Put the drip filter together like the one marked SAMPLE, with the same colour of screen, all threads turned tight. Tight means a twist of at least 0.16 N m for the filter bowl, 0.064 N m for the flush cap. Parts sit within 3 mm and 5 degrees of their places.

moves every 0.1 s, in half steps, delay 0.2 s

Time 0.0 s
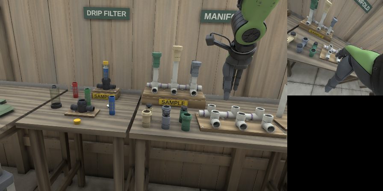C518 R565540394500600500537500593096t515488623i521606624m504606625r487607622e548434328

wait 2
Ri501500500r500489501
Ri502500500m501500500r500458494
Rm502500500r502436467
Rm502500500r503447447
Ri501500500r502475456
Rr501496477
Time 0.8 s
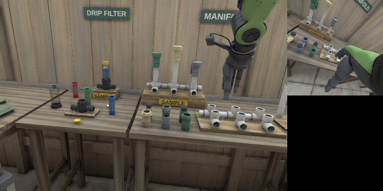C518 R565540394500600500537500593096t515488623i523605624m505606625r488565615e548434328

Rr500499493
Rr500500495
R500494500
R500480500e500480500
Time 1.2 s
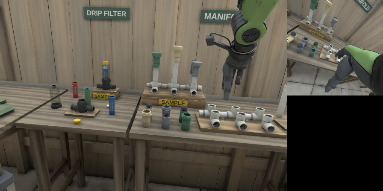C518 R565540394500600500537500593096t515488623i524605624m506606625r490540570e548434328

R500464500e500466500
R498452500e500458498
R498450500e500456498
R498458498e500458500
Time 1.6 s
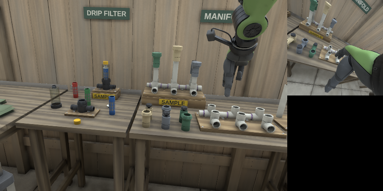C518 R565536395500600500537500593096t515488623i524605624m506606625r490540567e548430328

R498472498e500470500
hold
hold
hold
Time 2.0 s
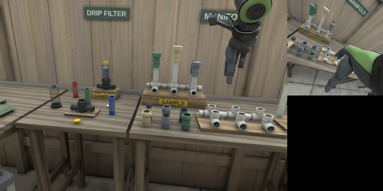C518 R565528394500600500537500593096t515488623i524605624m506606625r490540567e548422328

hold
hold
B500500503
B499500511
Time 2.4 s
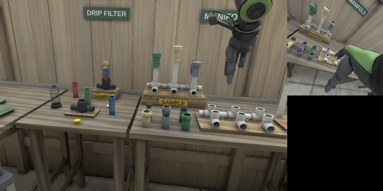C518 R565528394500600500537500593096t515488623i524605624m506606625r490540567e548422328

B497500521
B496500530
B496500539
R498498502 B495500547
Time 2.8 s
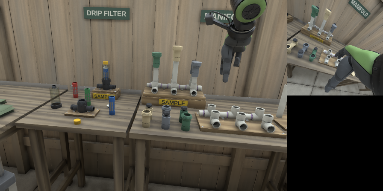C518 R562528400500600500533500594096t515488623i524605624m506606625r490540567e548422331

B494500554
B493500560
R498498502 B492500566
B492499572
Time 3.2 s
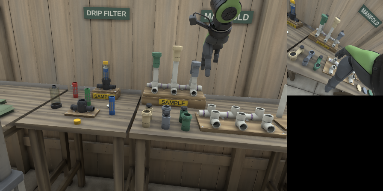C518 R551528418500600500519500598096t515488623i524605624m506606625r490540567e548421347

B492499576
B491499579
B490499580
B490499582
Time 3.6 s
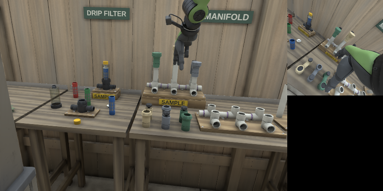C518 R530527442500600500497500600096t515488623i524605624m506606625r490540567e542421371

B491499582
B491499581
B491499579
B491499576
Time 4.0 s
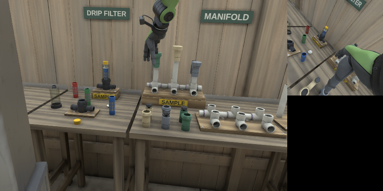C518 R500527462500600500473500596096t515488623i524605624m506606625r490540567e530421397

B492499571
B493499565
B493499560
B494499554
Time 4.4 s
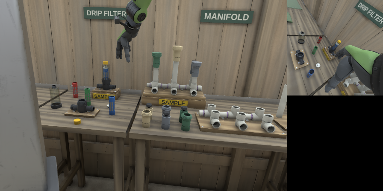C518 R470527474500600500452500588096t515488623i524605624m506606625r490540567e513421417

B495499546
R502500500 B496500538
B497500529
B498500520
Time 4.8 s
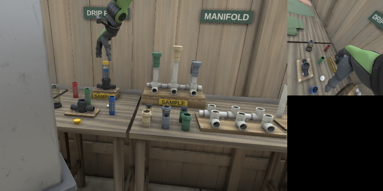C518 R448527478500600500439500579096t515488623i524605624m506606625r490540567e498421429

B499500511
R502502500
hold
hold
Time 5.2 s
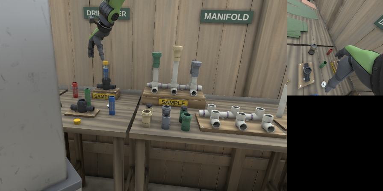C518 R440528478500600500435500576096t515488623i524605624m506606625r490540567e492421433

hold
R505500497500510512500t500503501i500494501m500497500
R509500495500522522500t500511501i500485501m500488500
R511504494507532518500t500512501i500486501
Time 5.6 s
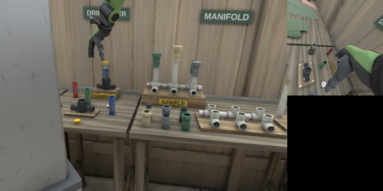C518 R441528479499600500435499576096t515488623i524605624m506606625r490540567e492422433

R511504494513534506500t500512500i500489500m500488500
R507504493508510491500t500511500i500489500m500488500
R505508495499488484500t500513500i500489500m500488500
R516522493493496505500t500514500i500489500m500488500
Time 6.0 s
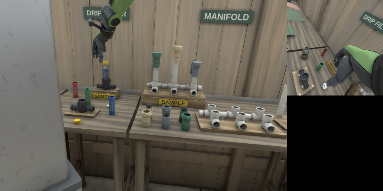C518 R443529477490599507454489588075t515501624i524589626m506593625r490540567e502431425

R531538487490522531500t500512500i500495500m500489500
R544550479500550533500t500503500i500495500m500495500
R543558475507568518500t500502500m500495500
R533562475507576505500m500499500
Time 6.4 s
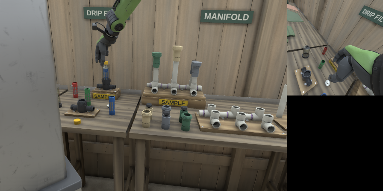C518 R445533476485599503456491589049t515515624i524578626m506580625r490540567e505436420

R522564482500578498500t500510499i500495499m500494499r500501498
R517566487491576492500t500502500i500498500m500499500r500500499
R518564489484572487500t501509499i500495499m500495499r500500498
R520560491480562486500t500497500i500502500m500502500r500500501
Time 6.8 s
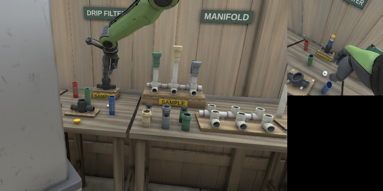C518 R454546472483597515509486599042t515518624i524574625m506575625r490540566e509468397

R519556493478550488500
R515546497481536491500
R509534497487524494500
R504518499492512497500
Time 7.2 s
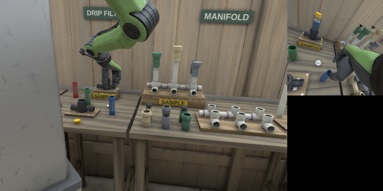C518 R458560469497600506552496585038t515521624i524573625m506574625r490540566e493490390

hold
hold
hold
R500500500
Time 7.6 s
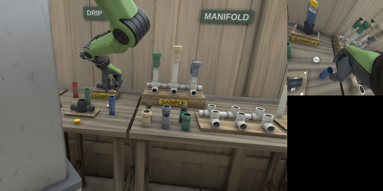C518 R460565469500600500561500579041t515519624i524574625m506575625r490540566e487495391

R500500500
R500508500500490500500
R500524500500472500500
R502538500500462500500
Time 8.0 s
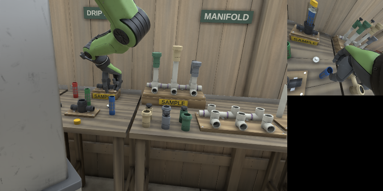C518 R460565469500600500560500580041t515519624i524574625m506575625r490540566e487494391

R502544500500462500500
R498540500502468502500t500508500i500492500m500492500
R498530500502478502500t500512500i500489500m500489500
R500518500500486500500i500489500m500489500
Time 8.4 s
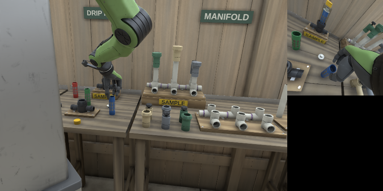C518 R460573469501600500538500593041t515519624i524574625m506575625r490540566e488495389

Rt500502500i500499500m500499500
R500502500500500500500t501506498i499499499m500499499r500500498
Rt501512496i499497498m500497498r500500497
Rt501512497i499495499
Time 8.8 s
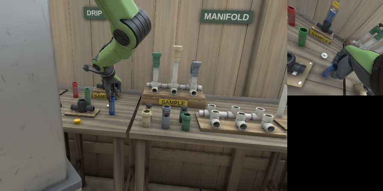C518 R460576469500600500529500596025t515526624i524566626m506567625r490540566e488495388

Rt501512497i499493498m500494498r500500497
Rr500500497
hold
Rr500500497
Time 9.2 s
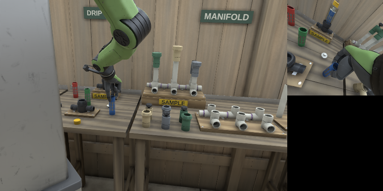C518 R460576469500600500530500595023t515529623i523566625m506567625r490540562e488495388

R500490500500506500500
R496470499500518500500r500501497
R484452499500522500500
R464438498500518500500
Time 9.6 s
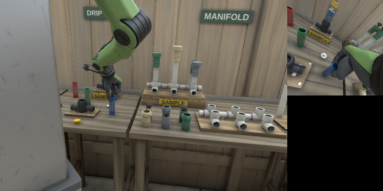C518 R460575469500600500533500594023t515528624i523566625m506566625r490541559e488495388

R441436498500504500500r500501498
R421442498500484500500
R411452498498470500500
R407462496498464500500
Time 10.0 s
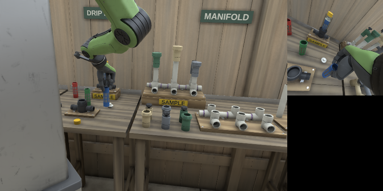C518 R451562469500600500540500592023t515528624i523566625m506566625r490542557e488495390

R411472496500464500500
R421482496500468500500
R436494497500474500500
R452506497500478500500
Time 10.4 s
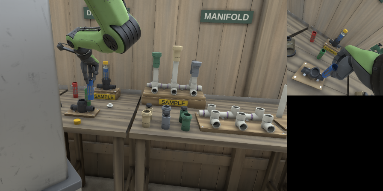C518 R432554468501600500516500599023t515528624i523566625m506566625r490542556e481499390

R472510499500486500500
R488506498
hold
hold
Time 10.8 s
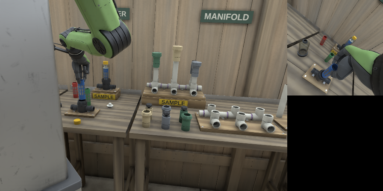C518 R423555468501600500502500600023t515528624i523566625m506566625r490542556e474503389

R500500500
R500506500502496502500
R500514500506490503500
R500522500506486501500
R500524500504490501500
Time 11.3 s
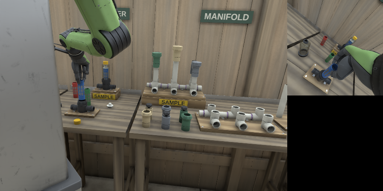C518 R423555468500600500501500600023t515528624i523566625m506566625r490542556e474503389

R500522500502494500500
R500516500
R500512500500498500500
R500510500
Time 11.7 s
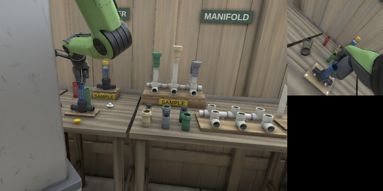C518 R423560468499600503494497600023t515528624i523566625m506566625r490542556e474503387

R498506500
hold
R500504498500500500500t500512497i500494499r500501500
hold
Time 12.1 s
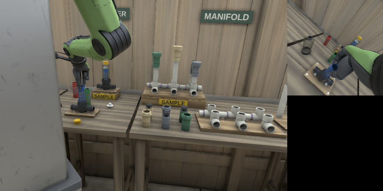C518 R423562468499600503493497600023t515528624i523566625m506566625r490542556e474503387

hold
R502502500t500506499i499497499m500497499
R502500500500498500500t501500500i499500500m500499500r500499500
Rt501499500i499502500m500501500
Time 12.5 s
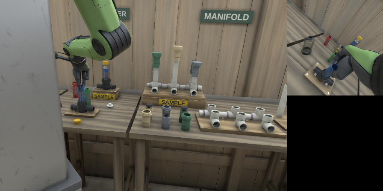C518 R423562468499600503492497600023t515528624i524566625m506567625r490543556e474503386

R500500500t500498500i500503500m500503500
R500498500500500500500t500497500i500504500m500504500
Rt500494500i500506500m500506500r500499502
Rt500494500m500505500r500499505
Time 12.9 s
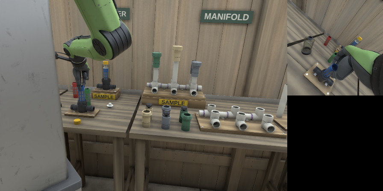C518 R423562468499600504492496600027t515526624i523568625m506568625r490542556e474503386

R500496498i500504500r500498507
R500478498500504500500t500497500
R502460502500510500500r500499505
R516454513498520500500
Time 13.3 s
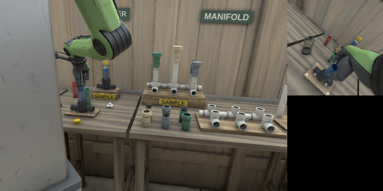C518 R423562468499600504492496600038t515521624i523573625m506574625r490541560e475503386

R532464524498528500500t500504500i500497500m500497500r500500503
R550500539498530500500i500496500m500496500
R562538550498528500500
R566560552498524500500t500503500i500496500m500496500
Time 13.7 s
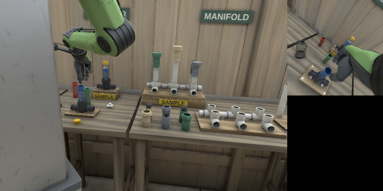C518 R426553470500600503505497600039t515520624i523574625m506574625r490540565e477501390

R565564548498522500500t500503500i500496500m500496500
R563566546498518500500
R559564545498514500500t500499500i500501500m500501500
R552560538498510500500t500503500i500499500m500499500r500500499
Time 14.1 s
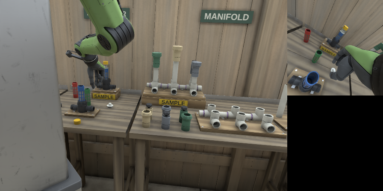C518 R440565481500600501524499597030t515524624i523569625m506569625r490540566e475499396

R543552532t500501500r501500500
R531540522t500503500i500499500r500500499
R520528514t500508498i500496499m500496499r500501498
R511514506t500501500i500500501m501500500r500501500
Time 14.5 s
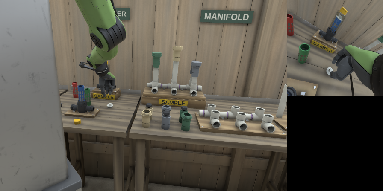C518 R451578489500600500532500595026t515526624i523567625m506567625r490540566e468499403

R504504501t500505499i500497499m500498499r500500499
Rt500496502i500502501m500502501r500500501
Rt500497501i500501500
R500502500500498500500r500500501
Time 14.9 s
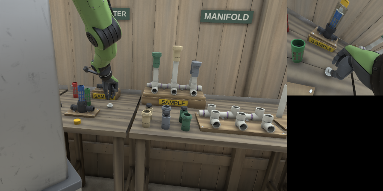C518 R453582491500600500532500595020t515531623i523565625m506565624r490541565e465499405

R502518500500494500500
R502536500500488500500t500505500i500496500m500496500
R502540500500488500500i500495500m500495500
R500532500500490500500t500505500m500495500
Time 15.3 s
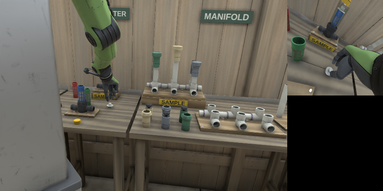C518 R453584491500600500530500595025t515527624i524567625m506567625r490541566e464499405

R500516500t500504500i500495500m500495500
R500504500t500504500i500495500m500495500
R500500500t500504500i500495500m500495500
Rt500499500i500495500m500499500
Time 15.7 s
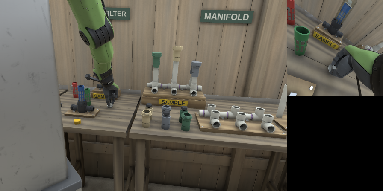C518 R453591491500600500523500597012t515533624i524561625m506560625r490541566e459498409

Rt500504499i500498499m500498499
Rt501509497i499497498m500497498r500500498
Rt501514496i499497498m500495498r500500497
Rt501510497i499497499m500496498
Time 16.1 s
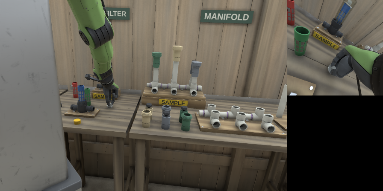C518 R453591491500600500523500597010t515532625i524557626m506559626r490541566e458498409

Ri499496499r500500497
Ri499495499m500495498r500500497
R500498500t501509497
R500484500500504500500t501510497i499495498r500500497
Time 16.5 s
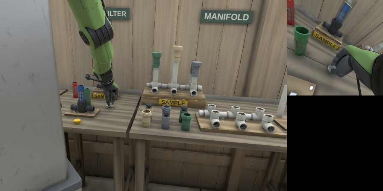C518 R454591491500600500523500597008t515535624i524558625m506558625r490541563e458498409

R498464498500508500500
R491440494500514500500i499495498r500501497
R482422485500516500500
R468412474500514500500t501511496m499494497r500501498
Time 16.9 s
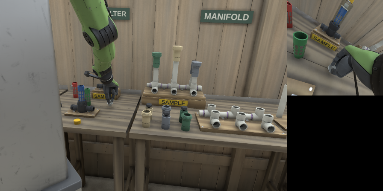C518 R453587491500600500526500597008t515535624i524558625m507558625r490541559e462499406

R455410468500510500500t501512496i499494498r500501498
R442414461500502500500r500501499
R437422456500494500500r500501499
R432430451500486500500
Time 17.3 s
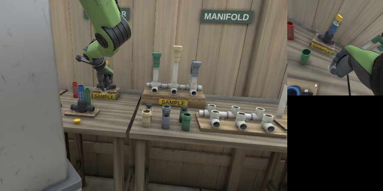C518 R446566485500600500536500593008t515535624i524558625m506558625r490542556e473498400

R428438449500478500500
R432454449498474500500
R439470457498472500500
R453494467500474500500
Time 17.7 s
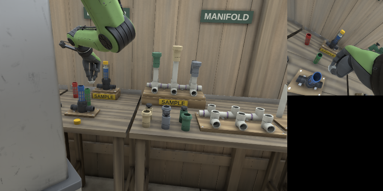C518 R432552474500600501524499597008t515535624i524558625m506558625r490543556e476499395

R467512478500478502500
R482514489500488502500
hold
hold
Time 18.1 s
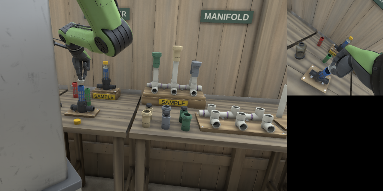C518 R424551468500600500507500600008t515535624i524558625m506558625r490543556e475502390

hold
R498508500500496500500
R496516499500494500500
R498520500500494500500
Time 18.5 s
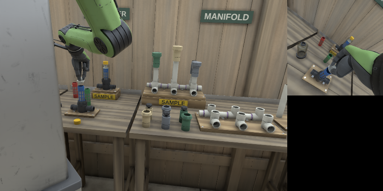C518 R423551468500600500507500600008t515535624i524558625m506558625r490543556e474502390

R500518500500494500500
R500514498
R500510498500498500500
R500510500500498500500
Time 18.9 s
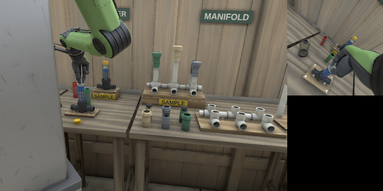C518 R423555468500600500502500600008t515535624i524558625m506558625r490543556e474503389

R500508500500498500500
hold
R500502500
hold
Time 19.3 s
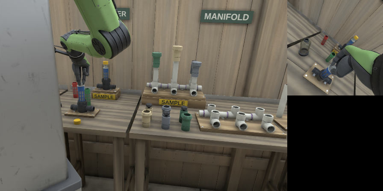C518 R423557468500600500500500600008t515535624i524558625m506558625r490543556e473503388

hold
R500498500t501509497i499495498m500496498
Rt500503499i500498499m500499499
Rt500499500i500501500m500501500
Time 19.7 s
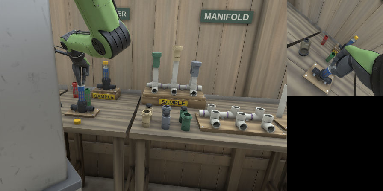C518 R423557468500600500500500600008t515535624i524558625m506558625r490543556e473503388

Rt500498500i500502500m500502500
R498498500500498500500t500497500i500504500m500503500
Rt500496500i500504500m500504500
Rt500494500i500507500m500506500r500498504
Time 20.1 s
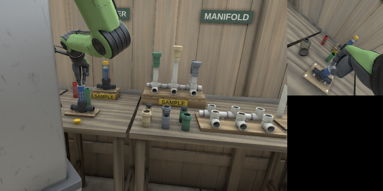C518 R423557468500600500500500600012t515533624i524560625m506560625r490543556e474503388

R500496500500502500500t500496500i499504500r500497506
R500480500500506500500t500489500i499511500m500511500r500498508
R498460502500508500500t500482500i500517500m500518500
R482448507500506500500i500517500m500517500r500500504
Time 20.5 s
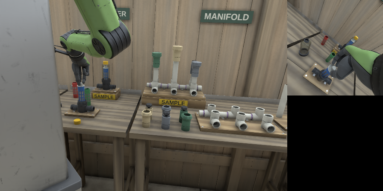C518 R423556468501600500501500600023t515528624i524566625m506566625r490540560e474503388

R463450516t500489500
R438470528500490500500i500504500r500500502
R418496536500478500500
R410514539500472500500
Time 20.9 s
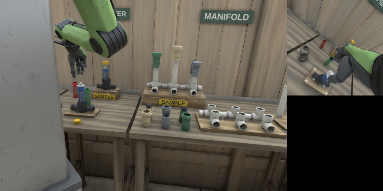C518 R418546470500600500503500600058t515511624i524584625m506584625r490540565e471503392

R408520538500472500500
R414524537500474500500
R419528534500478500500
R430528530502482502500
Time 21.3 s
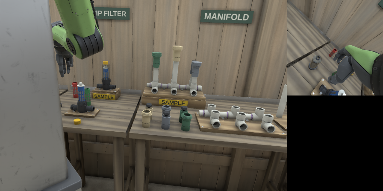C518 R398549479501600500483500599059t515510624i524584625m506584625r490540566e453506397

R443528524502484502500
R460526517500488500500
R474522512500492500500
R487514506
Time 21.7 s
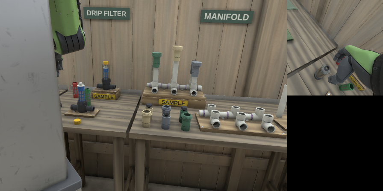C518 R385555484500600500471500596059t515510624i524584625m506584625r490540566e437504402

hold
hold
hold
R502522500
R502544500500498500500
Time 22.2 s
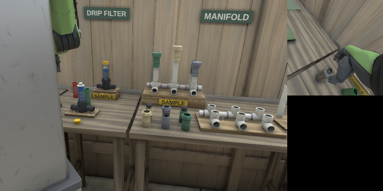C518 R382558486500600500468500595059t515510624i524584625m506584625r490540566e433503404

R502556500500496500500
R500556500502496500500t500506500i500495500m500496500
R500548500t500513500i500488500m500488500
R500534498500498500500i500488500
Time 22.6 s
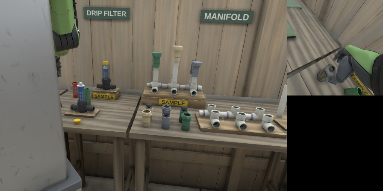C518 R382566486500600500467500594059t515510624i524584625m506584625r490540566e432502404

R500518500t500501500i500499500m501500500
Rt501505500i499499500m501500500r500500499
Rt501513498i499497499m500498499r500500497
Rt501516497i499493499m500493498
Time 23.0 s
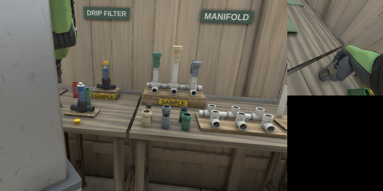C518 R382573486500600500465500594042t515518624i524575625m506575625r490540566e430501405

Ri499493499r500500497
Rt501516496i499490498m500491498r500500497
hold
R500500500r500500497
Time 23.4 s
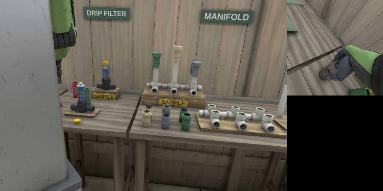C518 R382574486500600500465500594041t515521624i523576625m506577625r490540563e430501405

R500496500t501516497r500501497
R502478498500502500500
R507458497500504500500i499491499r500501497
R518438493500508500500
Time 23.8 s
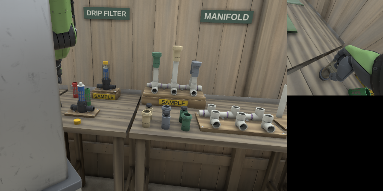C518 R382573486500600500465500594040t515520624i523575625m506576625r490541559e430501405

R531424485500512500500
R544416479500516500500r500501499
R553416475500518500500
R558420474500522500500
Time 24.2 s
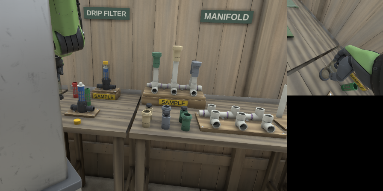C518 R386561484500600500470500596040t515520624i523575625m506576625r490542557e437504402

R560422472498526500500
R564424471498530500500
R568430472498532500500
R572436470498536500500
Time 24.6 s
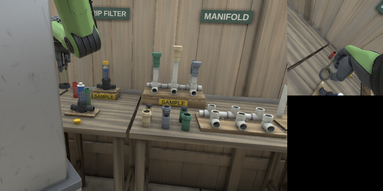C518 R400541478500600500489500599040t515520624i523575625m506576625r490542556e450505399

R573444468500540500500
R568460470500538500500
R559480474498534498500
R542506483498520498500
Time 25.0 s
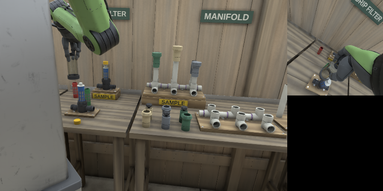C518 R413529472499600500513500599040t515520624i523575625m506576625r490542556e464502399

R522522492
R509518497
hold
hold
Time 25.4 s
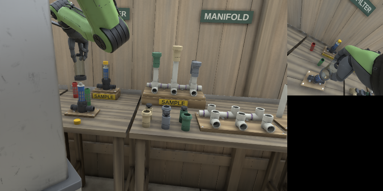C518 R423529468500600500528500596040t515520624i523575625m506576625r490542556e472500398

R500500500
R500502500
R500512500500498502500
R500526500502496502500
R500534500502492502500
R500538500500488502500
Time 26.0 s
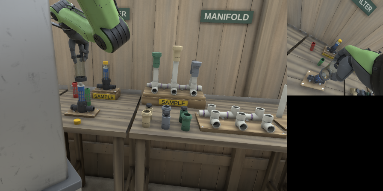C518 R423531468500600500528500596040t515520624i523575625m506576625r490542556e472500397

R500540500500488500500
R500542498500488500500
R498542500500488500500
R498542500500488500500
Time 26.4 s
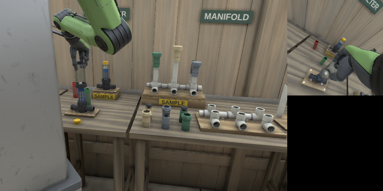C518 R423540468499600500520500598040t515520624i523575625m506576625r490542556e474501394

R500540498500488500500
R500540498502488500500
R500536500502490500500
R500532500500492500500
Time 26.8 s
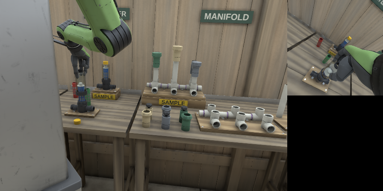C518 R423549468499600500511500599040t515520624i523575625m506576625r490542556e474502391

R498524500500494500500
R498514500
R500510500500498500500
R500508498
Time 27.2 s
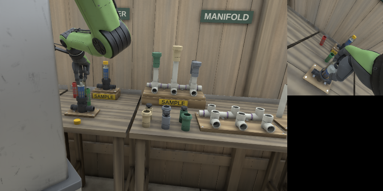C518 R423556468499600500505500600040t515520624i523575625m506576625r490542556e473503389

R500504500500498500500
hold
R500504500500500500500
hold
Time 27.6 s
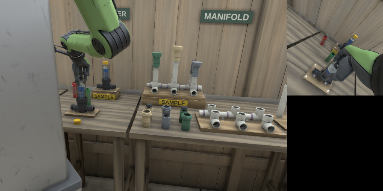C518 R423557468499600500503500600040t515520624i523575625m506575625r490542556e473503389

R502504500500502502500
R504504501495518505500
R506502501490540510500
R506502503481564513500
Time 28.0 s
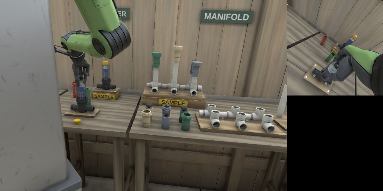C518 R423557468497600500505500600040t515520624i523574625m506575625r490542556e474503388

R506502503476584512500
R504502503474594508500i500493499m500495500r500501500
R502502500475596504500t501517496i500494499
R501500496487596506500t501517497i499496500m500498501
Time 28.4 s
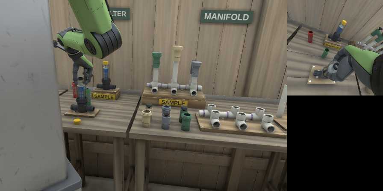C518 R424557469486599491553515584041t515518625i524573625m506574624r490542556e467504393

R499500494501594508500t501516497i499497500
R497500491510596510500t501514497m500499500
R497500491515596509500i499498500
R495500493515596505500t501513498
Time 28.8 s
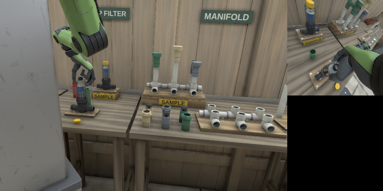C518 R424557468476597500593523528042t514517625i524573625m507574625r490543556e456504400

R491500492516594503500t501510499i499499500m499500500
R489498492514584500500t502504500i501500500m500500501
R491498494513566498500t502500500i501501500m500501500
R492500497508538499500t502498500i500502500m501502500
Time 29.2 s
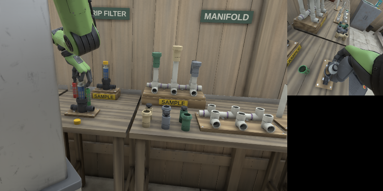C518 R424558468483595527590526465043t512516625i524573625m506574625r490543556e449504402

R494500499504508501500t502498500i500504500m500503500
R498500502495472503500t502497500i500505500m500504500
R501500504489442504500t502496500i500506500m500505500r500498504
R503500507485416503500t501498499i499505500r500499505
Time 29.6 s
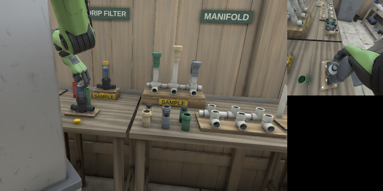C518 R424557467490594534581527448048t513513625i525576625m507576625r490543556e445503403

R501500508482398501500m500503500r500499505
R501500508478392496500t500501500r500499505
R499500508477392492500r500499505
R496500509475392490500r500499504
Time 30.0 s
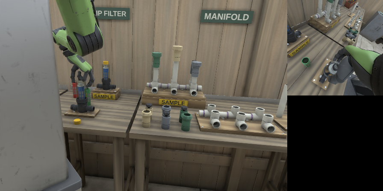C518 R424558468475596513597525496055t515511624i524581625m507581625r490542561e452504401

R494500509476392486500
R493500507480392486500t500501500r500499501
R491500503486392485500
R490500498491390484500
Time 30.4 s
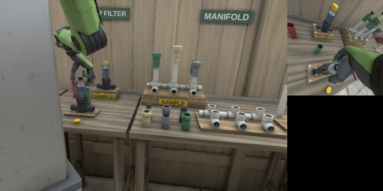C518 R424558469491597476567524571055t515511625i524581625m507581625r490541566e455503402

R491500494493390481500
R491502494498392477500t501505500i500497500m500498500r500500499
R491502492502394476500t500503500m500497500r500501500
R492502490506408477500t500505500i500495500m500495500r500501500
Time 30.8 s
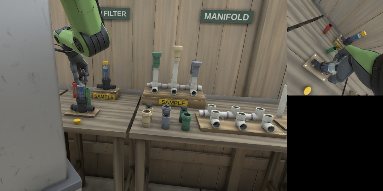C518 R423557469522594474508525596055t515512625i524581625m507581625r490540566e457504399

R494502491507428481500t500504500i500495500m500495500r500500501
R497502493504460489500t500504500i500495500m500496500
R498502498500492498500t500500499i501500500m500499500
R500502502497526508500t500506499i500497500m500498500r500500499
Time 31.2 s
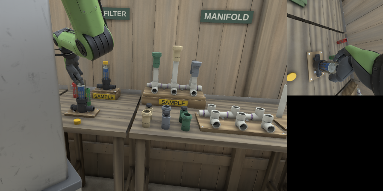C518 R423558468548588503446526580046t515516625i524578625m506576625r490541566e461506393

R503500505493556515500t501513498i499494499m500495499r500500497
R507498507492582521500t502518497i499491499m500493498
R507498507494598523500r500500497
R509498506498606522500t502517497i499490499m499491498r500500497
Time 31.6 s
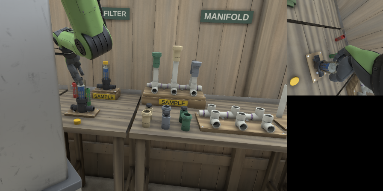C518 R423558468540591489467525591044t515518624i524577625m507576625r490540565e460505395

R509498504502608521500
R510500500507608518500r500500497
R511500498512608514500t501517497r500500497
R509498494518608515500
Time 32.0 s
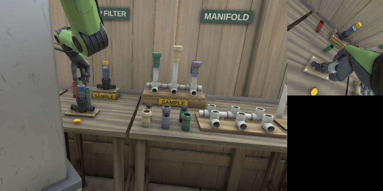C518 R423558469506595470537525589042t515518624i524576626m506575624r490540561e456504400

R508500491522606514500r500501497
R506500491524606512500
R504500489525608510500
R500502490523608506500t499518496m500493499r500501499
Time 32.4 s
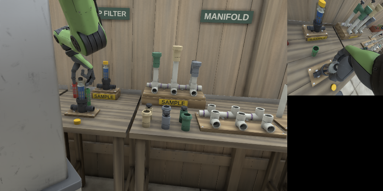C518 R423558468481597487584524548042t516518624i524576626m506575624r490541558e454503401

R497502491520606502500t499514498i499495499m500495500
R495502491516592499500t500505500i500499500m500498500
R493502493513574496500t501500500i500502500m500501500r500499501
R495502495509542497500t501499500i500504500m500502500
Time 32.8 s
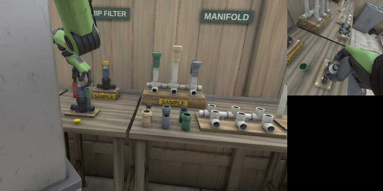C518 R424558468479595521594526477042t515517624i524574626m506574624r490542557e449504402

Rt501498500i500505500m500504500
Rt501497500i500505500m500505500
R498500502500500500500t501497500i500505500r500499504
Rt500498500i500503500m500503501r500499506
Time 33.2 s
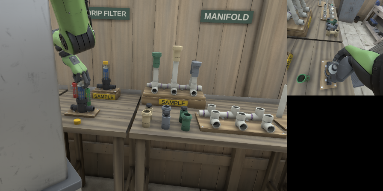C518 R424558467490594533581527448049t515513625i524578626m506577624r490541557e445503403

hold
Rt499500500r500500505
R500498500
R502498500498484502500
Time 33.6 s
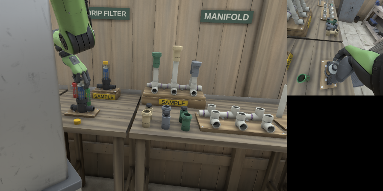C518 R423558468490594533581527448055t516511625i524582626m506581625r490540563e445503403

R504500503491456503500
R505500505487428504500
R505498507486408501500
R503498507482396499500
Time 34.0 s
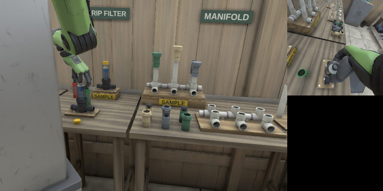C518 R424558468485595528588526460055t515511625i524582626m506581625r490540566e447504403

R499498508477394494500
R496500509475394490500
R494500509476394488500
R493502507478394486500
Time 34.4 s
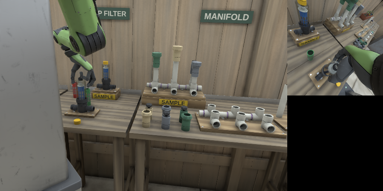C518 R424558468477597493591524534055t515511625i524582626m506581625r490540566e453504401

R491500503484392485500
R492500501489392484500
R491500496493392482500
R491502496496392479500t500502500i500499500m500499500
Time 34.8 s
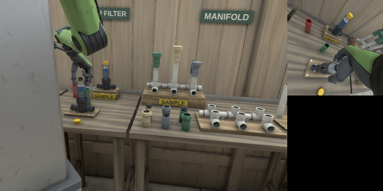C518 R423558469499596471551525583055t515511625i524582626m506581625r490540566e455503401

R489502492500394478500t500508499i500496499m500496499r500500499
R492502490504402476500t500504500i500495500m500495500r500500501
R494502491506418479500t500504500i500495500m500495500
R495502493507444485500t500504500i500500501m500496500r500500501
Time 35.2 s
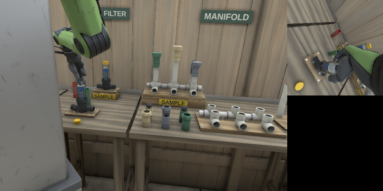C518 R423558469535592482480526594052t515514625i524581625m506580625r490540565e458505397

R497502495503474492500t500502500i500499500m500499500
R500502500498510502500t500508499i500496499m500497499r500500498
R501500504494542511500t500514497i499491498m500494498r500500497
R505500507493570519500t501516497i499491499m500492498
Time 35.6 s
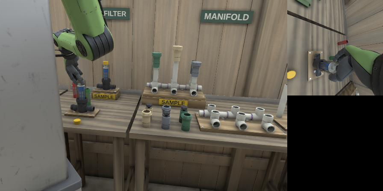C518 R423558468548588504445527579045t516517625i524579626m506576625r490540566e461506393

R507498507494592523500t502517497i499490499m500491498r500500497
R509498506498604524500r500500497
R509500504502606521500
R510500502505608519500r500500497
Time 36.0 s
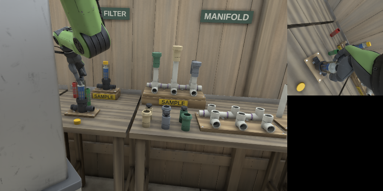C518 R423558468529593477492526596042t515519624i524577625m506575625r490540563e458505397

R508500499507608516500
R509500497514608515500r500501497
R507500493520608514500
R506500491524606512500
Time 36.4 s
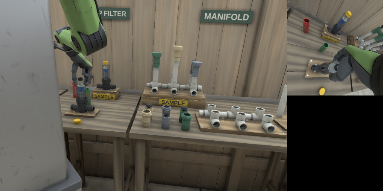C518 R423558469494596473561525575042t515518624i524576625m506575624r490540559e455503402

R504500491525606510500r500501498
R502502490525606509500
R499502492522608504500
R495502493518600499500t501509499i499497500m500497500
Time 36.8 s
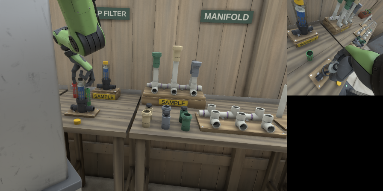C518 R424558468475597504596524513042t516518625i524575625m506574624r490542557e453504401

R495502495515586497500t500501500i500501500m500501500r500499501
R494502497511558496500t501499500i500502500m500502500
R496502499504526499500t501498500i500504500m500504500
R500500500498490502500t501497500i500505500m500504501
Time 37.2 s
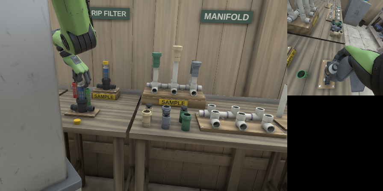C518 R424558468486595529587526457043t515516625i524575626m506574624r490542556e446503403

R504498503493458505500t501496500i500505500m500505501r500500502
R505498505489430504500r500499505
R503500507485406503500r500499506
R501500508482394499500t500500499r500499506
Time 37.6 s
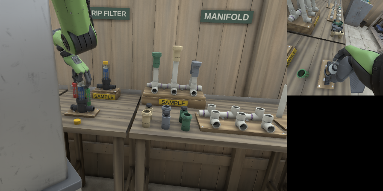C518 R424558468483595525590525465053t515512625i524581625m506580625r490541558e447503403

R498498510477394494500r500500504
R496498509475394490500m500501500
R494500509474394487500t499500500
R493502505478394486500r500500501
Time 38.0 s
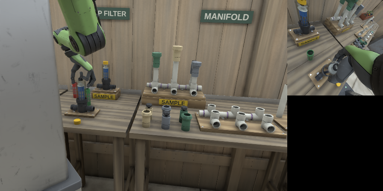C518 R424558468477597493591524534054t516512624i524581625m506581625r490540565e453504401

R491500503484392487500
R492500501488392486500
R490500498493392482500
R489502494495392481500
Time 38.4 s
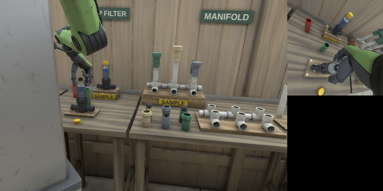C518 R423558469504595470543526587055t515512624i524581625m506582625r490540566e455503401

R489502492500392478500
R491502492504402476500t500505500i500495500m500495500
R494502491508418479500
R495502493507444485500t500505500i500495500m500495500
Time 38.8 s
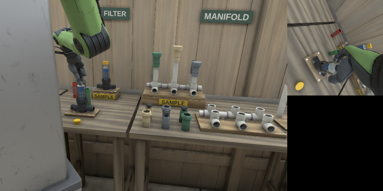C518 R423558469539591486472526592055t515512624i524581625m506582625r490540566e458505397

R499502496503474492500t500504500i500498500m500495500
Rt500500501i500499500m501500500
Rt500506499i500496499m500498499r500500499
Rt501513498i499492499m500495499r500500497
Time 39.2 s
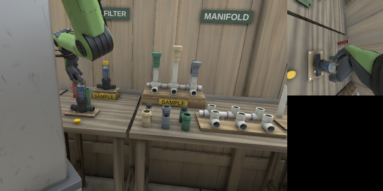C518 R423558468548587504444527579046t515516624i524578626m506576625r490540566e461506393

Rt501517497i499491499m500493498
Ri499491499r500500497
R498500498t501517497i499489498m500492498r500500497
hold
Rr500500497
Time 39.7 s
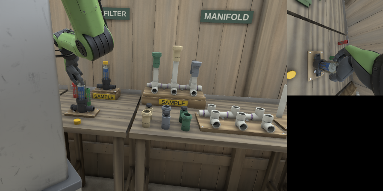C518 R423558468548587504445527579043t515518624i524577625m506575625r490540563e461506392

Rr500501497
hold
R500500498498506500500
R502500500495528507500i500490499r500501498
R503498505493556515500
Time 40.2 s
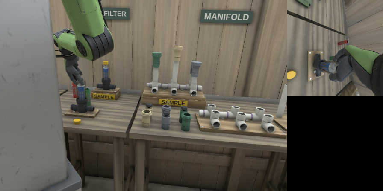C518 R423558468548588504445527579042t515518624i523577625m506575625r490540559e461506392

R505498505492582521500
R507498505494600523500r500501499
R509498504498608522500
R510500502503610519500
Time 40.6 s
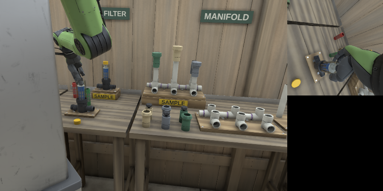C518 R423558468540591489467526591042t514518624i524577625m506575625r490542557e458505396

R508500499505610517500
R507500497510608514500
R507500493516606513500
R506500491522606512500
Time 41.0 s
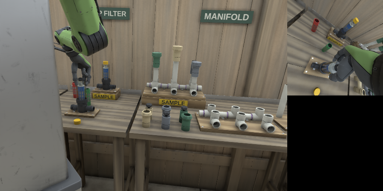C518 R423558469502595470546526585042t515518624i524576626m506575624r490543556e455503401

R504500491526608513500
R502500490527606511500
R500502490521606506500
R497502491518606501500t501513498i499494499m500495500
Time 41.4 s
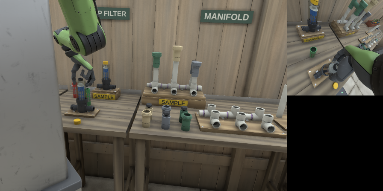C518 R424558468477597495592524530042t515518624i524575626m506574624r490543556e454504401

R495502493515594497500t501505499i500499500m500499500
R495502495513574496500t501500500i500502500m500501500
R494500497509542497500t500499500i500504500m500503500
R498500500502510500500t501498500i500505500m500504500
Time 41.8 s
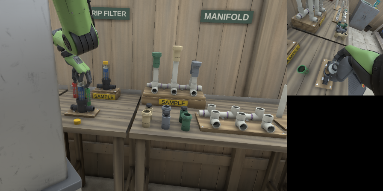C518 R424558468484595526589525463043t515516624i524574625m507574624r490543556e447503403

R502500502495474503500t501497500i500505500m500505500
R503500505491442505500t501497500i500504500m500504501r500499504
R505498505487416504500t500498500m500503501r500499505
R503498507484400501500i499501500r500500506
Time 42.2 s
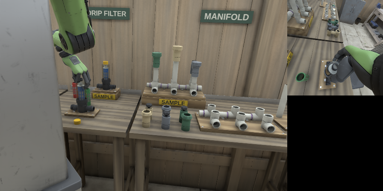C518 R424559467489595530583525450049t515514624i524578625m507577624r490543556e445503403

R501498508478394498500m500501500r500499506
R496500509475394493500
R494500511475394490500r500499503
R492500509476394488500
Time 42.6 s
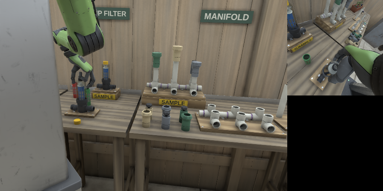C518 R424558468475597502596524516055t515512624i524581625m507581625r490542562e453504401

R493500505480392486500r500500501
R492500501486392487500
R490500498490392486500
R491502496495392483500t500501500
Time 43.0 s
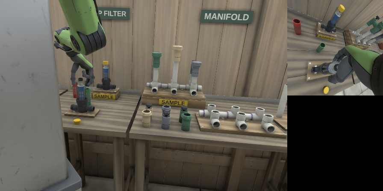C518 R423558469492596474566525570055t515512624i524581625m507581625r490541565e454503402

R491502494498392479500t500506500i500497500m500498500r500500499
R491502492502396478500t500504500m500497500r500499500
R492502490506410479500t500505500i500495500m500495500
R495502491507428481500t500504500i500495500m500495500r500500501
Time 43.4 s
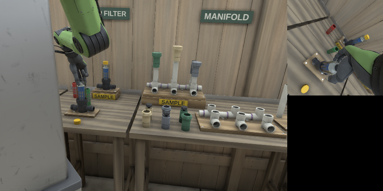C518 R423558468531592478489527596054t515513624i523581625m507581625r490541566e457504398

R497502493504460489500t500504500i501500500m500495500
R498502498500492498500t499500500i500501500m500501500
R500502502497526508500t500505499i500496499m500498499r500500499
R503500505493556515500t501512498i499492499m500495499r500500497
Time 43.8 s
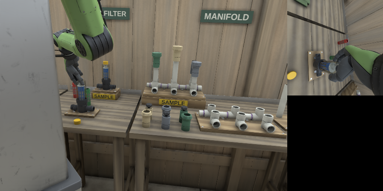C518 R423558468548588503446527579046t516517625i524578626m507577625r490540566e460506393

R507498507493582519500t502517497i499490499m500491498
R507498507494600521500r500500497
R509498506500606522500t501516497i499490499m499491498r500500497
R510498502505608519500
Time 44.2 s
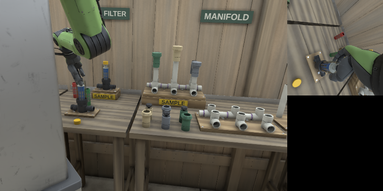C518 R423559468537591484475527593043t515519624i524578625m507576625r490540564e458505396

R510498500507608516500t501517497r500500497
R509498497510608514500r500500497
R509498494516608513500
R508498491522606512500r500501497
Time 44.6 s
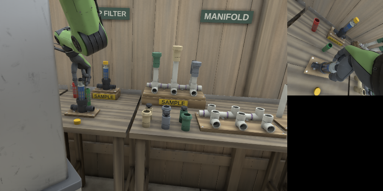C518 R423559469502595470546526585042t516519624i524577626m506576624r490540561e455503401

R506500489525606510500
R504500489525606509500
R502500490524608504500t499517497r500501499
R497500491520606500500t499513497i499495499m500495499
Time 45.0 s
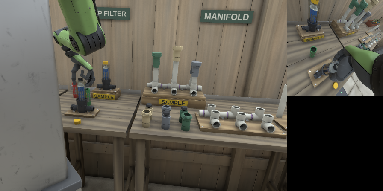C518 R424559468477597494592524530042t516519624i524576626m506575624r490541557e453504401

R495502491517594497500t500505499i500499500m500499500
R495502493513574494500t502500500i500502500m500501500r500499501
R495500495507542497500t502499500i500504500m500503500
Rt502499500i500505500m500504500
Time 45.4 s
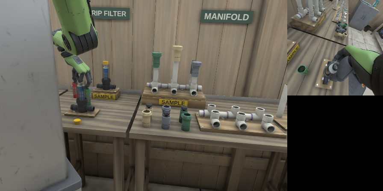C518 R424559468484595526589525462043t515517624i524574625m506574624r490542556e447503403

R500500500502502500500t502498500i500505500m500505500
Rt501496500i500504500m500504501r500499504
Rt500497500r500499506
Rm501502501
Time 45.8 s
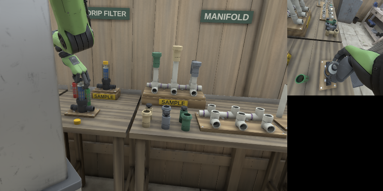C518 R424559467491595531581525447050t515514625i524579626m506578624r490541557e444503404

Rt499500500r500500505
R496498501
hold
R498500502t500501500r500500501
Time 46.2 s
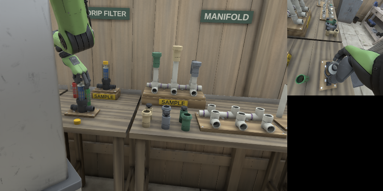C518 R424559467491595531581525447056t516511625i524582625m506581625r490540563e444503404

hold
hold
hold
R504500501495472503500
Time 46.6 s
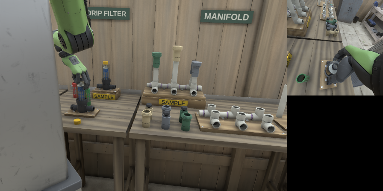C518 R423559468491595531581525447055t515512625i524582625m507582625r490540566e444503404

R506500503489442504500
R508500503485420503500
R503500505485406503500
R501498508482400499500
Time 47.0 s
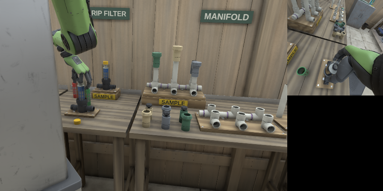C518 R423559468481596522592525470055t515512625i524582625m507582625r490540566e447503403

R498498510479400494500
R494500509475400491500
R493502507475402490500t500504500i500496500m500496500
R495500505481414491500t500512500i500488500m500488500
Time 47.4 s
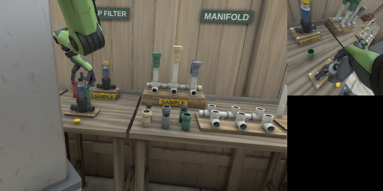C518 R424559468478597491590524536055t515512625i524582625m507582625r490540566e453503401

R495500503487430492500t500501500i500498500m500498500
R496500499495460495500t500508499i499497499m500497499r500500499
R498500498498486500500t500516497i499494499m500494498r500500497
Rt501525494i499488498m499488497
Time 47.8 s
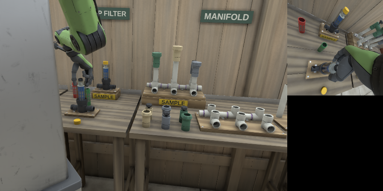C518 R423559469495596471560526575044t516516625i524576626m507576626r490540566e454503402

Rr500500497
Rt500524494i499486497m500487496r500500497
R500500500500504500500m500488497
R500500500502518502500i498487498r500500497
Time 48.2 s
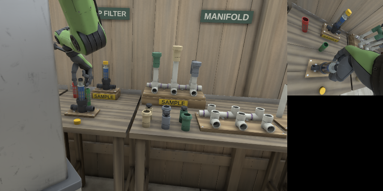C518 R423559468498595470556526579042t517519624i524576625m506575625r490540562e454503402

R500500500503534505500r500501497
R500500500507548505500
R500500498509556506500
R500500498513560506500t502525494r500501498
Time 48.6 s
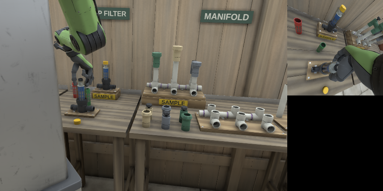C518 R423559469491596474568525569042t515518624i524575625m506575625r490541559e454503402

R501500496515560507500
R501500496515560507500t506525494
R501500496515562505500t508525494i499490498r500501499
R501500496513564504500
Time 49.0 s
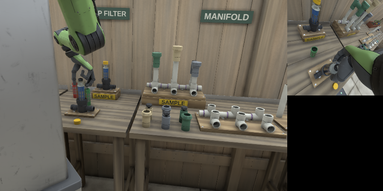C518 R423559469478597491590524536041t510518624i524574625m506575625r490542556e453503402

R500500498512562502500t511526494
R498500498508550501500t513526494i498491498
R498500500504538499500t517526494
R498500502502522500500t520526494
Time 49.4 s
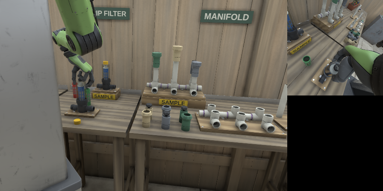C518 R424559469476596511597524497040t505519623i525572625m507575625r490543556e451503402

hold
Rt522526494i497491498
hold
Rt517520497i498493499m499492498
Rt505507500i500498500m500497500
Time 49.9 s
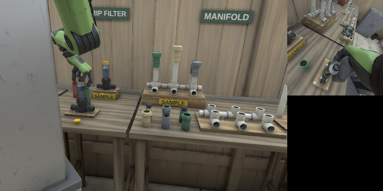C518 R424559468478596515596524486040t506518624i524572625m506574625r490543556e450503402

Rt498500500i500501500m500501500
Rt499499500i500502500m500502500
Rt501498500i500504500m500504500
R495500503t502497500i500505500m500505500
R496498501500496500500t508493500i500509500m500508500r500498504
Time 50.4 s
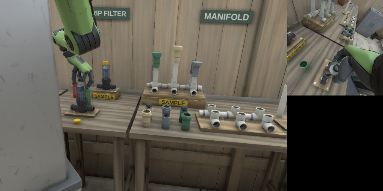C518 R424559469478596516596524485043t502516623i524573625m506575625r490543556e449503403

R498496500500478502500t511494501m500505500r500497506
R500488502498456502500t509497501r500497507
R502472502500434500500t505501501i499501500r500499506
R501458504503416496500t502502500i499500500
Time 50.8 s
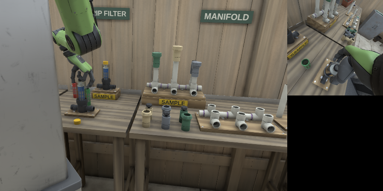C518 R424558469476596513597525495058t511509624i524582625m506583625r490540560e450503402

R499450504506404491500r500501503
R498450500511400486500
R498460487513400482500
R497472471516400480500
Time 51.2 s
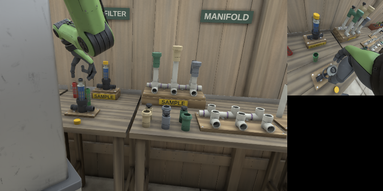C518 R424549470477597500581520555057t514511624i524582625m506583625r490540565e460503399

R498480441514406480500
R499492414510414479500
R500520407507424485500
R501550415504434491500t501504500i500496500m500496500
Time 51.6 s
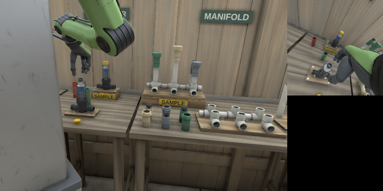C518 R425543461493600499526503597057t514511624i524582625m506583625r490540566e476501390

R501578435501448496500t500505500i500495500m500495500
R500598455500462500500i500495500m500495500
R499606471500474502500t500504500i500495500m500495500
R499604482500480500500t501500500i500499500m500499500
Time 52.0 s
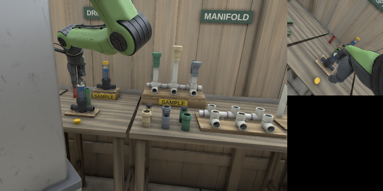C518 R426555445500600500481500598049t515514624i524579625m506579625r490540566e488499375

R498590489500486500500t501506500i500497500m500497500r500500499
R497576493500492500500t500502500i500499500m500499500r499500500
R498560498500494500500t500507499i500496499m500496499r500500499
R500542500t499500500i501500500m500499500r500500501
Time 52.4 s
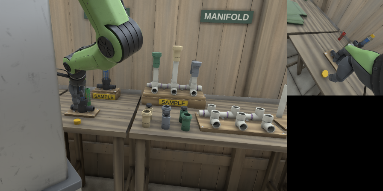C518 R425576441500600500467500595043t515518624i524575625m506576625r490540566e482503368

R500522500i500501500
Rm500501501
R500500500t500499500m500501500
hold
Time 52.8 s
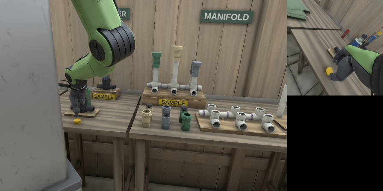C518 R425584441500600500465500594040t515520624i524575625m506574625r490540566e478505367

hold
hold
R502500500
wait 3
R500514500500498500500
R498528500
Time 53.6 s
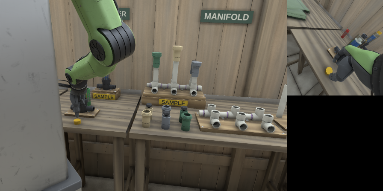C518 R426584441500600500465500594041t515519624i524575625m506575625r490540566e478505367

R496534499
R498534500500498500500t500504500i500496500m500496500
R500528500t500512500i500489500m500488500
R500518500502498500500t500511500i500489500
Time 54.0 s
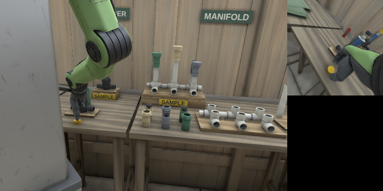C518 R425589441500600500464500593041t515519624i524575625m506575625r490540566e475506367

R500510500t500503500i500499500m500499500r500500499
R500504500500500500500t501506498i500499499m500499498r500500498
Rt501512497i499497499m500496498r500500497
Rt501510497i499495499r500500497
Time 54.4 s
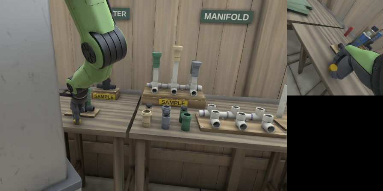C518 R425593441500600501463499593025t515527625i524566625m506566625r490540566e473507368

Rt500507498m500496499r500500497
Rm500496499r500500497
Rr500500497
Rr500500497
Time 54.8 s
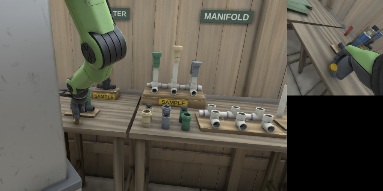C518 R425593441500600500463500593023t515529624i523567625m506567625r490540563e473507368

R500498500
R500478500500502500500i500496499r500501497
R500454500
R502430502500506500500
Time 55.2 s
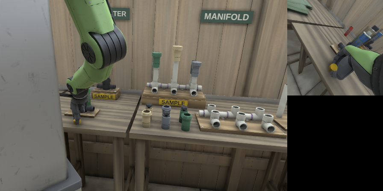C518 R425593441500600500463500593023t515528624i523567625m506566625r490540559e473507368

R501412508500508500500t500507499r500501499
R499400516500512500500
R498398524500518500500t500510498i499495499m500495499r500501499
R496400534500524500500t501511497m500495498r500501499
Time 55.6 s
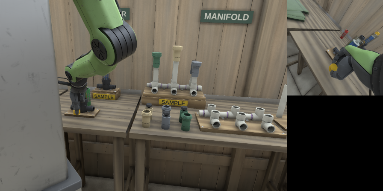C518 R426579442500600500467500594023t515528624i524567625m506566625r490542557e480504368

R494404544500530500500t501512497i499494499
R494412556500536500500t501513497i499493499m499493498
R495422564500538498500i499493498
R496442568500534498500t501510497i499494498m500494498
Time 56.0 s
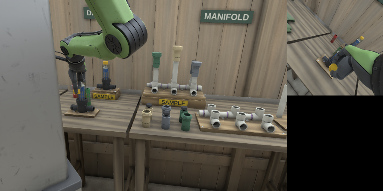C518 R425560448500600500481500598023t515529624i524567625m507566625r490543556e485500376

R496462566500528498500t501509498m500495499
R499484553500518500500t501508498i499495499m500496499
R499500538500508500500
R500504520t500509498
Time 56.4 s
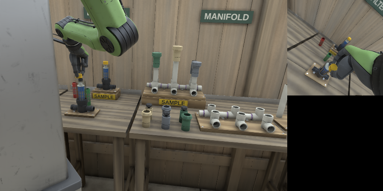C518 R424545463500600500509500600023t515528624i524566625m506566625r490543556e478501389

R501502506500500500500
hold
hold
R500510498500496500500
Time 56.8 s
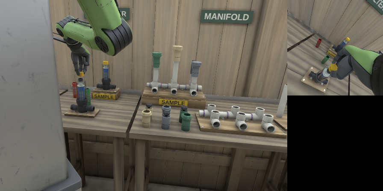C518 R423545468500600500513500599023t515528624i523566625m506566625r490543556e475501392

R500520498502492500500
R500520498502492500500
R500516500500494500500
R500514500
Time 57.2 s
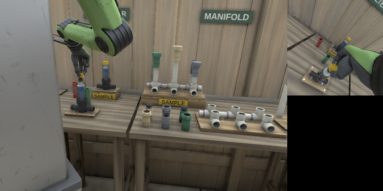C518 R424546468500600500511500599023t514528624i523566625m506566625r490543556e475501391

R498510500500498500500
R500506500500498500500
Rt501511497
Rt501512497i499494498m500495498
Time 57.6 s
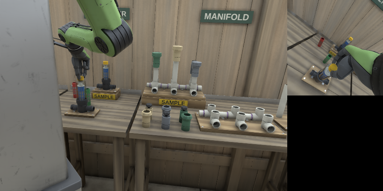C518 R423550468500600501507499600023t514528624i523566625m506565625r490543556e475502390

Rt501513496i499493498
R502504500498502500500
R502508502495518505500t501512497
R503510505492540513500
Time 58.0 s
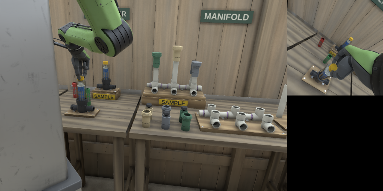C518 R423550468500600501507499600022t515529624i523566625m506565625r490543556e475502390

R505508505485566518500
R506506503479586517500
R506504503476596510500t502514496
R504502503477598506500
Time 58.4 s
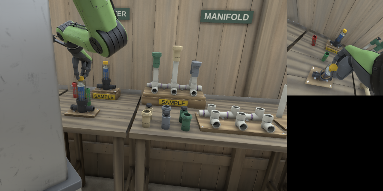C518 R424550468489599495541509591022t514528624i523565625m506564624r490543556e471503393

R502500500485598503500
R503500496495598503500i499496499m501497499
R501500494509598506500
R499500492521594508500t502512497i500497499m500498499
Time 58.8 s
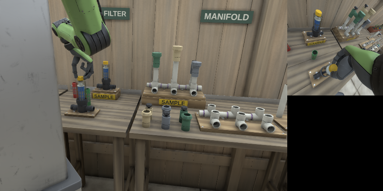C518 R424550468479598494589522540023t513527624i523564624m506564624r490543556e457503401

R499500492525580509500t501504499i500499500m500499500
R499500494523562508500t500499500i500501500m499500500
R501500496515536505500t500497500i500502500m500501500
R500500500504508501500t501496500i500503500m500503500
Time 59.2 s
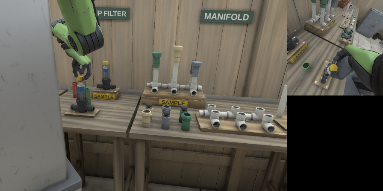C518 R424550468478595520596525488023t513527624i524565625m506565624r490543556e452503402

R499502504489474496500t501495500i500504500m500505500
R499502508477442494500t501494500i500505500m500506500r500498504
R500502510471414491500t501496500i500505500m500505500r500499505
R500500510471396491500i500504501m501503501r500500506
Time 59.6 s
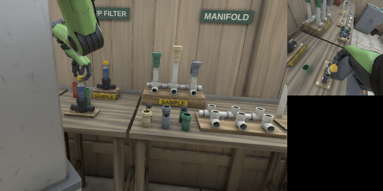C518 R424550468478595521596525486032t513522624i524569625m506569624r490543556e452504401

R499500508477388490500m501502501r500499506
R495500505484386489500t501500500
R493500503486384485500r500498504
R489498502487386481500
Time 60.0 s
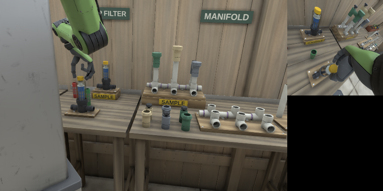C518 R424550469484598486582521553039t514519624i524574626m506573625r490541563e455502403

R490498500490386478500
R489500496494386475500i500499500
R491502494499386471500t501505499i500497499m500497499r500500499
R492500490505390470500t500503500i500496500m500496500r500501500
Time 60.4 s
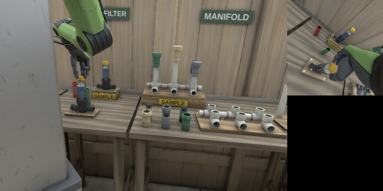C518 R423550469512596475526521594039t515519624i524574626m507574625r490540566e459503400

R492500488509404473500t500504500i500495500m500495500
R494500491510426477500t500502501i500496500m500496500r500500501
R497500495506458487500t500503501i500495500m500495500
R498502498501490496500t500503500i499500500
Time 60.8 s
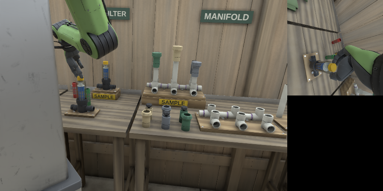C518 R423549468545589505450521584031t515523624i524570626m507569625r490541566e464504394

R502502502494528509500t500505500i499500500
R503502505491558519500t500503499i500497499m500499499r500500499
R505500507490584525500t500508498i500494498m500497498r500500497
R507500507493600529500t501508498
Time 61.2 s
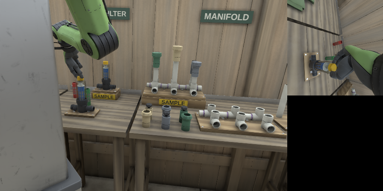C518 R423550468544590503452521585026t515527624i523569626m507566625r490540566e465505393

R509500506499608528500t502508498m500496499r500500497
R511500504503610527500t503509498i499495499m499496499r500500497
R512502502508612524500t503511497i499494499m499495499r500500497
R510502500511612520500t503512497r500500497
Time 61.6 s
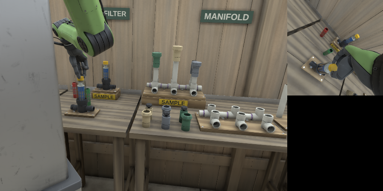C518 R423550469520595478508521598023t514528624i524567625m507565624r490540564e460503399

R509502497511612516500m500496499r500500497
R507502495514614513500
R505502495519612509500r500501497
R503502494523608508500t502509498i499496499m500497499r500501498
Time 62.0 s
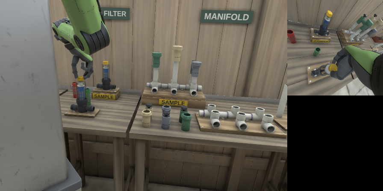C518 R424550468484598485581522554023t514528624i524566625m506564624r490540559e456503402

R501502494525592509500t501503500i500499500m500499500r500500501
R501500494525572507500t500499500i500501500m500501500
R500500498517540505500t500498500i500503500m500502500
R500502502506510501500t500497500i500504500m500504500
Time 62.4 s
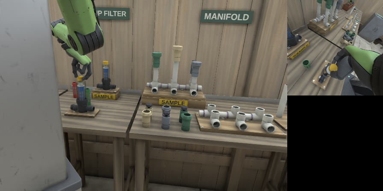C518 R424550468478596517596524489023t514527624i524566625m505565624r490541558e452503402

R499502504491474496500t501496500i500505500m500505500
R501500508477444494500t501494500i500504500m500506501r500500503
R500500510473416491500t501496500i500503500r500500505
R498500510477398492500i500502500m501503501r500500505
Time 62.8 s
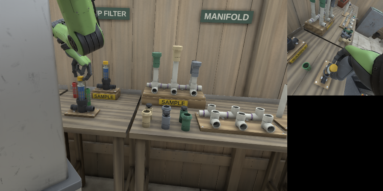C518 R424550468478595520596525486030t514524624i524570625m506568624r490540559e452503402

R497500506481390493500r500500504
R495500503486388489500
R493500503486388485500m500501500
R491500503487388481500
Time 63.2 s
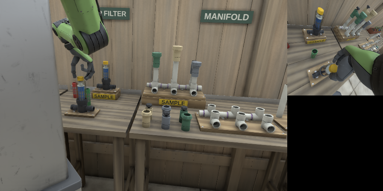C518 R424550469485598484579522557038t515520624i524573625m506573625r490540565e455503402

R490498500492388478500
R491500496494388475500
R491500492499390471500
R492500490505394470500t500504500i500497500m500496500
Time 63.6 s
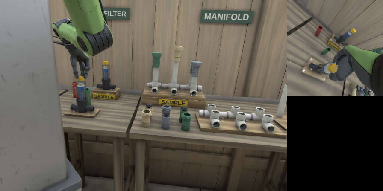C518 R423550469518596477515521597038t515520624i524573625m506574625r490540566e459503400

R492500490509408473500i500496500m500495500
R494500491510426477500t500504500i500496500m500495500
R497500495506458487500t500503500i500496500m500495500
R498502498t500503500i500496500m500496500
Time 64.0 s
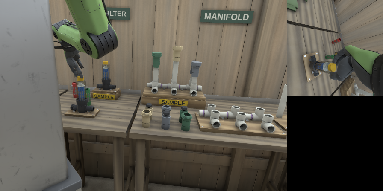C518 R423549468545589505450521584032t515524624i524570625m506570625r490540566e464504394

R498502500500498500500t500503500i500501500
Rt500503500m500498500
Ri500498500
R500500498498504500500t500506498i500495499m500497498r500500498
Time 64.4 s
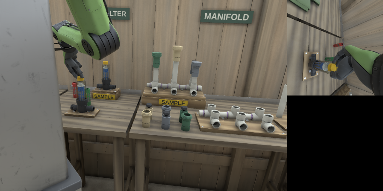C518 R423550468548587513440521577026t515527624i524569625m506566625r490540566e465505392

R502500502495526507500t500503499m500497499r500500497
R503500507491556517500t500504499
R507500507491582525500t501505499i499496499m500496499r500500497
R507500507493600529500t502506499r500500497
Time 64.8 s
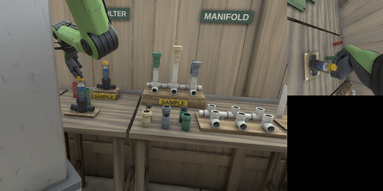C518 R423550468545589504451521584023t515528624i524568625m506565625r490540563e464505393

R509500506497608528500t502507499
R509502504503610527500t502509498i499496499m500496499r500500497
R510504500508612524500t503510497i499495499
R511504498511612520500t503511497m500495499r500501497
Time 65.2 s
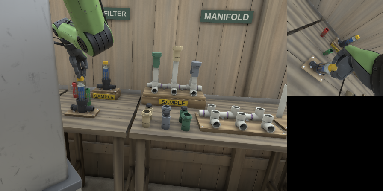C518 R423550469517596476516521596022t514528624i523567625m506564625r490540560e460503399

R509504495513612517500
R505504495514612513500i500496499r500501498
R503504494516612511500r500501499
R501504494521608508500t501509498i500497499m500497499
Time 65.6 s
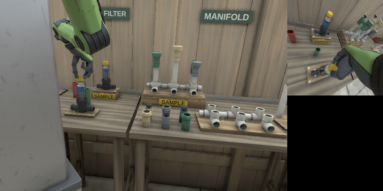C518 R424550468484598485580521555022t515528624i523566625m506564625r490541557e457503402

R499502494525594509500t500503500i500499500m500499500
R499502496527576509500t500499500i500501500m500501500r500499501
R500502498519544505500t501498500i500503500m500502500
R500502500506512501500t501496500i499504500m500503500
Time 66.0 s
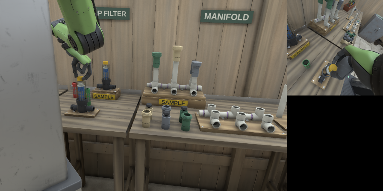C518 R424550468478596517597524490022t514528624i524566625m506565625r490542556e452503402

R499502504490476498500t501495500i500505500m500504500
R499502508479446494500t501494500i500504500m500507500r500499503
R500502510475420491500i500503500r500499506
R500500510475400491500i500502501
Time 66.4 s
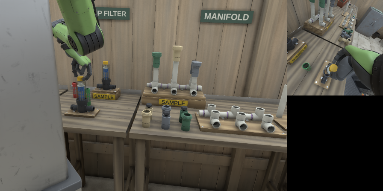C518 R424550468477596517597524491031t515524624i523570625m506568625r490541557e452503402

R499500506479390490500t500499501i500502501r500500505
R495500505486388489500r500500503
R493500503486388485500
R490500500487388481500m500500501r500500502
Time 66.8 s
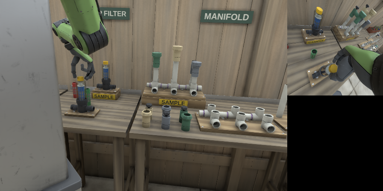C518 R424550469484598485580521556038t515520624i523573626m506573625r490540564e455502403

R488498500492388478500r500500501
R488498498494390475500t500501500i500498500m500499501
R491500494499390471500m500499500
R492502490503392470500t500504500i500496500m500496500
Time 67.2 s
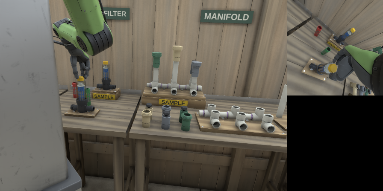C518 R423550469517596477516521596038t515520625i523574626m506574626r490540566e459503400

R494500489509406473500t500506500i500494500m500494500
R494500491510424477500i500494500
R497500495507456485500t500505500i500495500m500495500
R498502498501488496500t500503499i500497499m500499499
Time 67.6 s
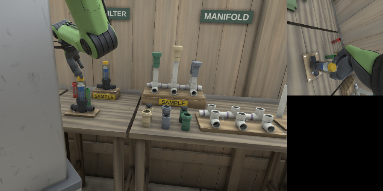C518 R423550468543590500456521587031t515524625i523570626m506570626r490540566e464504394

R500502502495524507500t500507498i500495498m500498498r500500498
R501502504491554517500t499501500i500496499m500499500r500501500
R505500507491582525500t500502500m500498500
R507500507493600529500t502507498i499495499m500497499r500500499
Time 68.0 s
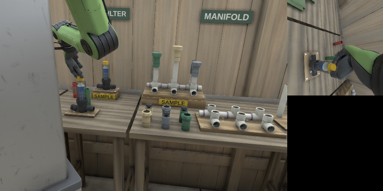C518 R423550469545589504451521584023t514529624i524567625m506566624r490540565e464505393

R509500506497608528500t504513496i499493498m500494498r500500497
R509502504501610527500t504512497m500496499
R510502500508612524500m500496499r500500497
R509502497513612521500t505511498m500496499r500500497
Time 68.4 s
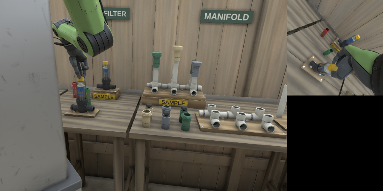C518 R423550469522595478507521598021t513529624i524566625m506564624r490540564e460503399

R509502497513612517500
R505502497514612513500r500500497
R503504496517612509500t504510498r500501497
R501502496521610508500t503507498i499496499m500497499
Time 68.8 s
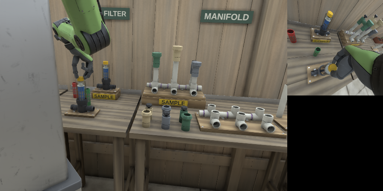C518 R424550468487598482574521563021t514529624i524566625m506564625r490541561e457503402

R501502496527594507500t501503500i500499500m500499500r500500501
R501502496529574507500t500499500i500501500m500501500
R500502500519544505500t500498500i500502500m500502500r500499502
R500502502t501497500i500504500m500503500
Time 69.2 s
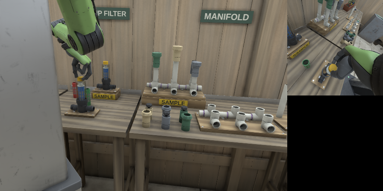C518 R424550468478596517597524490022t513528624i524566625m506565625r490541559e452503402

Rt501496500i500505500m500504500
R500500500500500500500t501493500i500506500m500508500r500500503
Rm500507501r500500504
Rt501496500m500504501r500500505
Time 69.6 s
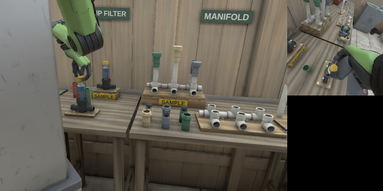C518 R424550468479594525594527479028t514526624i524569625m506568625r490540560e452504401

R500500500500498500500
R499502504491478496500r500500502
R501502508479450494500
R500500510475422493500
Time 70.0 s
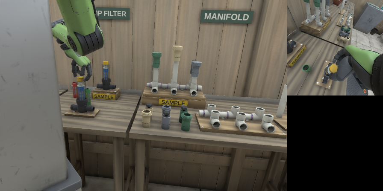C518 R424550468478595524595526481039t515520624i524574625m506574625r490540565e452504401

R499500508475400493500
R499500506479390492500
R497500506484388489500
R493498505486388485500
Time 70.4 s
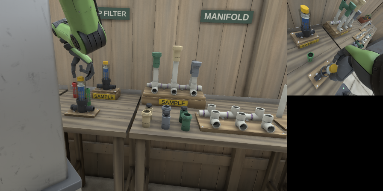C518 R424550469480598492591522536039t515520624i524574625m506574626r490540566e454503403

R489500502489388484500
R490500500492388478500
R491498496494388475500t500502500i500498500m501498500
R491500494499390473500t500504500
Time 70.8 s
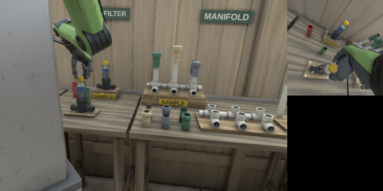C518 R424550469502597476546521586039t515520624i524574625m506574626r490540566e458503401

R490500490503392470500t500502500i500499500
R492500490507404473500t500505500i500495500m500495500
R494502491509422475500t500504500m500495500
R497502493507452485500t500504500m500494500
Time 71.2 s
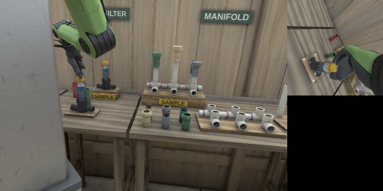C518 R423550469541591495464521591034t515523624i524572625m507572625r490540566e462504396

R498500498503484494500t500504500i500496500
R502500502497522508500t500503499i500498499m500499499
R501500504491552517500t501507498i499496499m499497498r500500498
R505500507490580525500t501511496i499494498m499495497r500500497
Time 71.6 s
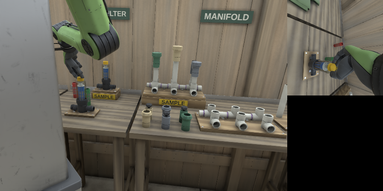C518 R423550468547587511442522579025t515527624i524568626m507566626r490540566e465505392

R507500507493598529500t501510497
R509500508497608528500t502510498i499493499m500495499r500500497
R509502504501610527500r500500497
R510502502506612523500
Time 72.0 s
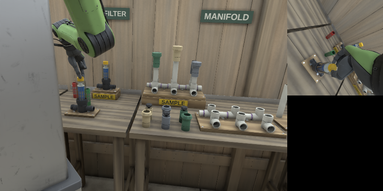C518 R423550469531594484486521597021t514530623i524567625m506565624r490540563e461504397

R510502500511612520500t503511497m500495499r500500497
R509504497513612517500
R507504495514612513500t503505499i500497499m500498500r500501498
R503504494518612511500r500502499
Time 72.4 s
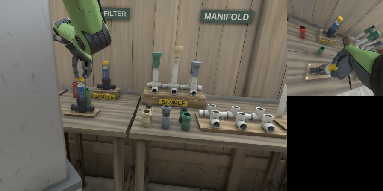C518 R424550469491597479566521572020t514530624i523565625m506564624r490540559e457503402

R501504494521610508500t502504499i500498499r500501500
R499504494525596507500t501502500i500499500m500499500
R499502494527578507500t499500500i500501500m500501500r500499501
R498502498519546505500t500498500i500502500m500502500r500499500
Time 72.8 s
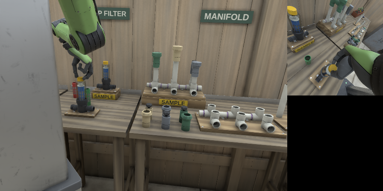C518 R424550468477597508597522504020t514529624i524565625m506564624r490542558e453503403

Rt500497500i499503500m500503500
R499502504492480499500t501495500i500505500m500504500
R501502506479450494500t501493500i500506500m500507500r500499503
R503502509475422493500i500505500r500499505
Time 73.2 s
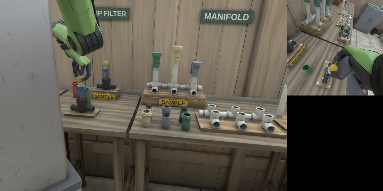C518 R424550468478595523595526481025t514527624i524568625m505567624r490541558e452504402

R500502510475402493500t501496501m501504501r500499506
R499500508479392492500t501498501
R495498505485388491500r500501503
R493498503486386487500t500499500
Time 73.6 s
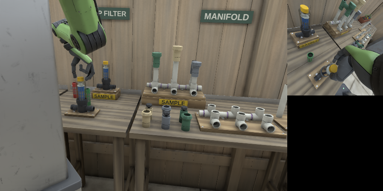C518 R424550469480598492591522536037t514521624i524573625m506573625r490540564e454503403

R489500502487388481500
R490500500490390478500
R490500498494388477500
R491500494499388473500
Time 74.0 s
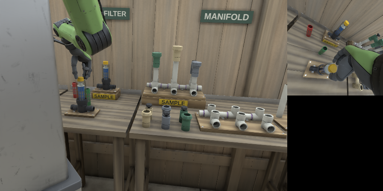C518 R423550469506597475537521590039t515520624i523573625m506574625r490541566e458503401

R490500490503392472500t500503500i500498500m500497500
R492500488507406473500t500505500i500496500m500495500
R495500491510422475500t500505500m500495500
R497500493509452485500t500505500i500496500m500495500
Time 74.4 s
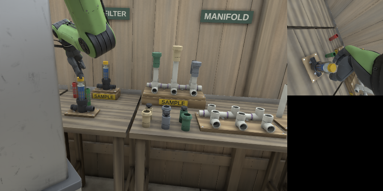C518 R423550469541591495464521591036t515521624i523572625m506572625r490541566e462504396

R498502498503482494500t500504500i500496500m500495500
Rt500501500i500501500m500499500
Rt500503499i500499500m500499499
Rt501507498i500497499m500498498r500500497
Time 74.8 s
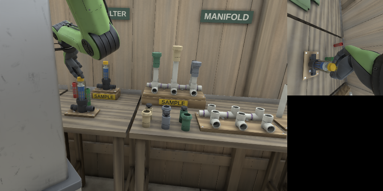C518 R423550468548587512441522578027t515526624i524569625m506567625r490541566e465505392

R500498498500500500500t501514496i499492498m500493497
R500498500497510504500t501514496i499492498m499493498r500500497
R501500504494538511500i499491498r500500497
R503502507490566521500t502509498m500495499r500500497
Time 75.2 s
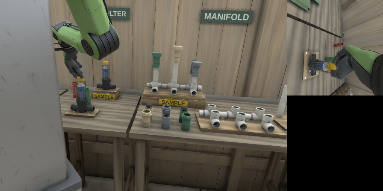C518 R423550468548587512441522578017t515533622i524568625m506564624r490541563e465505392

R507502507491590527500t502510497m500495498
R509502506495604530500t503510497m500496499r500500497
R510504502499610528500t503507498i499495499m500498500
R510504500504612525500t503505499i500497500r500501497
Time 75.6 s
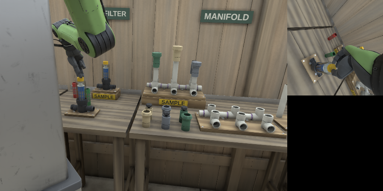C518 R423550469531594485486521597014t513534623i523565625m506561623r490541560e461504397

R509506497508612524500t502503499i500498500m501500501
R507506497511614520500t502502499
R505506495511614516500t502500500i500499500m501502502r499501499
R501506494514612513500t502499501i499500500
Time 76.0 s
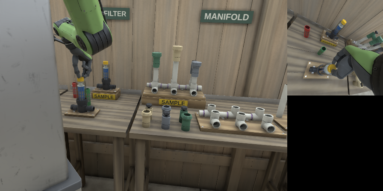C518 R424550469499597476550521584014t514534623i524565625m506560622r490541557e458503401

R499506494519612509500t502499501i500501500m500503502r500500501
R497506493523606508500t501498500m500503502r500500502
R495508493527588509500t501495500i500503500m500506502r500499504
R495506495523564508500t500490501i500507500m500510503r500499505
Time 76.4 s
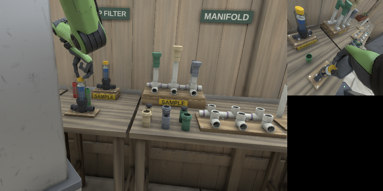C518 R424549468478598499595522522016t515533623i523565625m506561623r489542556e454502403

R496508497513532504500t500489501i500508500m500511503r500499506
R498508502500498500500m500512503r500499505
R499510506486462498500m500513503r500499504
R501506508481432495500m500506501
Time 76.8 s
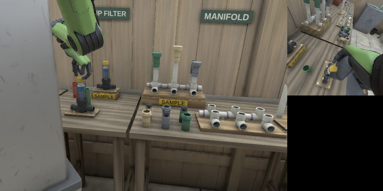C518 R424549468479595525594526480031t515523624i523572625m506566622r490541563e452503402

R501500506485408493500m501500500
R499500504493392493500m500498500
R497500504500384490500m500498500
R495502503505384485500
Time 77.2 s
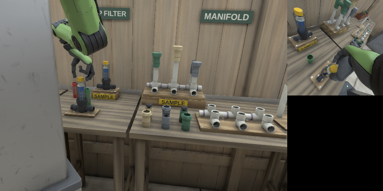C518 R424550469476597501593522530040t515520624i524574625m507576625r490540566e455503402

R494504501505386481500
R492504499507388473500
R491502496510388467500
R491502494512396466500t500506500i500494500m500493500
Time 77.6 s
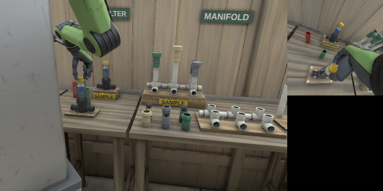C518 R424551469495599489540512591039t515520624i524574625m506574625r490540566e465503396

R493502495512414468500t500512500i500489500m500488500
R495502495509436473500i500489500
R496502497504468487500t500504499i500499500m500498499
Rt501510497i499497498m500499498r500501498
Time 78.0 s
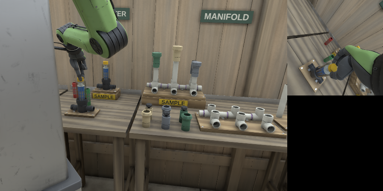C518 R423551468521598502478503597029t515525624i524569625m506568625r490540566e471503391

R498502500500500500500t502517494i499494497m500495496r500500497
R498500500t502518494i499492497
Rt502518495i499491498m500493498r500500497
R498500502500506502500i499490498r500500497
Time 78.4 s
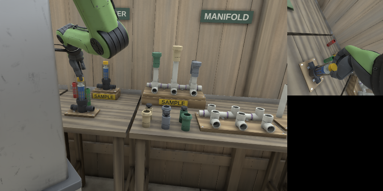C518 R423551468526596507464503593023t515528624i524567625m506565624r490540564e472503390

R500500502496518509500
R502500502495534515500r500501497
R504500503494544521500
R504502503495550526500
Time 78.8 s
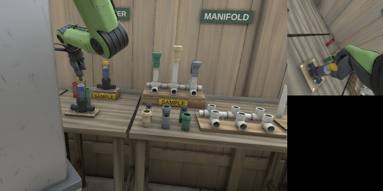C518 R423551468522597504472503596022t514528624i524566625m507564624r490540561e472503390

R504502503499554528500t504518495r500501497
R506502501501552529500
R506500499503550531500t506519494i498493498
R506500499505546531500
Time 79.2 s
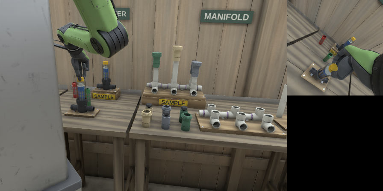C518 R423551468506600497504503600022t512528624i524565625m507564624r490542558e472503391

R504500499505536527500t508518495i498492498r500501499
R504498501505522519500
R502500502503510509500
R500500502
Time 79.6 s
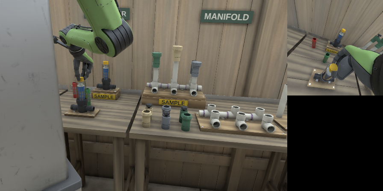C518 R424551468482598503537504593022t512529624i524566625m507565624r490543556e475502390

Rt509519494m499494498
hold
Rt506511497i499495498m500496499
Rt500502500i500499500m500499500
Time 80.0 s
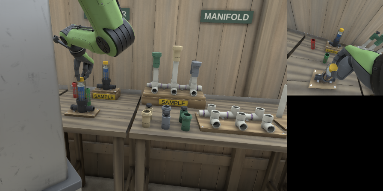C518 R424551468480598504539504592022t512528624i524565625m506564624r490543555e476501389

R500498502t499499500i500501500m501501500
Rt500498500i500503500m500503500
Rt500497500i500504500m500505500
Rt501494500i500506500m500507500r500499502
R500492500502498500500t502494500i500505500m500507500r500498504
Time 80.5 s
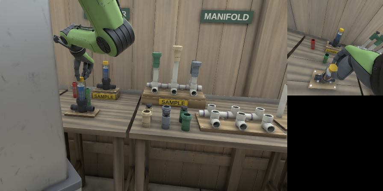C518 R424551468480598504539504592025t511526624i524567625m507565624r490543555e476501389

R500474500508494501500t503487500i500512500m500513501r500499505
R501454494512488500500t502485500i500515500m500515501r500499505
R505440485515482497500t502488500r500499506
R507434475515478495500
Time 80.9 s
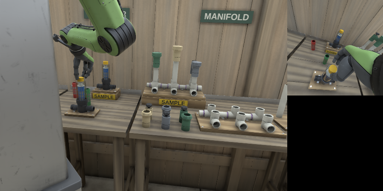C518 R424549469479598506537502593041t513519624i524574625m507575625r490541559e478501390

R506438468514476492500r500499504
R506448468512478492500
R502458478509482494500
R500472488507488495500
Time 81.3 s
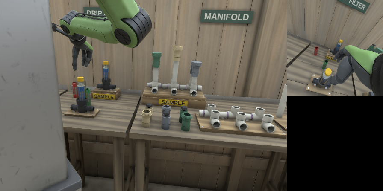C518 R425535464482597514522491597065t515507624i524587625m507586625r490540565e490493390

R499486496502494498500
hold
R498500500500500500500
hold
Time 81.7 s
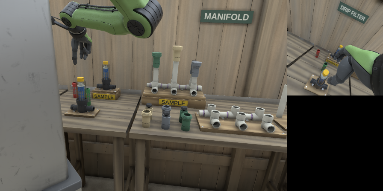C518 R426528461483597517512485598065t515507624i524587625m507586625r490540566e496488391

hold
hold
hold
hold
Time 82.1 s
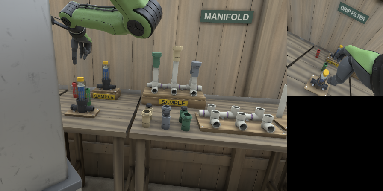C518 R426528461483597517512485598065t515507624i524587625m507586625r490540566e496488391

hold
R500500498
hold
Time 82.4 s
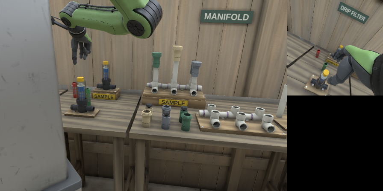C518 R426528461483597517512485598065t515507624i524587625m507586625r490540566e496488391

R500500500
done
